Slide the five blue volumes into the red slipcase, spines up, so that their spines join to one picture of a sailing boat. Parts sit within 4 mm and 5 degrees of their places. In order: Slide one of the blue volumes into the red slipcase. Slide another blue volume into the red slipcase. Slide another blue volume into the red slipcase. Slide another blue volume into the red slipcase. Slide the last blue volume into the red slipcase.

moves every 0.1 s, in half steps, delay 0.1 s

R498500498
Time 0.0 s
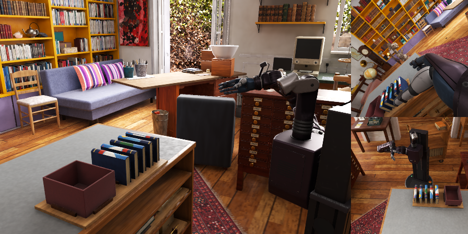C517 R557560556414518453454512588081t513490603i518589604m503590605r489590602l476588586e652585590

R498496498
R500488498e502490500
R500478496e502478500
R500468496e502468500
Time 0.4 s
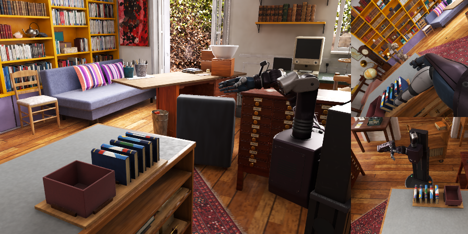C517 R557558557414518453454513588081t513490603i518589604m503590605r489590602l476588586e652584589

R498460498e500462500
R498450498e500456500
R498448498e500454498
R500456498e500460500
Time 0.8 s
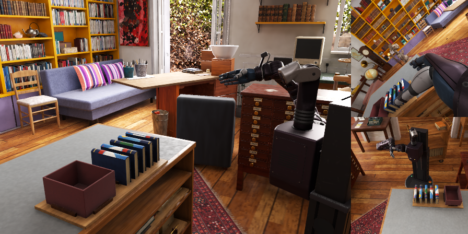C517 R557548556414517453454512588081t513490603i518589604m503590605r489590602l476588586e651576589

R500458498e502460500
R500462498e502460500
R500460496e502458500
R498456496e500456500
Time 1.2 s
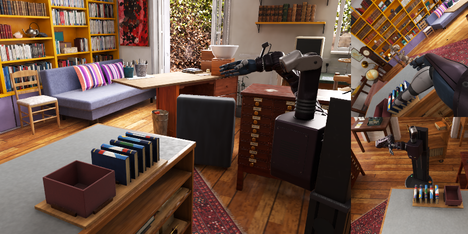C517 R558539556414518453454513588081t513490603i518589604m503590605r489590602l476588586e651567589

R498452498e500456500
R498454498e502458500
R500460498e502460500
R500462496e504460500
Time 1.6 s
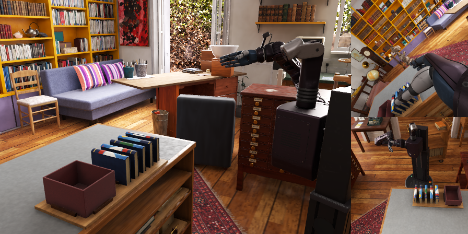C517 R557529556414518453454512588081t513490603i518589604m503590605r489590602l476588586e651557589

R498460498e502460500
R498460498e502462500
R498462498e502462500
R500462496e502462500
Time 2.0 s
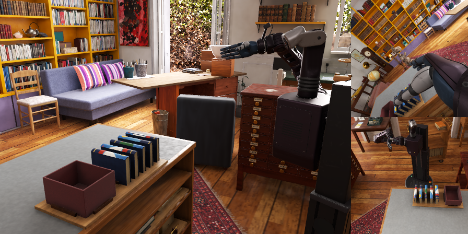C517 R557521557414518453454512588081t513490603i518589604m503590605r489590602l476588586e651548589

R500460496e500460500
R498458498e500460500
R498460498e502460500
R500468498e506464501
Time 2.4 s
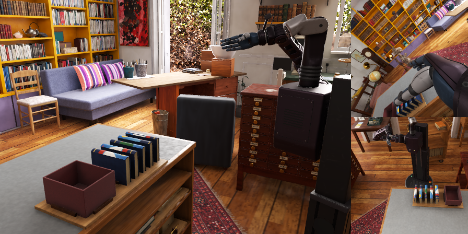C517 R557512557414518453454512588081t513490603i518589604m503590605r489590602l476588586e651540589

R500480498e506474501
R498490496
R498498496
hold
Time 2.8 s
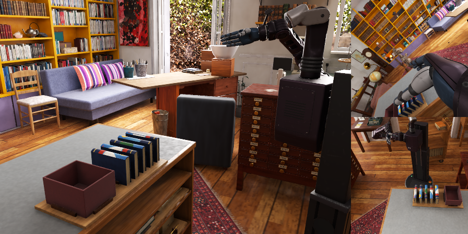C517 R557509556414518453454512588081t513490603i518589604m503590605r489590602l476588586e652534590

hold
hold
B500502500
B501508502
B502518505
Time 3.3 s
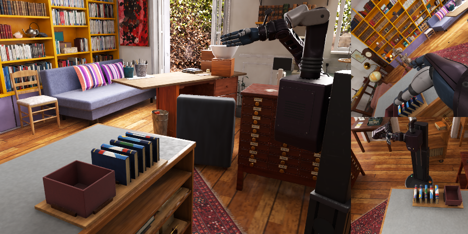C517 R557509556414517453454512588081t513490603i518589604m503590605r489590602l476588586e652534589

B504529508
B505539510
B505547511
B506554513
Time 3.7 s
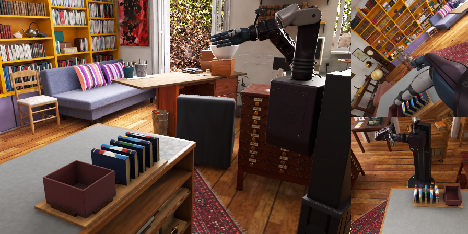C517 R543509546415518450452512587081t513490603i518589604m503590605r489590602l476588586e639534584

B507559515
B507563516
B507565517
B507567517
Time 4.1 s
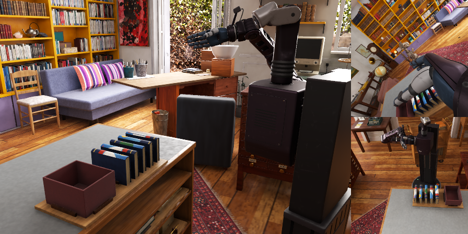C517 R518509527417518447448512585081t513490603i518589604m503590605r489590602l476588586e613534569

B507566516
B507563515
B507558515
B506553514
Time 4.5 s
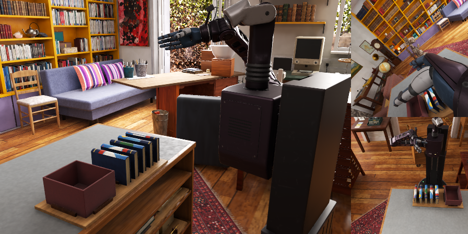C517 R493509505420518443444512582081t513490603i518589604m503590605r489590602l476588586e586534552

B505546512
B505539509
B504528507
B502519505
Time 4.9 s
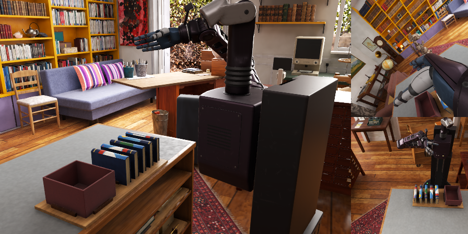C517 R476509490422518440441512580081t513490603i518589604m503590605r489590602l476588586e566534539

hold
hold
hold
hold
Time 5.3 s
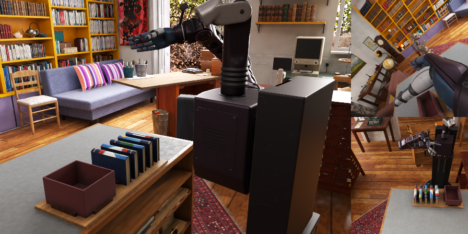C517 R474508488422517439441512580081t513490603i518589604m503590605r489590602l476588586e561534536

hold
hold
hold
hold
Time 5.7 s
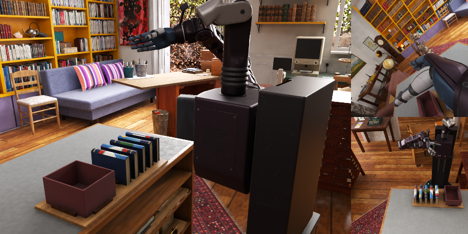C517 R473509487422518439441512580081t513490603i518589604m503590605r489590602l476588586e561534536

E499500
E486507
E459522
E426539
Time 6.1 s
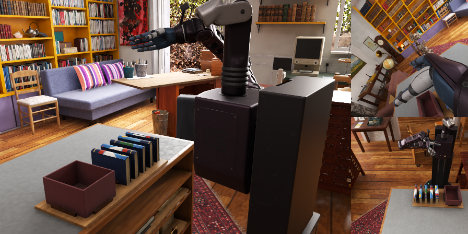C517 R474508488422518439441512580081t513490603i518589604m503590605r489590602l476588586e561534536

E398553
E387559
E394555
E420542
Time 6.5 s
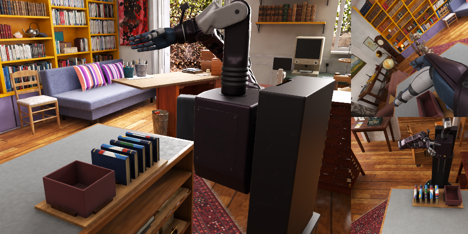C517 R474509488422518439441512580081t513490603i518589604m503590605r489590602l476588586e561534536

hold
hold
hold
hold
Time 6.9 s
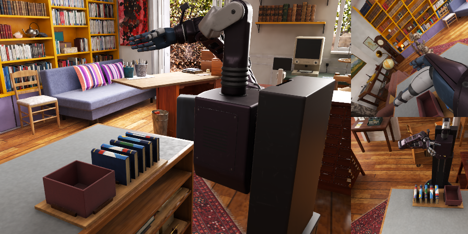C517 R474508488422518439441512580081t513490603i518589604m503590605r489590602l476588586e561534536

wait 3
R498500497
R491508494499500496500
R480522492496500488500
R465538488495498479500e478486496
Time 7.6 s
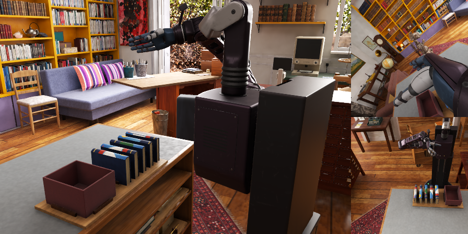C517 R472510487423519439441514579081t513490603i518589604m503590605r489590602l476588586e560534536

R451558482496498469500e468476493
R445576480496500462500e455472487
R440594480497504453500e447468483
R441610482500508447500e440462476
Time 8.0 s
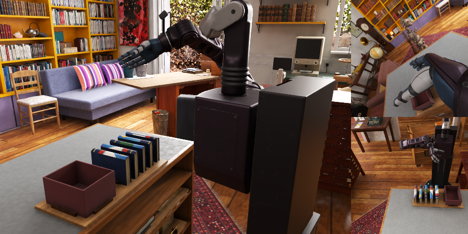C517 R462525484430535438446531578081t513490603i518589604m503590605r489590602l476588586e553530534

R449622486502512443500e435456469
R460628498508518441500e435454462
R476628514515524441500e435454455
R490622531521530442500e438452448
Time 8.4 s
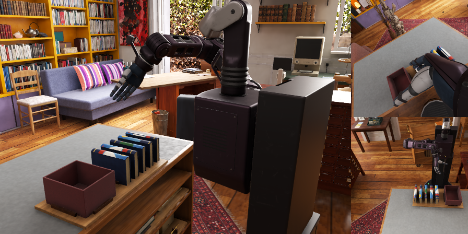C517 R452553483446564446472547584081t513490603i518589604m503590605r489590602l476588586e539521527

R501606548524534447500e443452442
R513588561528536452500e448456439
R523566572532538458500e454460440
R527542578532538466500e459466441
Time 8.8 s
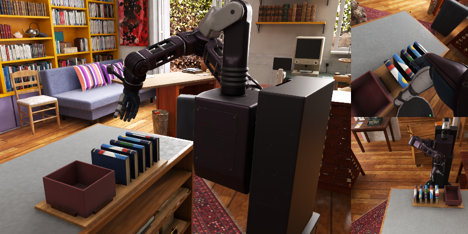C517 R454576496465589472511533594081t513490603i518589604m503590605r489590602l476588586e526511515

R528522576531536474500e467470445
R527508567530532480500e473476450
R524498552524526486500e479482459
R517492539520518491500e486488469
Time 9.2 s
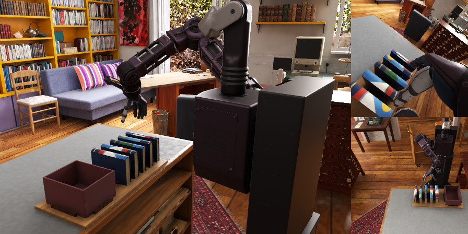C517 R460580513479598500539508592081t513490603i518589604m503590605r489590602l476588586e519505504

R511492524513512494500e491492480
R506496508
hold
hold
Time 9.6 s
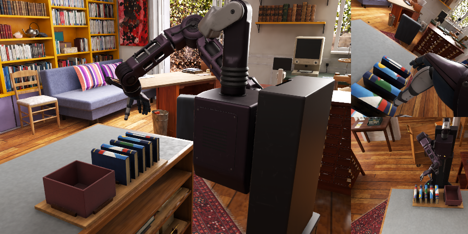C517 R463579518483598509546500589081t513490603i518589604m503590605r489590602l476588586e517503499

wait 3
R499500496
hold
R499498496
hold
hold
R496516501t500508501i500492501m500492500r500492500l500494503
R488536504503500501500t500512501i500488501m500488500r500488500l500491504
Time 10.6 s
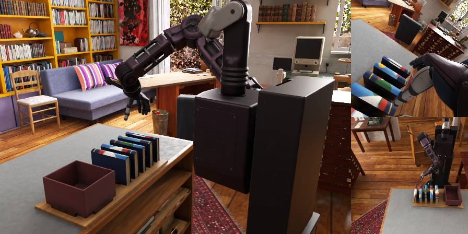C517 R462579518483598509546500589081t513490603i518589604m503590605r489590602l476588586e517503499

R480554509t500513501i500487501m500488500r500488500l500492504
R477564513t500512500i500489500m500488500r500488500l500493503
R477566513t500512500i500489500m500488500r500488500l501488502
R481560511t500512500i500490500m500488500r500488500l501485501e473552521
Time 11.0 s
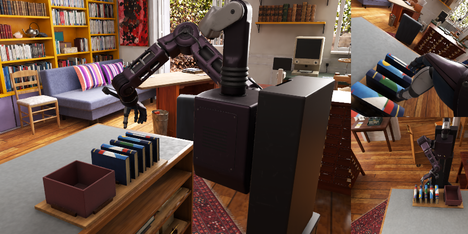C517 R459590520483598510546500589058t513504605i518574606m503575605r490575602l476578590e511510501

R486546507t500503500i500499500m500499500r500495500l500493500e482544520
R491530504t501515498i500493499m500497499r500495500l500496500
R494514499t500503500i500496500m500496500
Rt500502500i500496500
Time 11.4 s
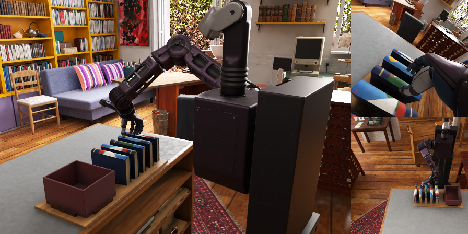C517 R455601522483598509546500589039t513515605i518566606m503567605r490565602l477566592e506519504

Rt500503500i500497500m500499500
Rt500499500i500499500m500499500
Rt500498500m500499500
Ri500501500
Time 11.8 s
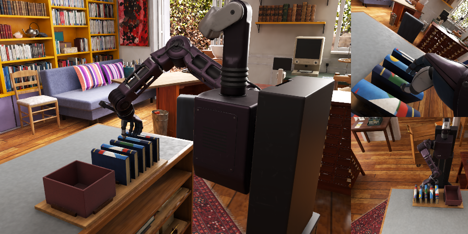C517 R455601522482598510546500589029t513520604i518561605m503563605r490563602l477564592e506519504

R500508500
R498522501
R497532502
R496532501e494530516
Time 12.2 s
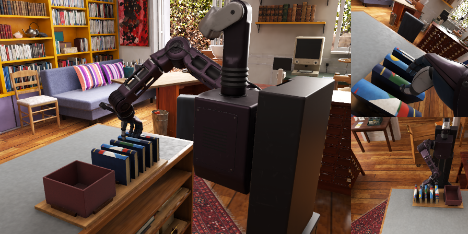C517 R455604522483598510546500589032t513517604i518561605m503562605r490563602l477564592e505521504

R499530498e496532519
R499524498
R499516498
R501506497
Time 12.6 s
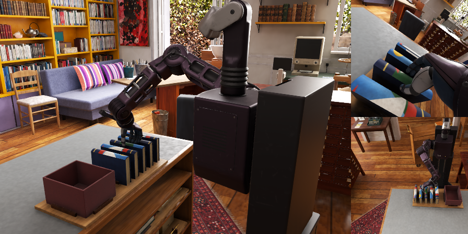C517 R454610523483598510546500589032t513517604i518562605m503562605r490563602l477564592e503527507

hold
hold
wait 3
R502498499
hold
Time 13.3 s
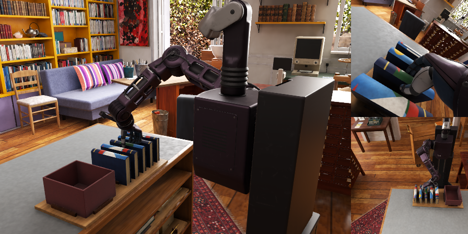C517 R454611523482598510546500589032t513517604i518562605m503562605r490563602l477564592e503527507

Rm500501500
hold
hold
Rt500505500i500495500m500495500r500495500l500496500
hold
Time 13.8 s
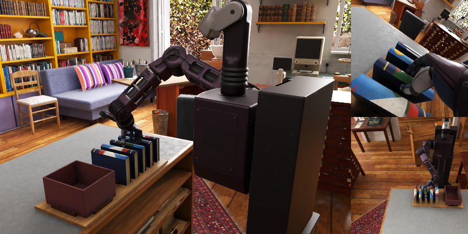C517 R454611523482598510546500589032t513517604i518561605m503562605r490562602l477564592e503527507

Ri500495500m500495500r500495500l500496500
Rt500504500i500494500m500495500r500495500l500495500
Rt500504500i500495500m500495500r500495500
Rt500501500i500499500m500499500r500494500l500493500
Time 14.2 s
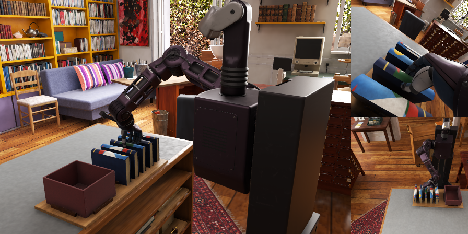C517 R454611523482598510546500589022t513521605i518555606m503555605r490556602l477558592e503527507

Rt500508498i500497499m500500499r500499499
Rt501515496i500494498m500498499r500498499
Rt502520494i500491497m500496498r500497499
Rt502518494r500498499
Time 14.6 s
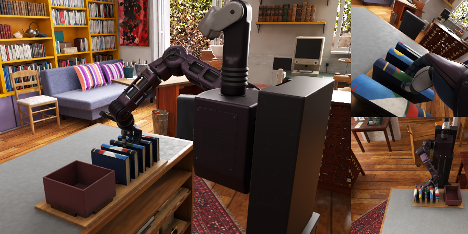C517 R454611523482598510546500589020t513522604i518554606m503555605r489554602l477554592e503527507

R502484499500496500500t501519494i499490497m500495498r500498499l500498499
R503460501500492500500m500495499
R503426501501492502500
R502392499
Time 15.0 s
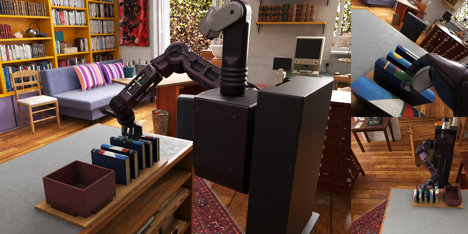C517 R454606524482598509543500590019t514523604i517555606m503554605r489554602l477552591e505525508

R500378493500492500500e540434487
R496382488501484497500e539438483
R491410480501468494500e533454487
R484452470503450493500
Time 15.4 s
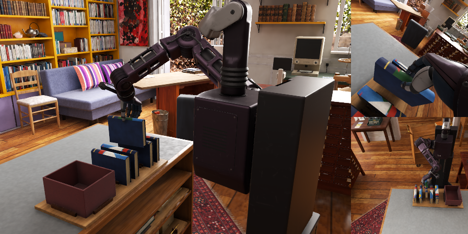C517 R454581522482598507534499594019t514523604i517555606m503554605r489554602l477552591e514512506

R481482462503438491500
R482494459503432491500
R482494459504432492500
R483494461504434492500e516494509
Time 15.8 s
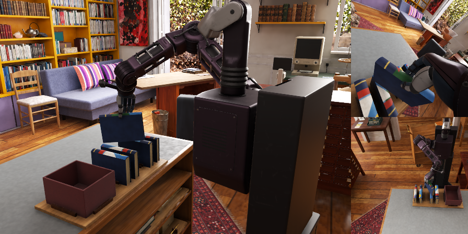C517 R450578515487599502487496599019t514523604i517555606m503554605r489554602l477552591e519508506

R480494460503434491500t499518494l501500500e516500513
R482494459503432491500e516520530
R482496459502432492500
R481496462501432494500
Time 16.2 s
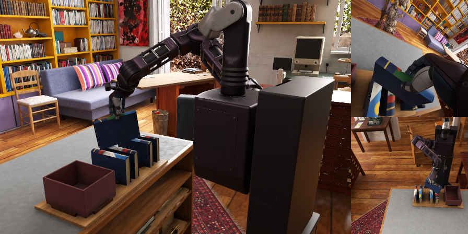C517 R446577506493600500440496580019t513523604i517555606m503554605r489554602l477553591e522509510

R480496460501432494500
R482496459501432494500
R483496461499434496500e503520518
R483498461498434497500
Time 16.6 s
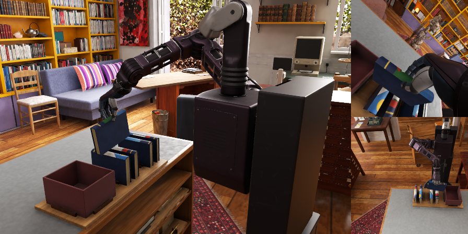C517 R442577498498600499409499541019t513523604i517555606m503554605r489554602l477553591e524514516

R480496460498432497500
R481498462498432497500
R482498464498434497500
R483500461496432498500
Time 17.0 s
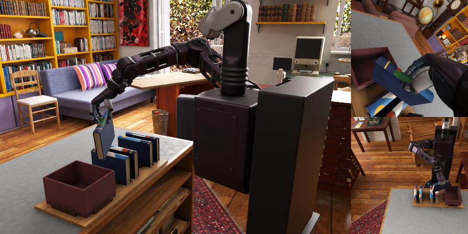C517 R438577490502600497400502492019t513523604i517555606m503554605r489554602l477553591e522521520

R482500459496432498500
R483500461497432499500t498518494i500489496m501494497r501499500l499500500e457554493
R483500461497432499500e453546481
R483500461496432498500e444542468
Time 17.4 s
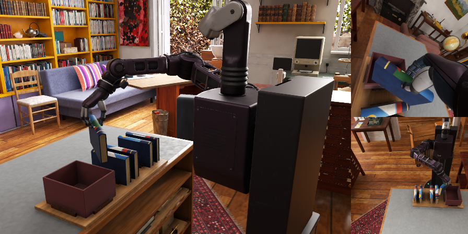C517 R435577483505600496417502444019t513523604i517554605m504554605r490554602l477553592e514534521

R484500463496434498500e442534458
R485502464497440499500e443528452
R489512474497454499500e456522457
R494524485498474501500
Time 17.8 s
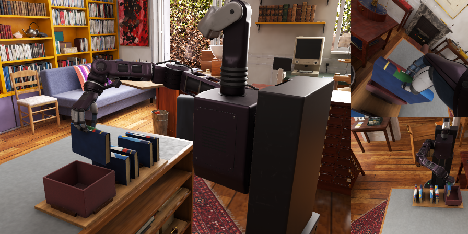C517 R431578475508600496451501413019t512523604i517554605m504554605r490555602l476554592e502541512

R498524494500490500500
R501510497t501518494i500490497m500495498l500499500
hold
hold
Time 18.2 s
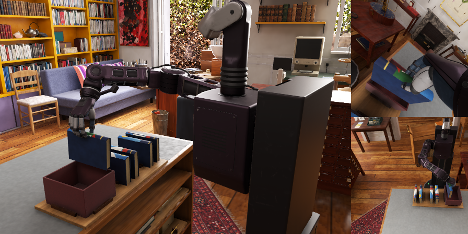C517 R430582474509600496458500409019t512522604i518554605m504554605r490555602l477554592e499545509

R500504500503504505500
R501512504506506508500
R501514504503506505500
R503514501
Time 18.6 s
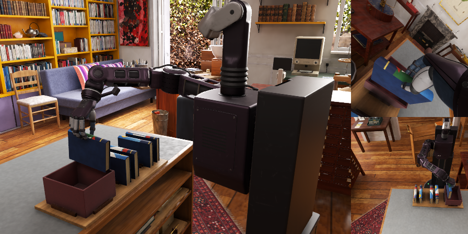C517 R430584475506600498456501410019t513523604i518554605m504554605r490555602l477554592e500545511

R508514497
R513514494
R511518495
R502526499499500498500
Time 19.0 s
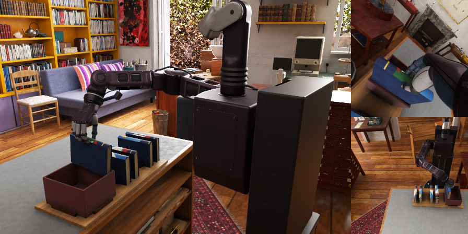C517 R432588475505600498455501411019t513523604i518554605m504554605r490555602l477554592e502547513

R492542506496500491500l501499500
R485556510494500485500
R486566507496500488500
R492566503500500493500e481534479
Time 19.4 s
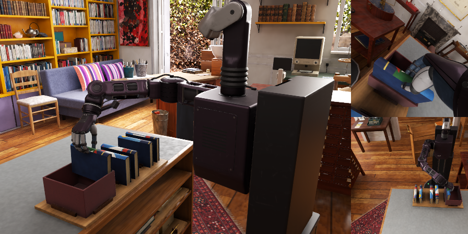C517 R430599477513599495455501411019t513522604i518554605m504554605r490555602l477554592e499553510

R498548501501500497500e489522488
R500530500e493516493
R502514499498500501500
R502508499
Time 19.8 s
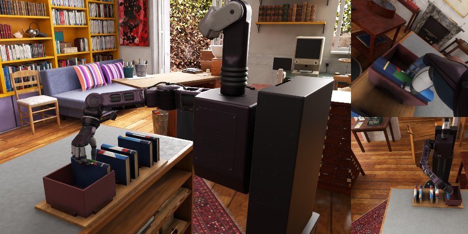C517 R429608477515599495455502411019t513522604i518554605m504554605r490555602l477554592e496559507

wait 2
Rt502518494
hold
R502498499t501514496i499493498m500496498
Rt500505499i500497499m500499499r500499500l500499500
Rt500499500i500501500m500501500r500501500l500501500
Rt500497500i500503500m500503500r500503500l500503500
Rt500495500i500505500m500505500r500505500l499505500
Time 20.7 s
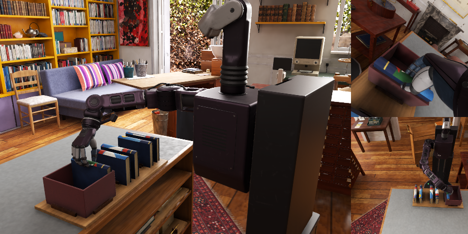C517 R429609477515599494455501411022t513521604i518556605m504556605r490555602l477555592e496560507

Rt500494500i500508500m500507500r500508500l500510500
Rt500496500i500505500m500505500r500506500
hold
R501494497
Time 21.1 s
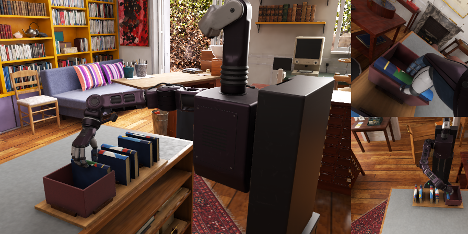C517 R429609477515599494455501411034t513516604i518563605m504562605r490563602l477564592e496560507

R501472497
R505448504502500503500
R526446531512500521500
R548456559520500540500e595456595
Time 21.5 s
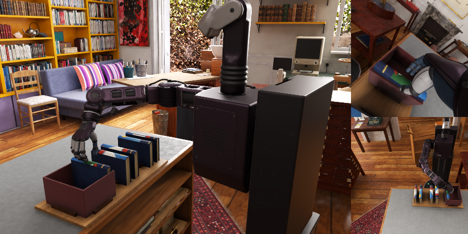C517 R430602479512599496455502411035t513515604i518563605m504563605r490564602l477565592e497557509

R567476580526500552500
R576496589529502560500
R571512585528500558500
R564524575526500552500e630520551
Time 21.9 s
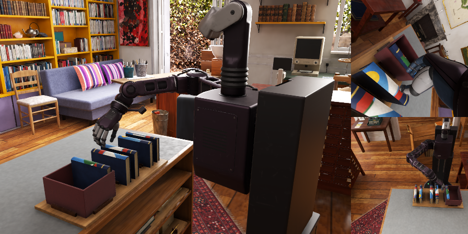C517 R443598498471594516453501412035t513515604i518563605m504563605r490564602l477565592e522551530

R549522556520500540500e595516529
R533516538514498527500
R517510517509500513500
hold
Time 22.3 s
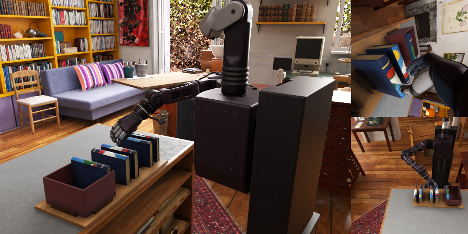C517 R451602510447580527454500411035t513515604i518563605m504563605r490564602l477565592e544555538

hold
hold
hold
R494512502
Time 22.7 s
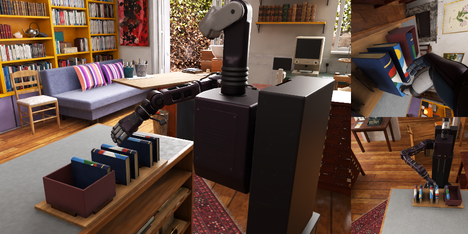C517 R451602510447580528453500412035t513515604i518563605m504563605r490564602l477565592e546555538

R488526504
R488532504
R491530501500498500500
R494526502
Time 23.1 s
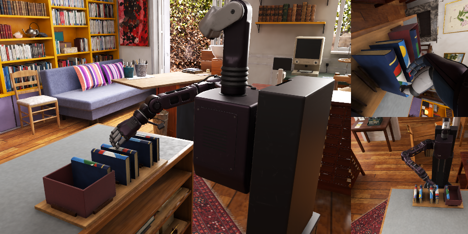C517 R449608511447580528453500412035t513515604i518563605m504563605r490564602l477565592e544557538

R496518501
R499510498
hold
hold
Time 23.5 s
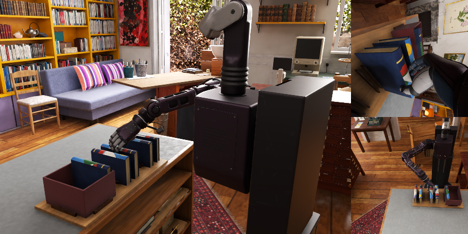C517 R448611512447580528454500411035t513515604i518563605m504563605r490564602l477565592e543560537

hold
Rt500506500i500495500m500496500r500494500l500496500
hold
Ri500495500m500496500r500494500l500496500
Rt500504500i500501500m500496500r500494500l500496500
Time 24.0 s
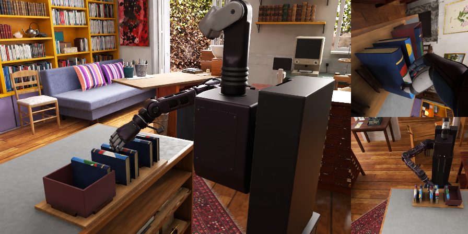C517 R448611511447580528454500411027t513520604i518559605m504559605r490558602l477562592e543560537

Rt500499500m500495500r500494500l500496500
Rt500503499i500497499m499500500r500497500l500495500
Rt501510498i500492499m500499499
Rt501518495i499490498m500497498
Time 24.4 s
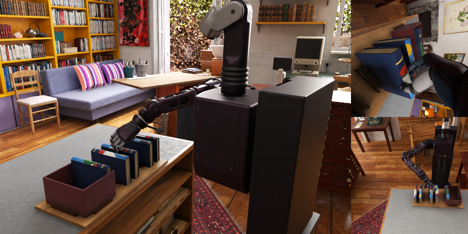C517 R448611511447580528454500411026t513520604i518558605m503558605r490553603l477556592e543560537

R501488497t501517495i499490498m500495498
R499466496500496500500t501517495i499489497m500494498r500499500l500498500
R498432497i500488497
R499402496t501516496
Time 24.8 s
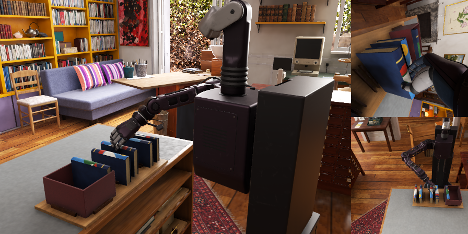C517 R448607511447580527455500410023t513523604i517558606m503559605r490553603l477554592e543559537

R501384494500498500500e504446499
R499382491e502438496
R487404467501500502500
R469438431503500505500
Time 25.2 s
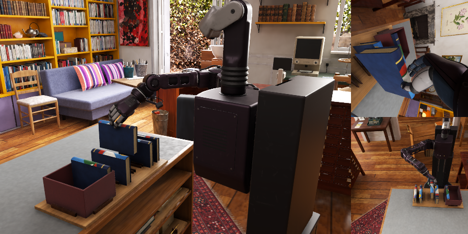C517 R448584510446580526456500410023t513522604i518558606m503558605r490552603l477553592e544548537

R454466405505500507500
R449484394503500508500
R451494390503500508500e425470465
R454498391503500508500e419476456
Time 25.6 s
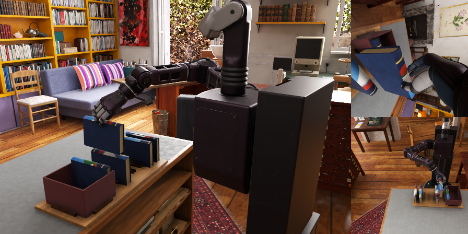C517 R438577491443577528456500410023t513522605i518558606m503558605r490552603l477553592e532540532

R455502400502500506500e423490456
R460506411502500506500
R472514434
R486524466502500503500
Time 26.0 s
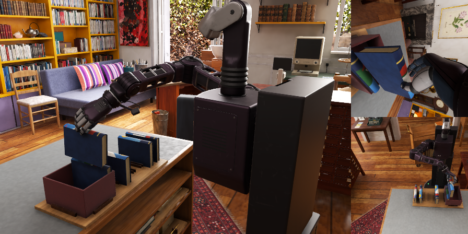C517 R429579470440574530456500410023t513522605i518558606m503558605r490552603l477553592e515537523

R498522489
R502510496t499516495
hold
hold
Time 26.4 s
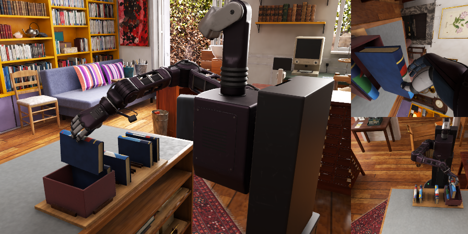C517 R428583468439573530456501410023t513522604i518558606m503558605r490552603l477553592e511541521

hold
R504504502501500502500
R506512505503502505500
R507514503
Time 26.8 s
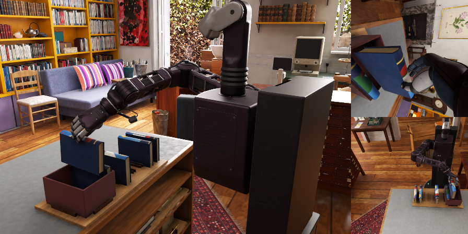C517 R428584469439573531456501410023t513522604i518558606m503558605r490552603l477553592e512541521

R504514499
R508514494
R514514493
R511516495
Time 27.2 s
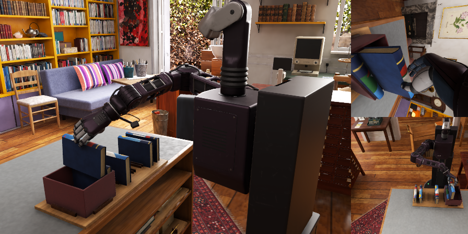C517 R429587469438572532455501411023t513522604i518558606m503558605r490552603l477553592e512545522

R503526501499500496500
R492540506501502487500
R485550510504502481500
R487554506503500483500e480504485
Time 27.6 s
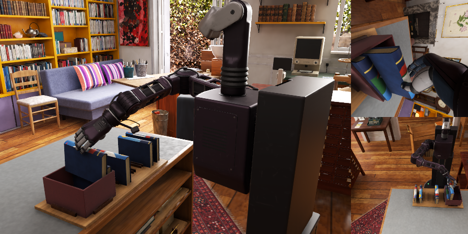C517 R429595470443575533454504411023t513522604i518558606m503558605r490552603l477553592e511548522

R492548503502500492500e486514490
R500536500496500498500
R503522501491500504500
R503510501
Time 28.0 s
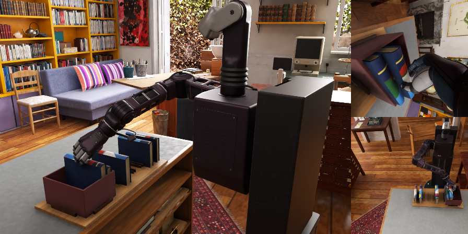C517 R427605471447579531455505411023t513522605i518558606m503558605r490552603l477553592e508551520

hold
hold
R501498497500500500500t500508498i499494499m500497500
R501498497t500501500i500501500m500500501
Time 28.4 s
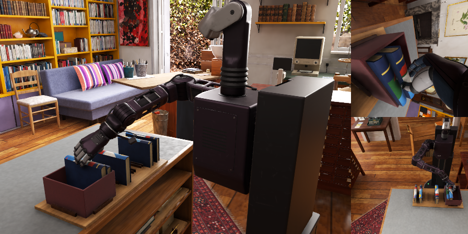C517 R427606471446579530455503411023t513522605i518558606m503558605r490552603l477553592e509553521

Rt500498500i500502500m500502500r500502500l500502500
Rt500496500i500504500m500504499r500505500l500505500
Rt500494500m500503499r500508500l500508500
Rt500496500r500509500l500509500
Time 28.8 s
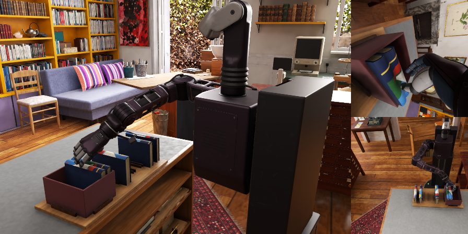C517 R427605471446579530455502411029t513519605i518561606m503561605r490555603l477557592e509553521

hold
hold
R503486501
R506464505i500499500m500500501
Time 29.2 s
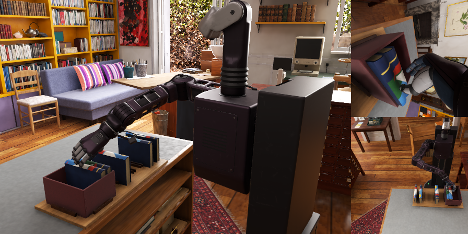C517 R427605471446579530455502411033t513517605i518563606m503562605r490563603l477564592e509553521

R520458532
R543470570
R560484597497500499500
R564492607e595480546
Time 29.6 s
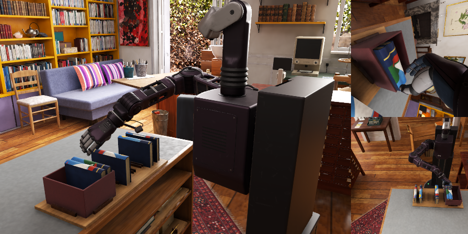C517 R434598482446579530455502411033t513516605i518562606m503562606r490563603l477564592e517548526

R564496607e598484540
R563498605499502498500
R563504605
R562506608
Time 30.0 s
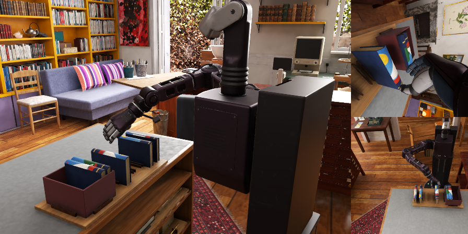C517 R447598506446579529454501411033t513516605i518562606m503562606r490563603l477564592e538545535

R562510608
R563514605499500498500
R559516600e562528501
R554514592e549518500
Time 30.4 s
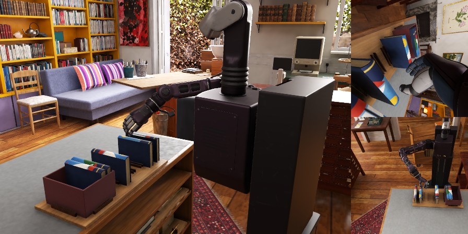C517 R461600530447580528454500411033t513516605i518562606m503562606r490563603l477564592e556554539

R544510574500502500500
R530508550
R517504527
R507500510
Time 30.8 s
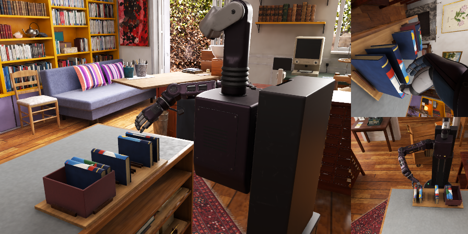C517 R469602544447580527454499411033t513516605i518562606m503562606r490563603l477564592e564558539

hold
hold
R494514502
R488526504
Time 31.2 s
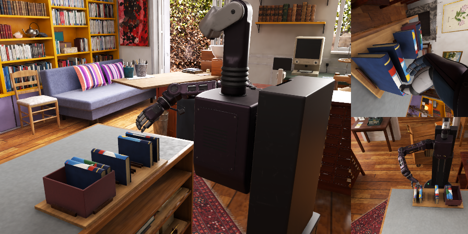C517 R469603545447580528453500412033t513516605i518562606m503562606r490563603l477564592e565558539

R488530504
R489528502
R494524502
R497520499
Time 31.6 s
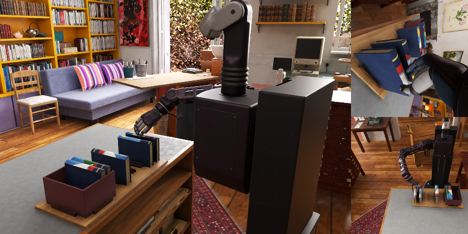C517 R467609547447580528453500412033t513516605i518562606m503562606r490563603l477564592e562561539

hold
R499502496
hold
hold
Rt499505500i500493500m500494500r500494500l500497500
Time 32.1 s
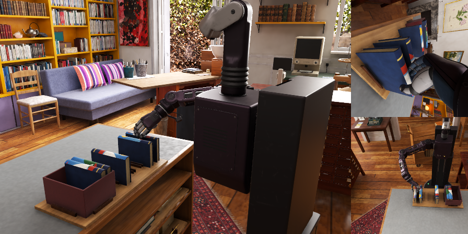C517 R467611547447580528453500412033t513516605i518562606m503562606r490563603l477564592e561563539

hold
Rt500505500i500493500m500494500r500494500l500496500
Rt500505500i500498500m500494500r500494500l500496500
Rt500505500m500494500r500494500l500496500
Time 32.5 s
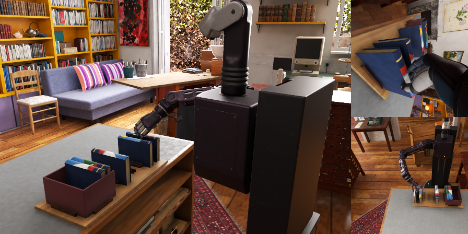C517 R467611547447580528453500412021t513521605i518555606m503555606r490557603l477561592e561563539

Rt500500499i500498499m500498499r500493500l500495500
Rt501507498i499493498m500498498r500494499l500490500
Rt501514496i499490498m501496498
R501494497t502519494i499490497m501495498
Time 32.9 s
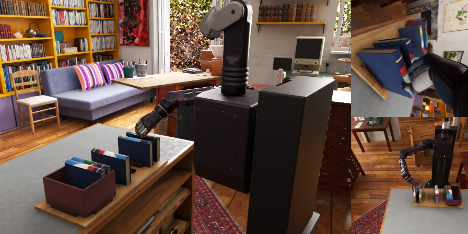C517 R467611547447580528453500412019t513522604i518553605m503554605r490548602l477552592e561563539

R501474497500496500500i500490497
R499446498500494500500i500488496m500493497r500499500l500499500e497476502
R499412498t501517495m500493498e502456503
R499386496
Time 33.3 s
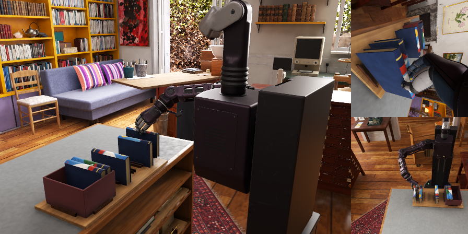C517 R467604547446580526456500410017t513524604i518554606m504554605r490547602l477549592e561560539

R497378485
R489388474
R471428440501498502500e482466498
R454466405502498503500e472470498
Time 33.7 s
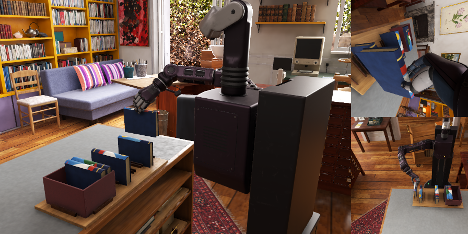C517 R465580543446580526456500410017t513524604i518553606m504554606r490547602l477548592e561550539

R446488389502500503500e466474497
R446492387502500503500e455474495
R446494387503500505500e447468490
R446494387e437464485
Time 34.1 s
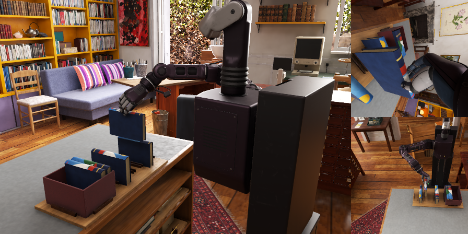C517 R453578520445578528456501410017t513524604i518553606m504553606r490547602l477548592e553544538

R446496387501500504500e429460478
R446498387501500504500e421458470
R446498387501500504500e419460464
R446500387502500503500
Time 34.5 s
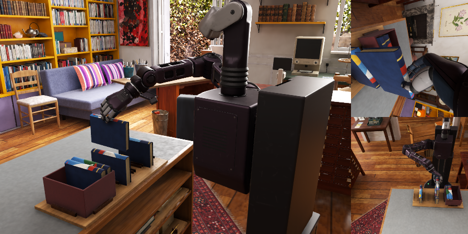C517 R441578496443577529456501410017t513524604i518553606m504553606r490547602l477548592e537535533

R446502387503498505500
R447500388
R451502398501500504500
R458508415
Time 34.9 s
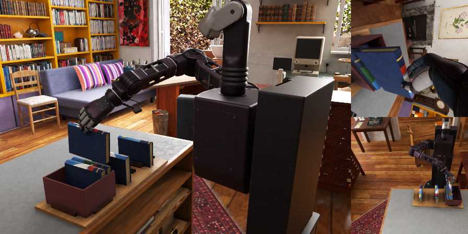C517 R430578472441575530456501410017t513524604i518553606m504553606r490547602l477548592e518530522

R474518445
R489524476
R499518496
R503506501501500502500
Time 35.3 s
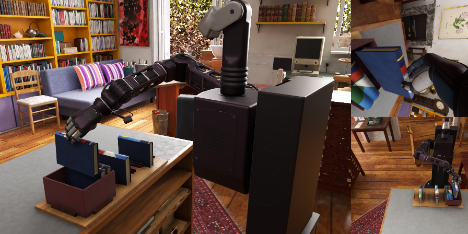C517 R425582462440574530456501410017t513524604i518553606m504553606r490547602l477548592e508534515

R502498499
hold
R501498497501500502500
R501504502502500503500
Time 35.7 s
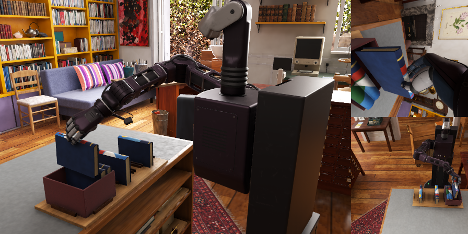C517 R425583463439574530456501410017t513524604i518553606m504553606r490547602l477548592e507535516

R502508503502500506500t500517495m500493497e503506505
R504512502e501510504
R504514499501500502500
R509514496
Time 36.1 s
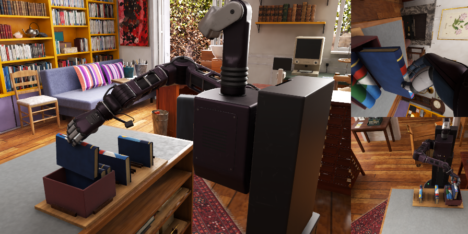C517 R425585464437572531456500410017t513524604i518553606m503553606r490547602l477548592e508537517

R513514494
R511518495
R503526498501500497500
R492538506502502489500
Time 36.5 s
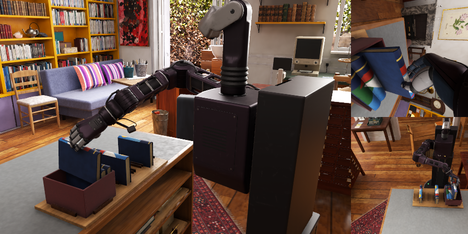C517 R427589463437572531456500410017t513524604i518553606m503553606r490547602l477548592e508541518

R484550511502502482500
R487556509503500483500
R493552505500500490500
R500538500496500498500
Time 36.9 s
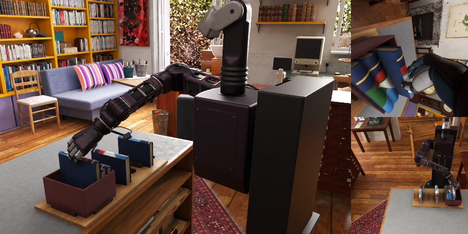C517 R424601465446578532456507410017t514524604i518553606m503553606r490547602l477548592e504543515

R502524499491500504500
R502510499
hold
hold
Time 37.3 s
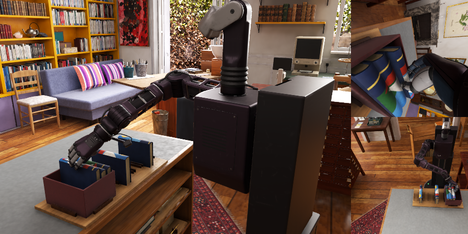C517 R424606466445578529456502410017t513524604i518553606m503553606r490547602l477548592e504549516

Rt499509498i499494499m500497499
Rt500501500i500501500m500499500
Rt500498500i500502500m500502500r500502500l500502500
Rt500496500i500504500m500504500r500505500l500505500
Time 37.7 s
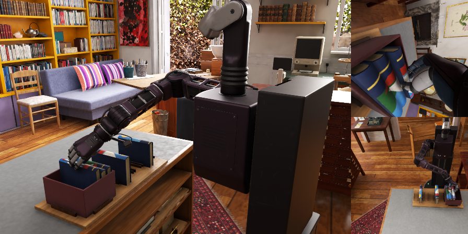C517 R424606466445578529456502410019t514522605i518555606m503554606r490547602l477548592e504549516

Rt500490499i500511499m500511499r500512500l499514500
Rm500511499r500516500l500516500
Rt499494500l500512500
Rt499498500m500503500r500508500l500507499
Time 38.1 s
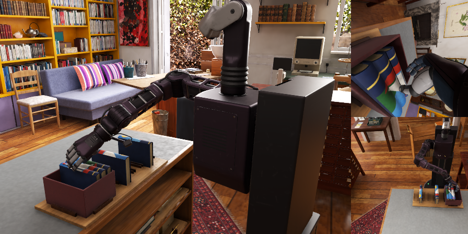C517 R424606466445578529456502410038t513514604i518565605m503564605r490561602l477563592e504549516

Rt499500500i499500500
hold
R502488499498502501500m500499500
R503466501497508499500e506474501
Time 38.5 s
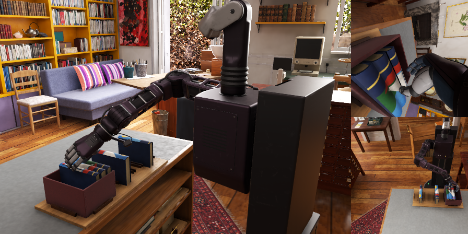C517 R424605466445578529456502410040t513513604i517566605m503566605r490566602l477568591e504549516

R505458507491522497500
R506468513482540495500
R509484516475552493500
R508490519473556492500
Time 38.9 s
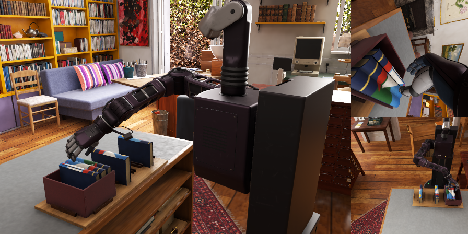C517 R426599468454583532437495422040t512513604i517565605m503565605r490566602l477568591e506547518

R509494520473558492500
R509494520474558494500e501510502
R509494520474560494500e495510496
R509494520473560492500e495508496
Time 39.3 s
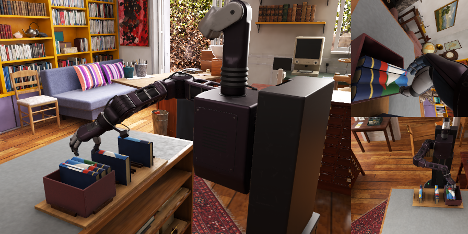C517 R428598473473592529410487458040t512513604i517565605m503565605r490566602l477568591e507551519

R509496520473558492500
R512496521475558493500e493494493
R512496521478560496500e494468492
R512498521479560498500e493446486
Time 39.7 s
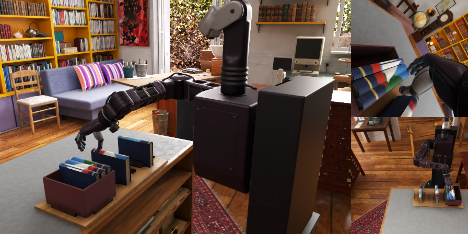C517 R431597478489598519401488504040t512513604i517565605m503565605r490566602l477568591e506552518

R512498521478562500500e492442481
R513498523481562501500e494442480
R513500523482562503500e492442474
R513500523485564503500e490444468
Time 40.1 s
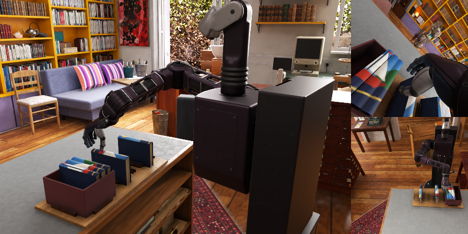C517 R433597483495600507413492549040t512513604i517565605m503565605r490566602l477568591e505541515

R513500523489564505500e487450463
R515502521490564507500e486450459
R515504521493564507500e484452453
R515504521496564508500e482460449
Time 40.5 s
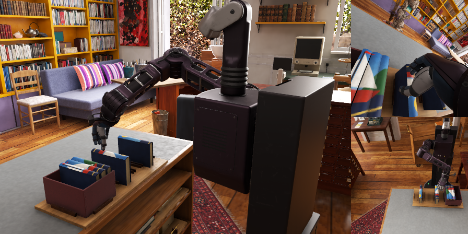C517 R436598488492600500447496585040t512513604i517565605m503565605r490566602l477568591e503529507

R514504520497564509500e483480461
R514504520497564509500
R515506521497564507500e482506478
R515508521497564507500e482496466
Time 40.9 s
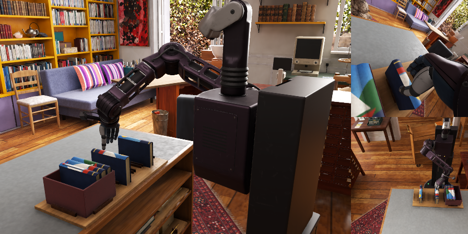C517 R439599493486599502493497600040t512513604i517565605m503565605r490566602l477568591e499525500

R514506520498560508500e484490463
R513504515500554507500e486496469
R511502512499544506500e487498475
R508502509498530504500e490500482
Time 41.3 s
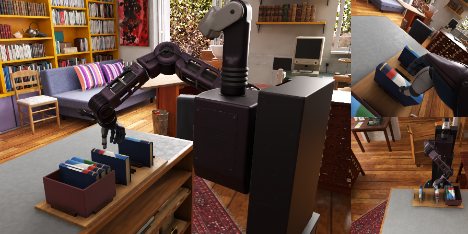C517 R442600498483598508536499593040t512513604i517565605m503565605r490566602l477568591e496524493

R503502505499518503500e495500489
hold
R502498499
hold
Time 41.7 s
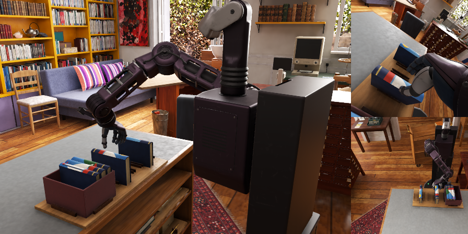C517 R442601499482598509546500589040t512513604i517565605m503565605r490566602l477568591e495524490

hold
R499514498
R497530499e491526508
R498536501e491532511
R500532500e491528508
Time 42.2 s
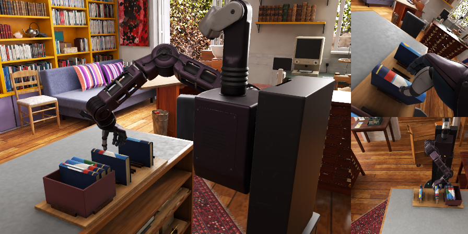C517 R442604499482598509546500589040t512513604i517565605m503565605r490566602l477568591e494526491

R502526499e493520505
R501520497e495516503
R501510497e497510502
hold
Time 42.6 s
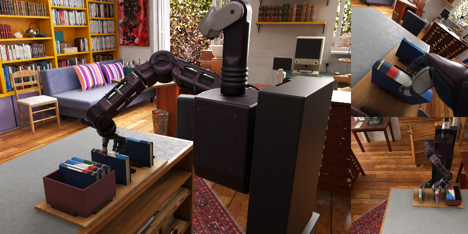C517 R442610500482598509546500589040t512513604i517565605m503565605r490566602l477568591e492531492

hold
Rt500505500i500495500m500495500r500495500l500494500
hold
Ri500495500m500495500l500494500
Rt500504500i500495500m500495500r500496500l500494500
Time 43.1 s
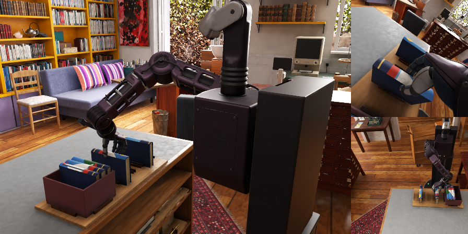C517 R442610500482598509546500589033t513516604i517562605m503561605r490562602l477563591e492531492

Ri500495500m500495500r500496500l500495500
Rt500504500i500495500m500499500r500496500l500495500
Rt500505499i500498499m500499499r500494500
Rt501513497i500496498m500498498
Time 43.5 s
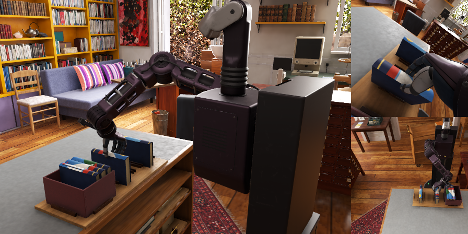C517 R442610500482598509546500589027t512518604i517558606m503558606r490558602l477557591e492531492

R501496497t502519495i500493498m500496499r500498500
R502474499500494500500r500497499
R502444503500490500500i500491498m500495499
R503408501t500517495e526434489
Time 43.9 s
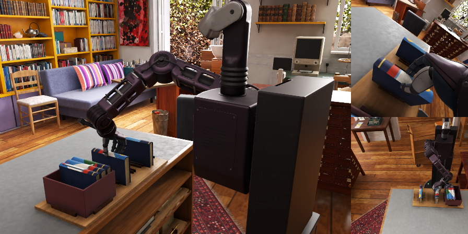C517 R442609500482598509545500590025t514520604i517558605m503558605r490557603l477556591e493530493

R502380496500496500500i500489497e532414468
R500376490502488499500e535418466
R495390486502476496500e533436475
R490432478503458493500e526466499
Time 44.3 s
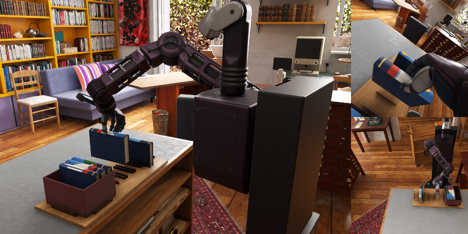C517 R442586499482598508538500592025t514520604i518558605m503558605r489557602l477556591e500514489

R485472471502442492500e518494526
R483492468503436491500e515510543
R484494467503434491500e513508537
R485494464502432492500t498517496i500490498e516490513
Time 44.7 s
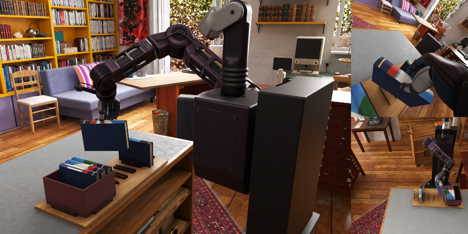C517 R439577494486599503500496600025t514520604i518558605m503557605r489557602l477556591e504511492

R484494463503432493500e518484505
R485492464503434493500e514500520
R483494465502432492500
R484496467502432492500
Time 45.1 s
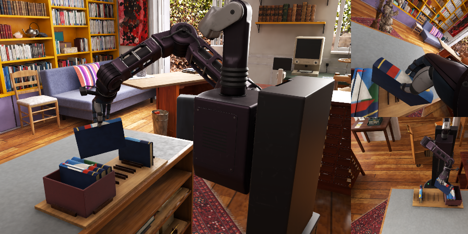C517 R436577486491600500451496587025t513519605i518557605m503557605r489557602l477556591e507510496

R484496467501434494500
R485496464501434494500
R485496464499432496500e504520527
R484496467499432496500e501524526
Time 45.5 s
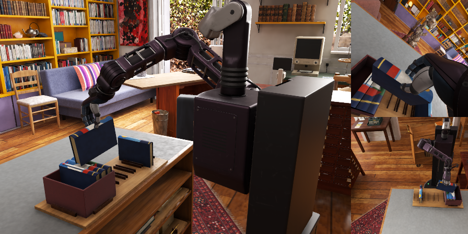C517 R432577479498600499415499552025t513519605i518557605m503557605r489557602l477556591e509513502

R484496467498432497500e497532527
R484498467498434497500e493540525
R484498467497434499500e486548522
R484498467497432499500e481556518
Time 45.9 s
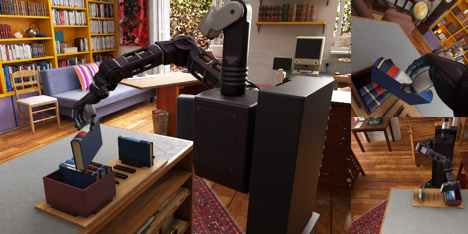C517 R429576472502600497400502504025t512519605i518557605m503557605r489557602l477556591e508520508

R486498466496432498500e474562508
R486500466496432498500e467558494
R486500466496432498500e462550480
R485498464497432499500e456550467
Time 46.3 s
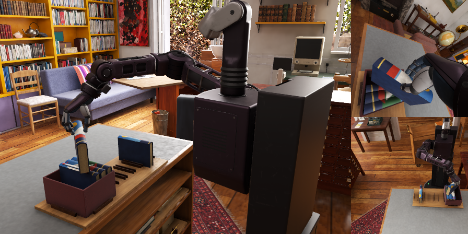C517 R425577466505600496411503455025t512519605i518557605m503557605r489557602l477556591e503533509

R485498464497432499500e449548450
R486502469497436499500e452534438
R489508474497446499500e459514434
R494516480497464499500
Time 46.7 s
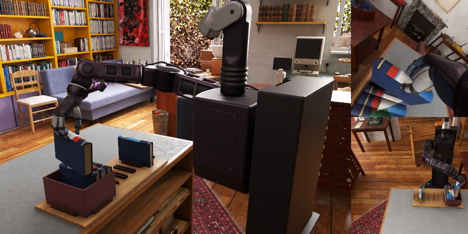C517 R422577459508600496444502417025t512519605i518557605m503557605r489557602l477556591e493542499

R498524489500482500500
R501518497
hold
hold
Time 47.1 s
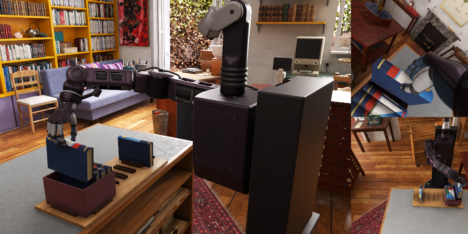C517 R421582456509599497459501409025t512519605i518557605m503557605r489557602l477556591e488545492

Rt500518495i499491498m501496499r501496499
R502498499
R502502503501504502500
R505508507501506502500
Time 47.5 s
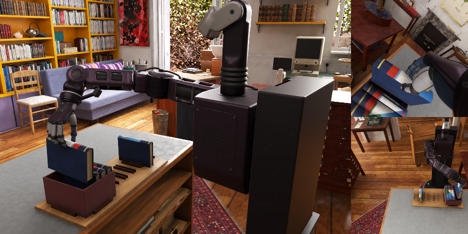C517 R421582457509600497458501409025t512519605i517557606m504557605r490557602l477556591e488545492

R505512507501506502500
R503514501
R509512496
R514512493
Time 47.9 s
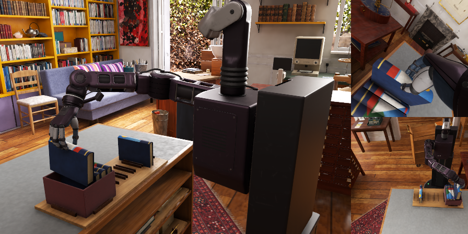C517 R421585458508600497455501410025t512519605i517557606m504557605r490557602l477556591e490547496

R512518496
R504526502501500497500
R491540508501500487500
R484552511502500482500
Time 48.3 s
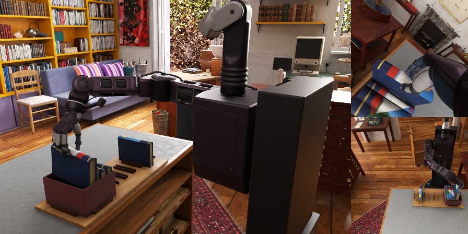C517 R423591458510599497456502410025t512519605i517557606m504557605r490557602l477556591e491549498

R487558506501500484500
R494558502500500490500
R499542503496500498500
R502524503493500505500
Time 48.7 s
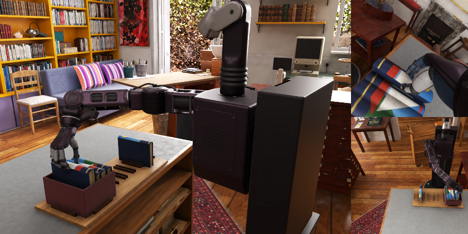C517 R420604459520598497456506410025t512519605i517557606m504558605r490557602l477556591e485557487

R504508502
R503500501498500501500t501518495i500491497
hold
R502496496
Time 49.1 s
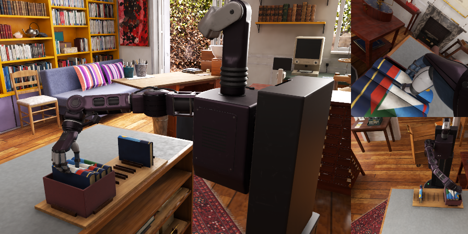C517 R420606460518598493456502410025t512519605i517557605m504557605r490557602l477556591e486560488

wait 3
R502496499
R502498499t501509498i500496499m500498499r500498499
Rt500499500i500499500m500499500r500499500
Rt500498500i500502500m500502500r500502500l500502500
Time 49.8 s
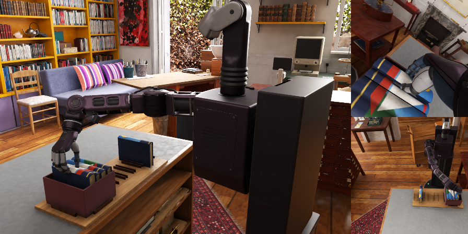C517 R420606460518598493456502410026t513519605i517557605m504558605r490557602l477556591e486560488

Rt500496500i500504500m500505500r500505500l500505500
Rt500496500i500506500m500506500r500507500l500510500
Rt500497500l500508500
Rt500499500
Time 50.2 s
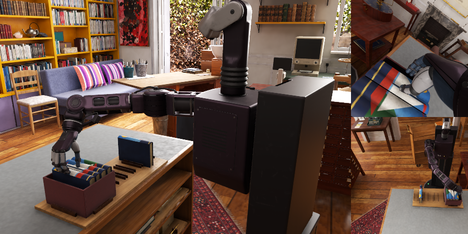C517 R420606460518598493456502410034t513515605i517561605m504562606r490562602l477561592e486560488

hold
R503486501501500502500t500501500
R507464507502500503500
R519456528504500509500
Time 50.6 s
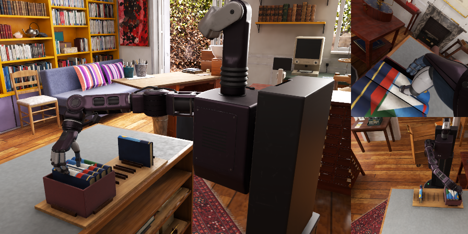C517 R420605460518598494456502410037t513514605i517563605m504564606r490564602l477566591e486560489

R540470558507500517500
R556484581511500524500
R566490595514502527500e595462617
R569492600513502530500
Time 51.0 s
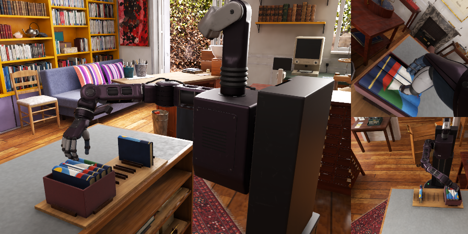C517 R427598472505600500455502410036t513515605i517563605m504564606r490564602l477566591e497556508

R572496604514500531500
R570502602516500530500
R570506605516500530500e619508564
R569510603516500530500e617514550
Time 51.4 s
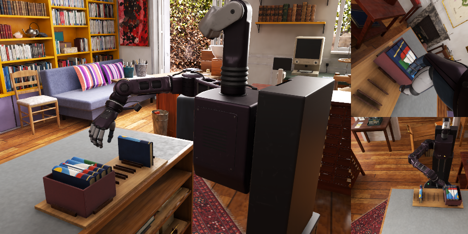C517 R441597495482598511454501411036t513515605i517563605m504564606r490564602l477566591e521552529

R568514602516500530500e615520537
R566516600515500529500e613526527
R561516592514500527500e602528514
R553512580514500524500
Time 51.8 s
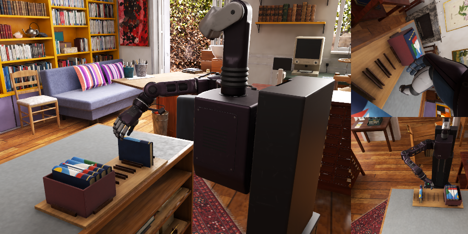C517 R455600519460589521454500411036t513515605i517563605m504564606r490564602l477566591e547556538

R540510558510500518500
R524508535505500511500
R510504518
hold
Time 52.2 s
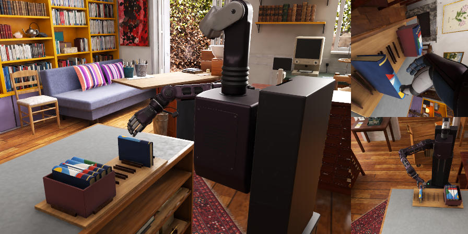C517 R463602533447580527454500411036t513515605i517563605m504564606r490564602l477566591e561561539

hold
hold
hold
R493512497
R486526500
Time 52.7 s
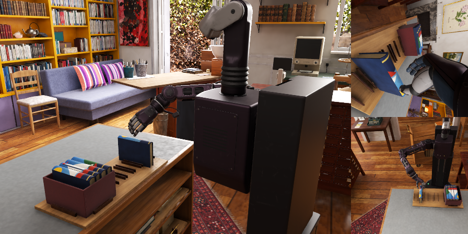C517 R464602533447580527454500411036t513515605i517563605m504564606r490564602l477566591e561561539

R487530502
R491530501
R496524501
R497518499
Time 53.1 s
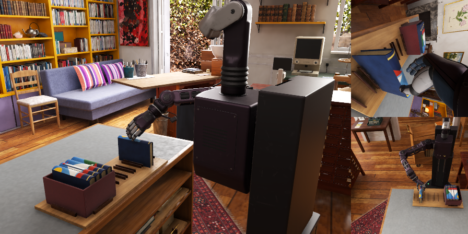C517 R461609534447580527454500411036t513515605i517563605m504564606r490564602l477566591e558564539

R499510498
hold
hold
hold
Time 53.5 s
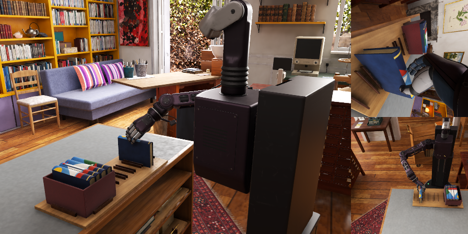C517 R461611534447580527454500411036t513515605i517563605m504564606r490564602l477566591e558566538

Rt500506500i500495500m500494500r500495500l500494500
hold
Rt500505500i500495500m500494500r499495500l500494500
Rt500505500i500495500m500494500r499494500l500495500
Rt500505500i500495500m500494500r500494500l500495500
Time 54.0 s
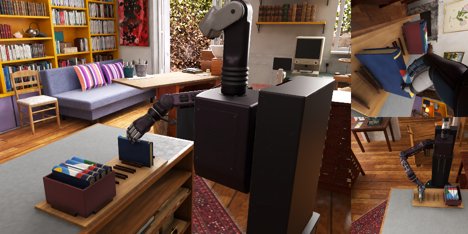C517 R461611534447580527454500411025t513521605i517558605m504558606r489559602l477559592e558566538

Rt500501500i500499500m500498500r500493500l500494500
R499500498t501508498i500497499m500498499
Rt501515495i500494498m500496498
Rt502520493i500491497m500494497
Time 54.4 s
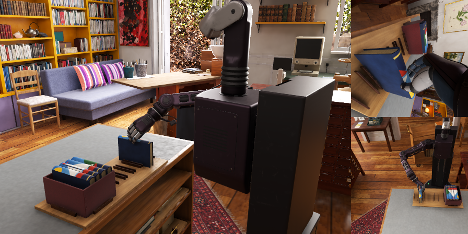C517 R461611534447580527454500411022t513522605i518557605m504557606r489551603l477553592e558566538

Rt501518494
R501484497i499489497m500492497r500499500l500499500
R501460497500496500500
R499426498501494502500e502464503
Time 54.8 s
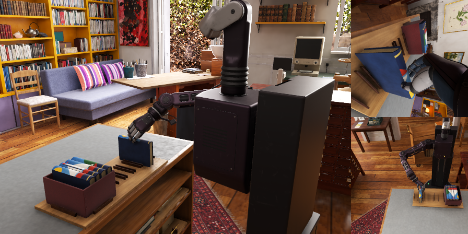C517 R461610535447580527454500411021t513523604i517557605m503557606r489550602l477552591e558565538

R501392497
R499378491
R494380480
R477408453
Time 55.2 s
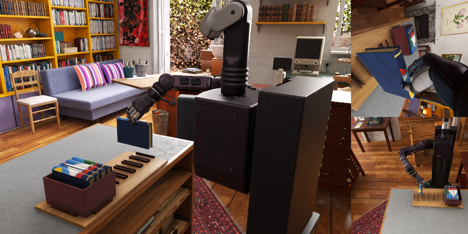C517 R460587534446580526456500410021t513523604i517557605m503557606r489550602l477552591e558556539

R457450416501500502500e461462496
R443482393
R442490387501500502500
R443492386
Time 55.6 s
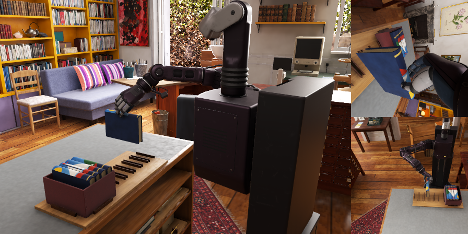C517 R451578516446580527456500410021t513523604i517557605m503557606r489550602l477552591e549548538

R443494386502500503500e421470477
R443496386e419468471
R442496384e413474463
R442498384499500503500t499517495i500489497e409480453
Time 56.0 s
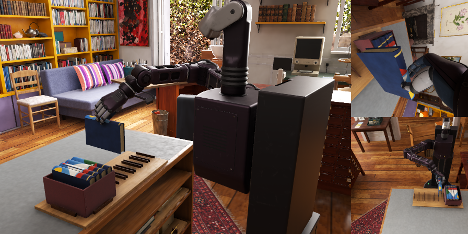C517 R438577492445579528456501410021t513523604i517557605m503557606r489550602l477552591e532542533

R443500386501500504500e412484446
R443500389e411490438
R443500389e413494431
R446504394502500503500e422500430
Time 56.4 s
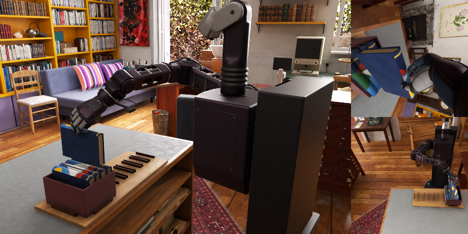C517 R426578468444578528456501410021t513523604i517556605m503557606r489550602l477552591e512539521

R455512410e437508437
R470522438499500503500e458516456
R487530475e480520482
R499526496
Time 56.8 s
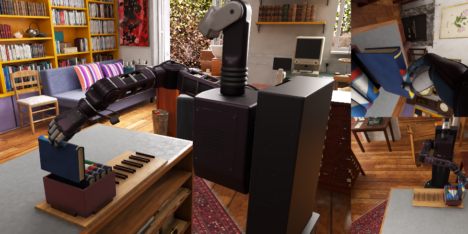C517 R417582451443577528456500410021t513523604i517556605m503557606r489550602l477552591e498540507

hold
hold
hold
R502498499
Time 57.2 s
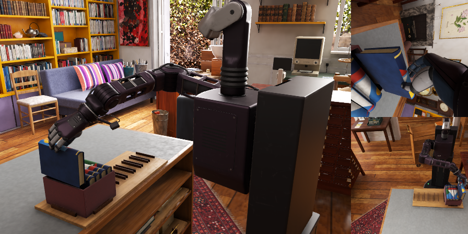C517 R417584451443577528456500410021t513523604i517556605m503557606r489550602l477552591e498542507

hold
hold
R503498501
hold
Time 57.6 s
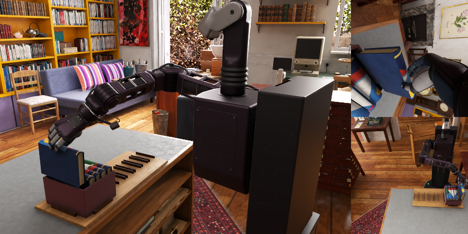C517 R417584452443577528456500410021t513523604i517556605m503557606r489550602l477552591e498542507

hold
R502498496
hold
R503498498502500499500
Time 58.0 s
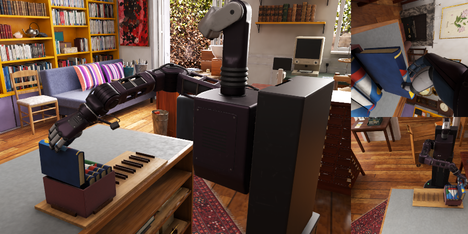C517 R417585452443577528456500410021t513523604i517556605m503557606r489550602l477552591e498542507

R509498503508502497500
R515496507513502498500
R512498504513502501500
R509502499508500502500
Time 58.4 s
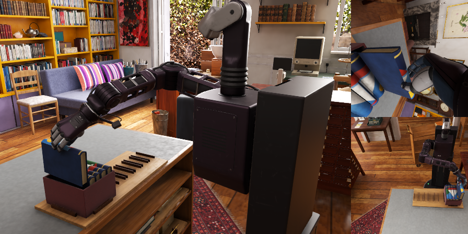C517 R419584453444576534455506411021t513523604i517556605m503556606r489550602l477552591e498540507

R508508497505500504500
R508510497
R513512494t498518494
R513512491
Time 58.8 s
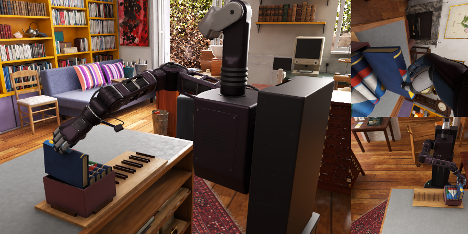C517 R420587453442574536455508411021t513523604i517556605m503556605r489550602l477552591e498541507

R510518493
R502526496497500499500
R491540504491500494500
R484550509486500490500
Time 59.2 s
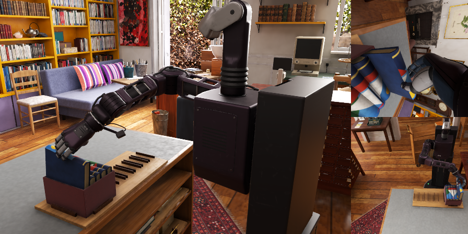C517 R421592452443575534455506411021t513523604i517556605m503556605r489550602l477552591e498545508

R487554506487500492500
R492550503492500496500
R497536499
R502522496
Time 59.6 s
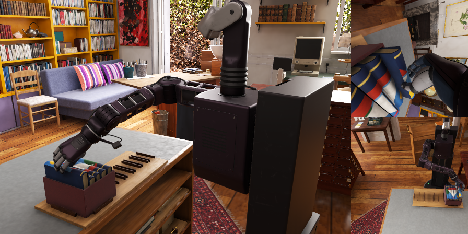C517 R418604453447580528455501411021t512523604i517556605m503556606r489550602l477552591e497553508

R503510498
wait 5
R501496497
hold
R502496496
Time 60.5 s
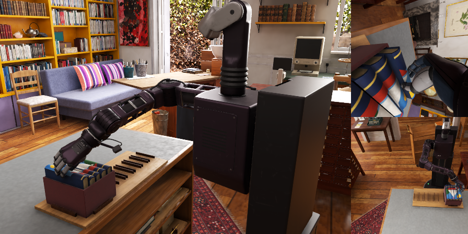C517 R418606453447580528455501411021t512523604i517556605m503556606r489550602l477552591e497556508

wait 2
R501498497t499513496i500492498m500494498
Rt500504499i500497499m500498499
Rt500499500i500501500m500501500r500501500l500501500
Rt500497500i500503500m500503500r500504500l500504500
Rt500496500i500505500m500505500r500506500l500506500
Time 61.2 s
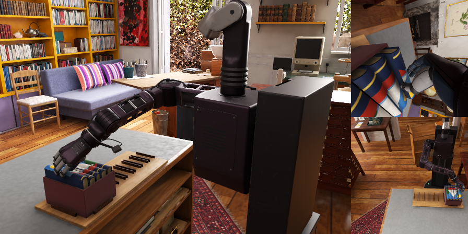C517 R418606453447580528455501411024t513521605i517557605m503557606r489550602l477552591e497556508

Rt500487500i500512500m500513500r500519500l500517500
Rt500489500m500511500l499515500
Rl500511500
hold
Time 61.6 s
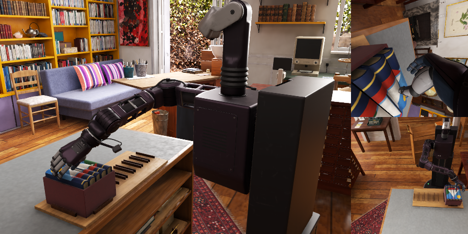C517 R418606453447580528455501411046t512510605i517568605m503569606r489568603l477569592e497556508

Rl500502500
R502496499m500500499
R502476499e504476502
R506452501e505460504
R529434517e524452525
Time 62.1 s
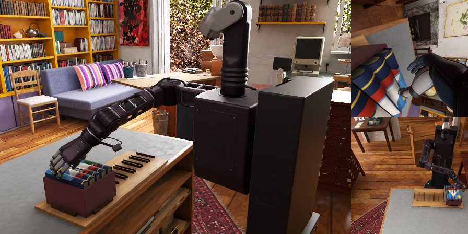C517 R418604453447580528455501411049t512508604i517569605m503570605r489570602l477571592e497554508

R555428535e550444548
R578442550
R592458560
R600466564
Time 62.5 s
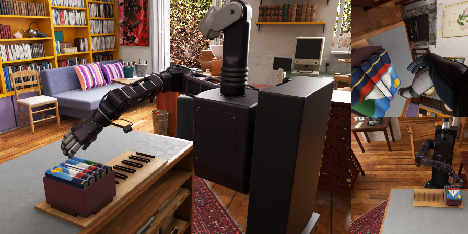C517 R429590460447580528455501411049t512508604i517570605m503570605r489570602l477572592e506543517

R599470563
R589474555499500498500
R577476549e597478538
R558482535
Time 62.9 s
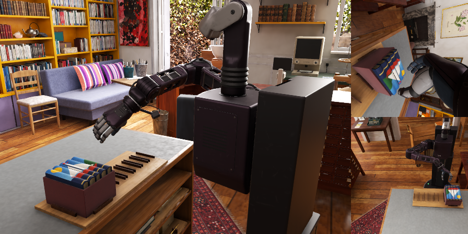C517 R449583474446580528455501411049t512508604i517570605m503570605r489570602l477572592e528540530

R539488522
R518496509
hold
hold
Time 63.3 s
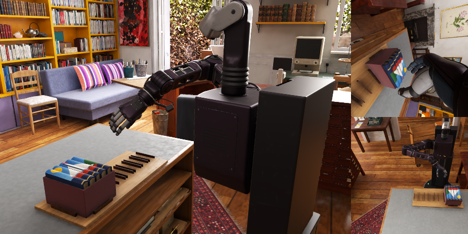C517 R458581480446580527455501411049t512508604i517570605m503570605r489570602l477572592e539537534

hold
hold
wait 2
R498500497
hold
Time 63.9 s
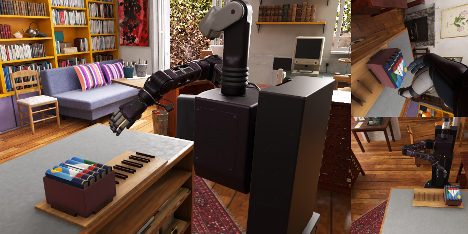C517 R458581480447580528455501411049t512508604i517570605m503570605r489570602l477572592e539537534

hold
hold
hold
hold
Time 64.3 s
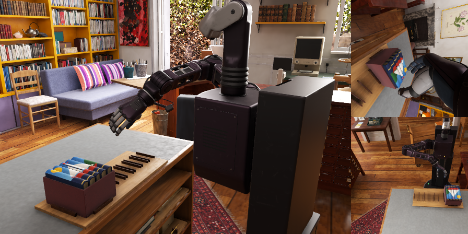C517 R458581480447580528455501411049t512508604i517570605m503570605r489570602l477572592e539537534

hold
hold
hold
hold
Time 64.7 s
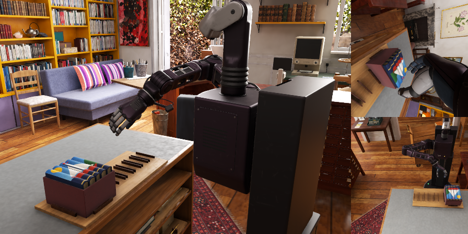C517 R458581480447580528455501411049t512508604i517570605m503570605r489570602l477572592e539537534

done
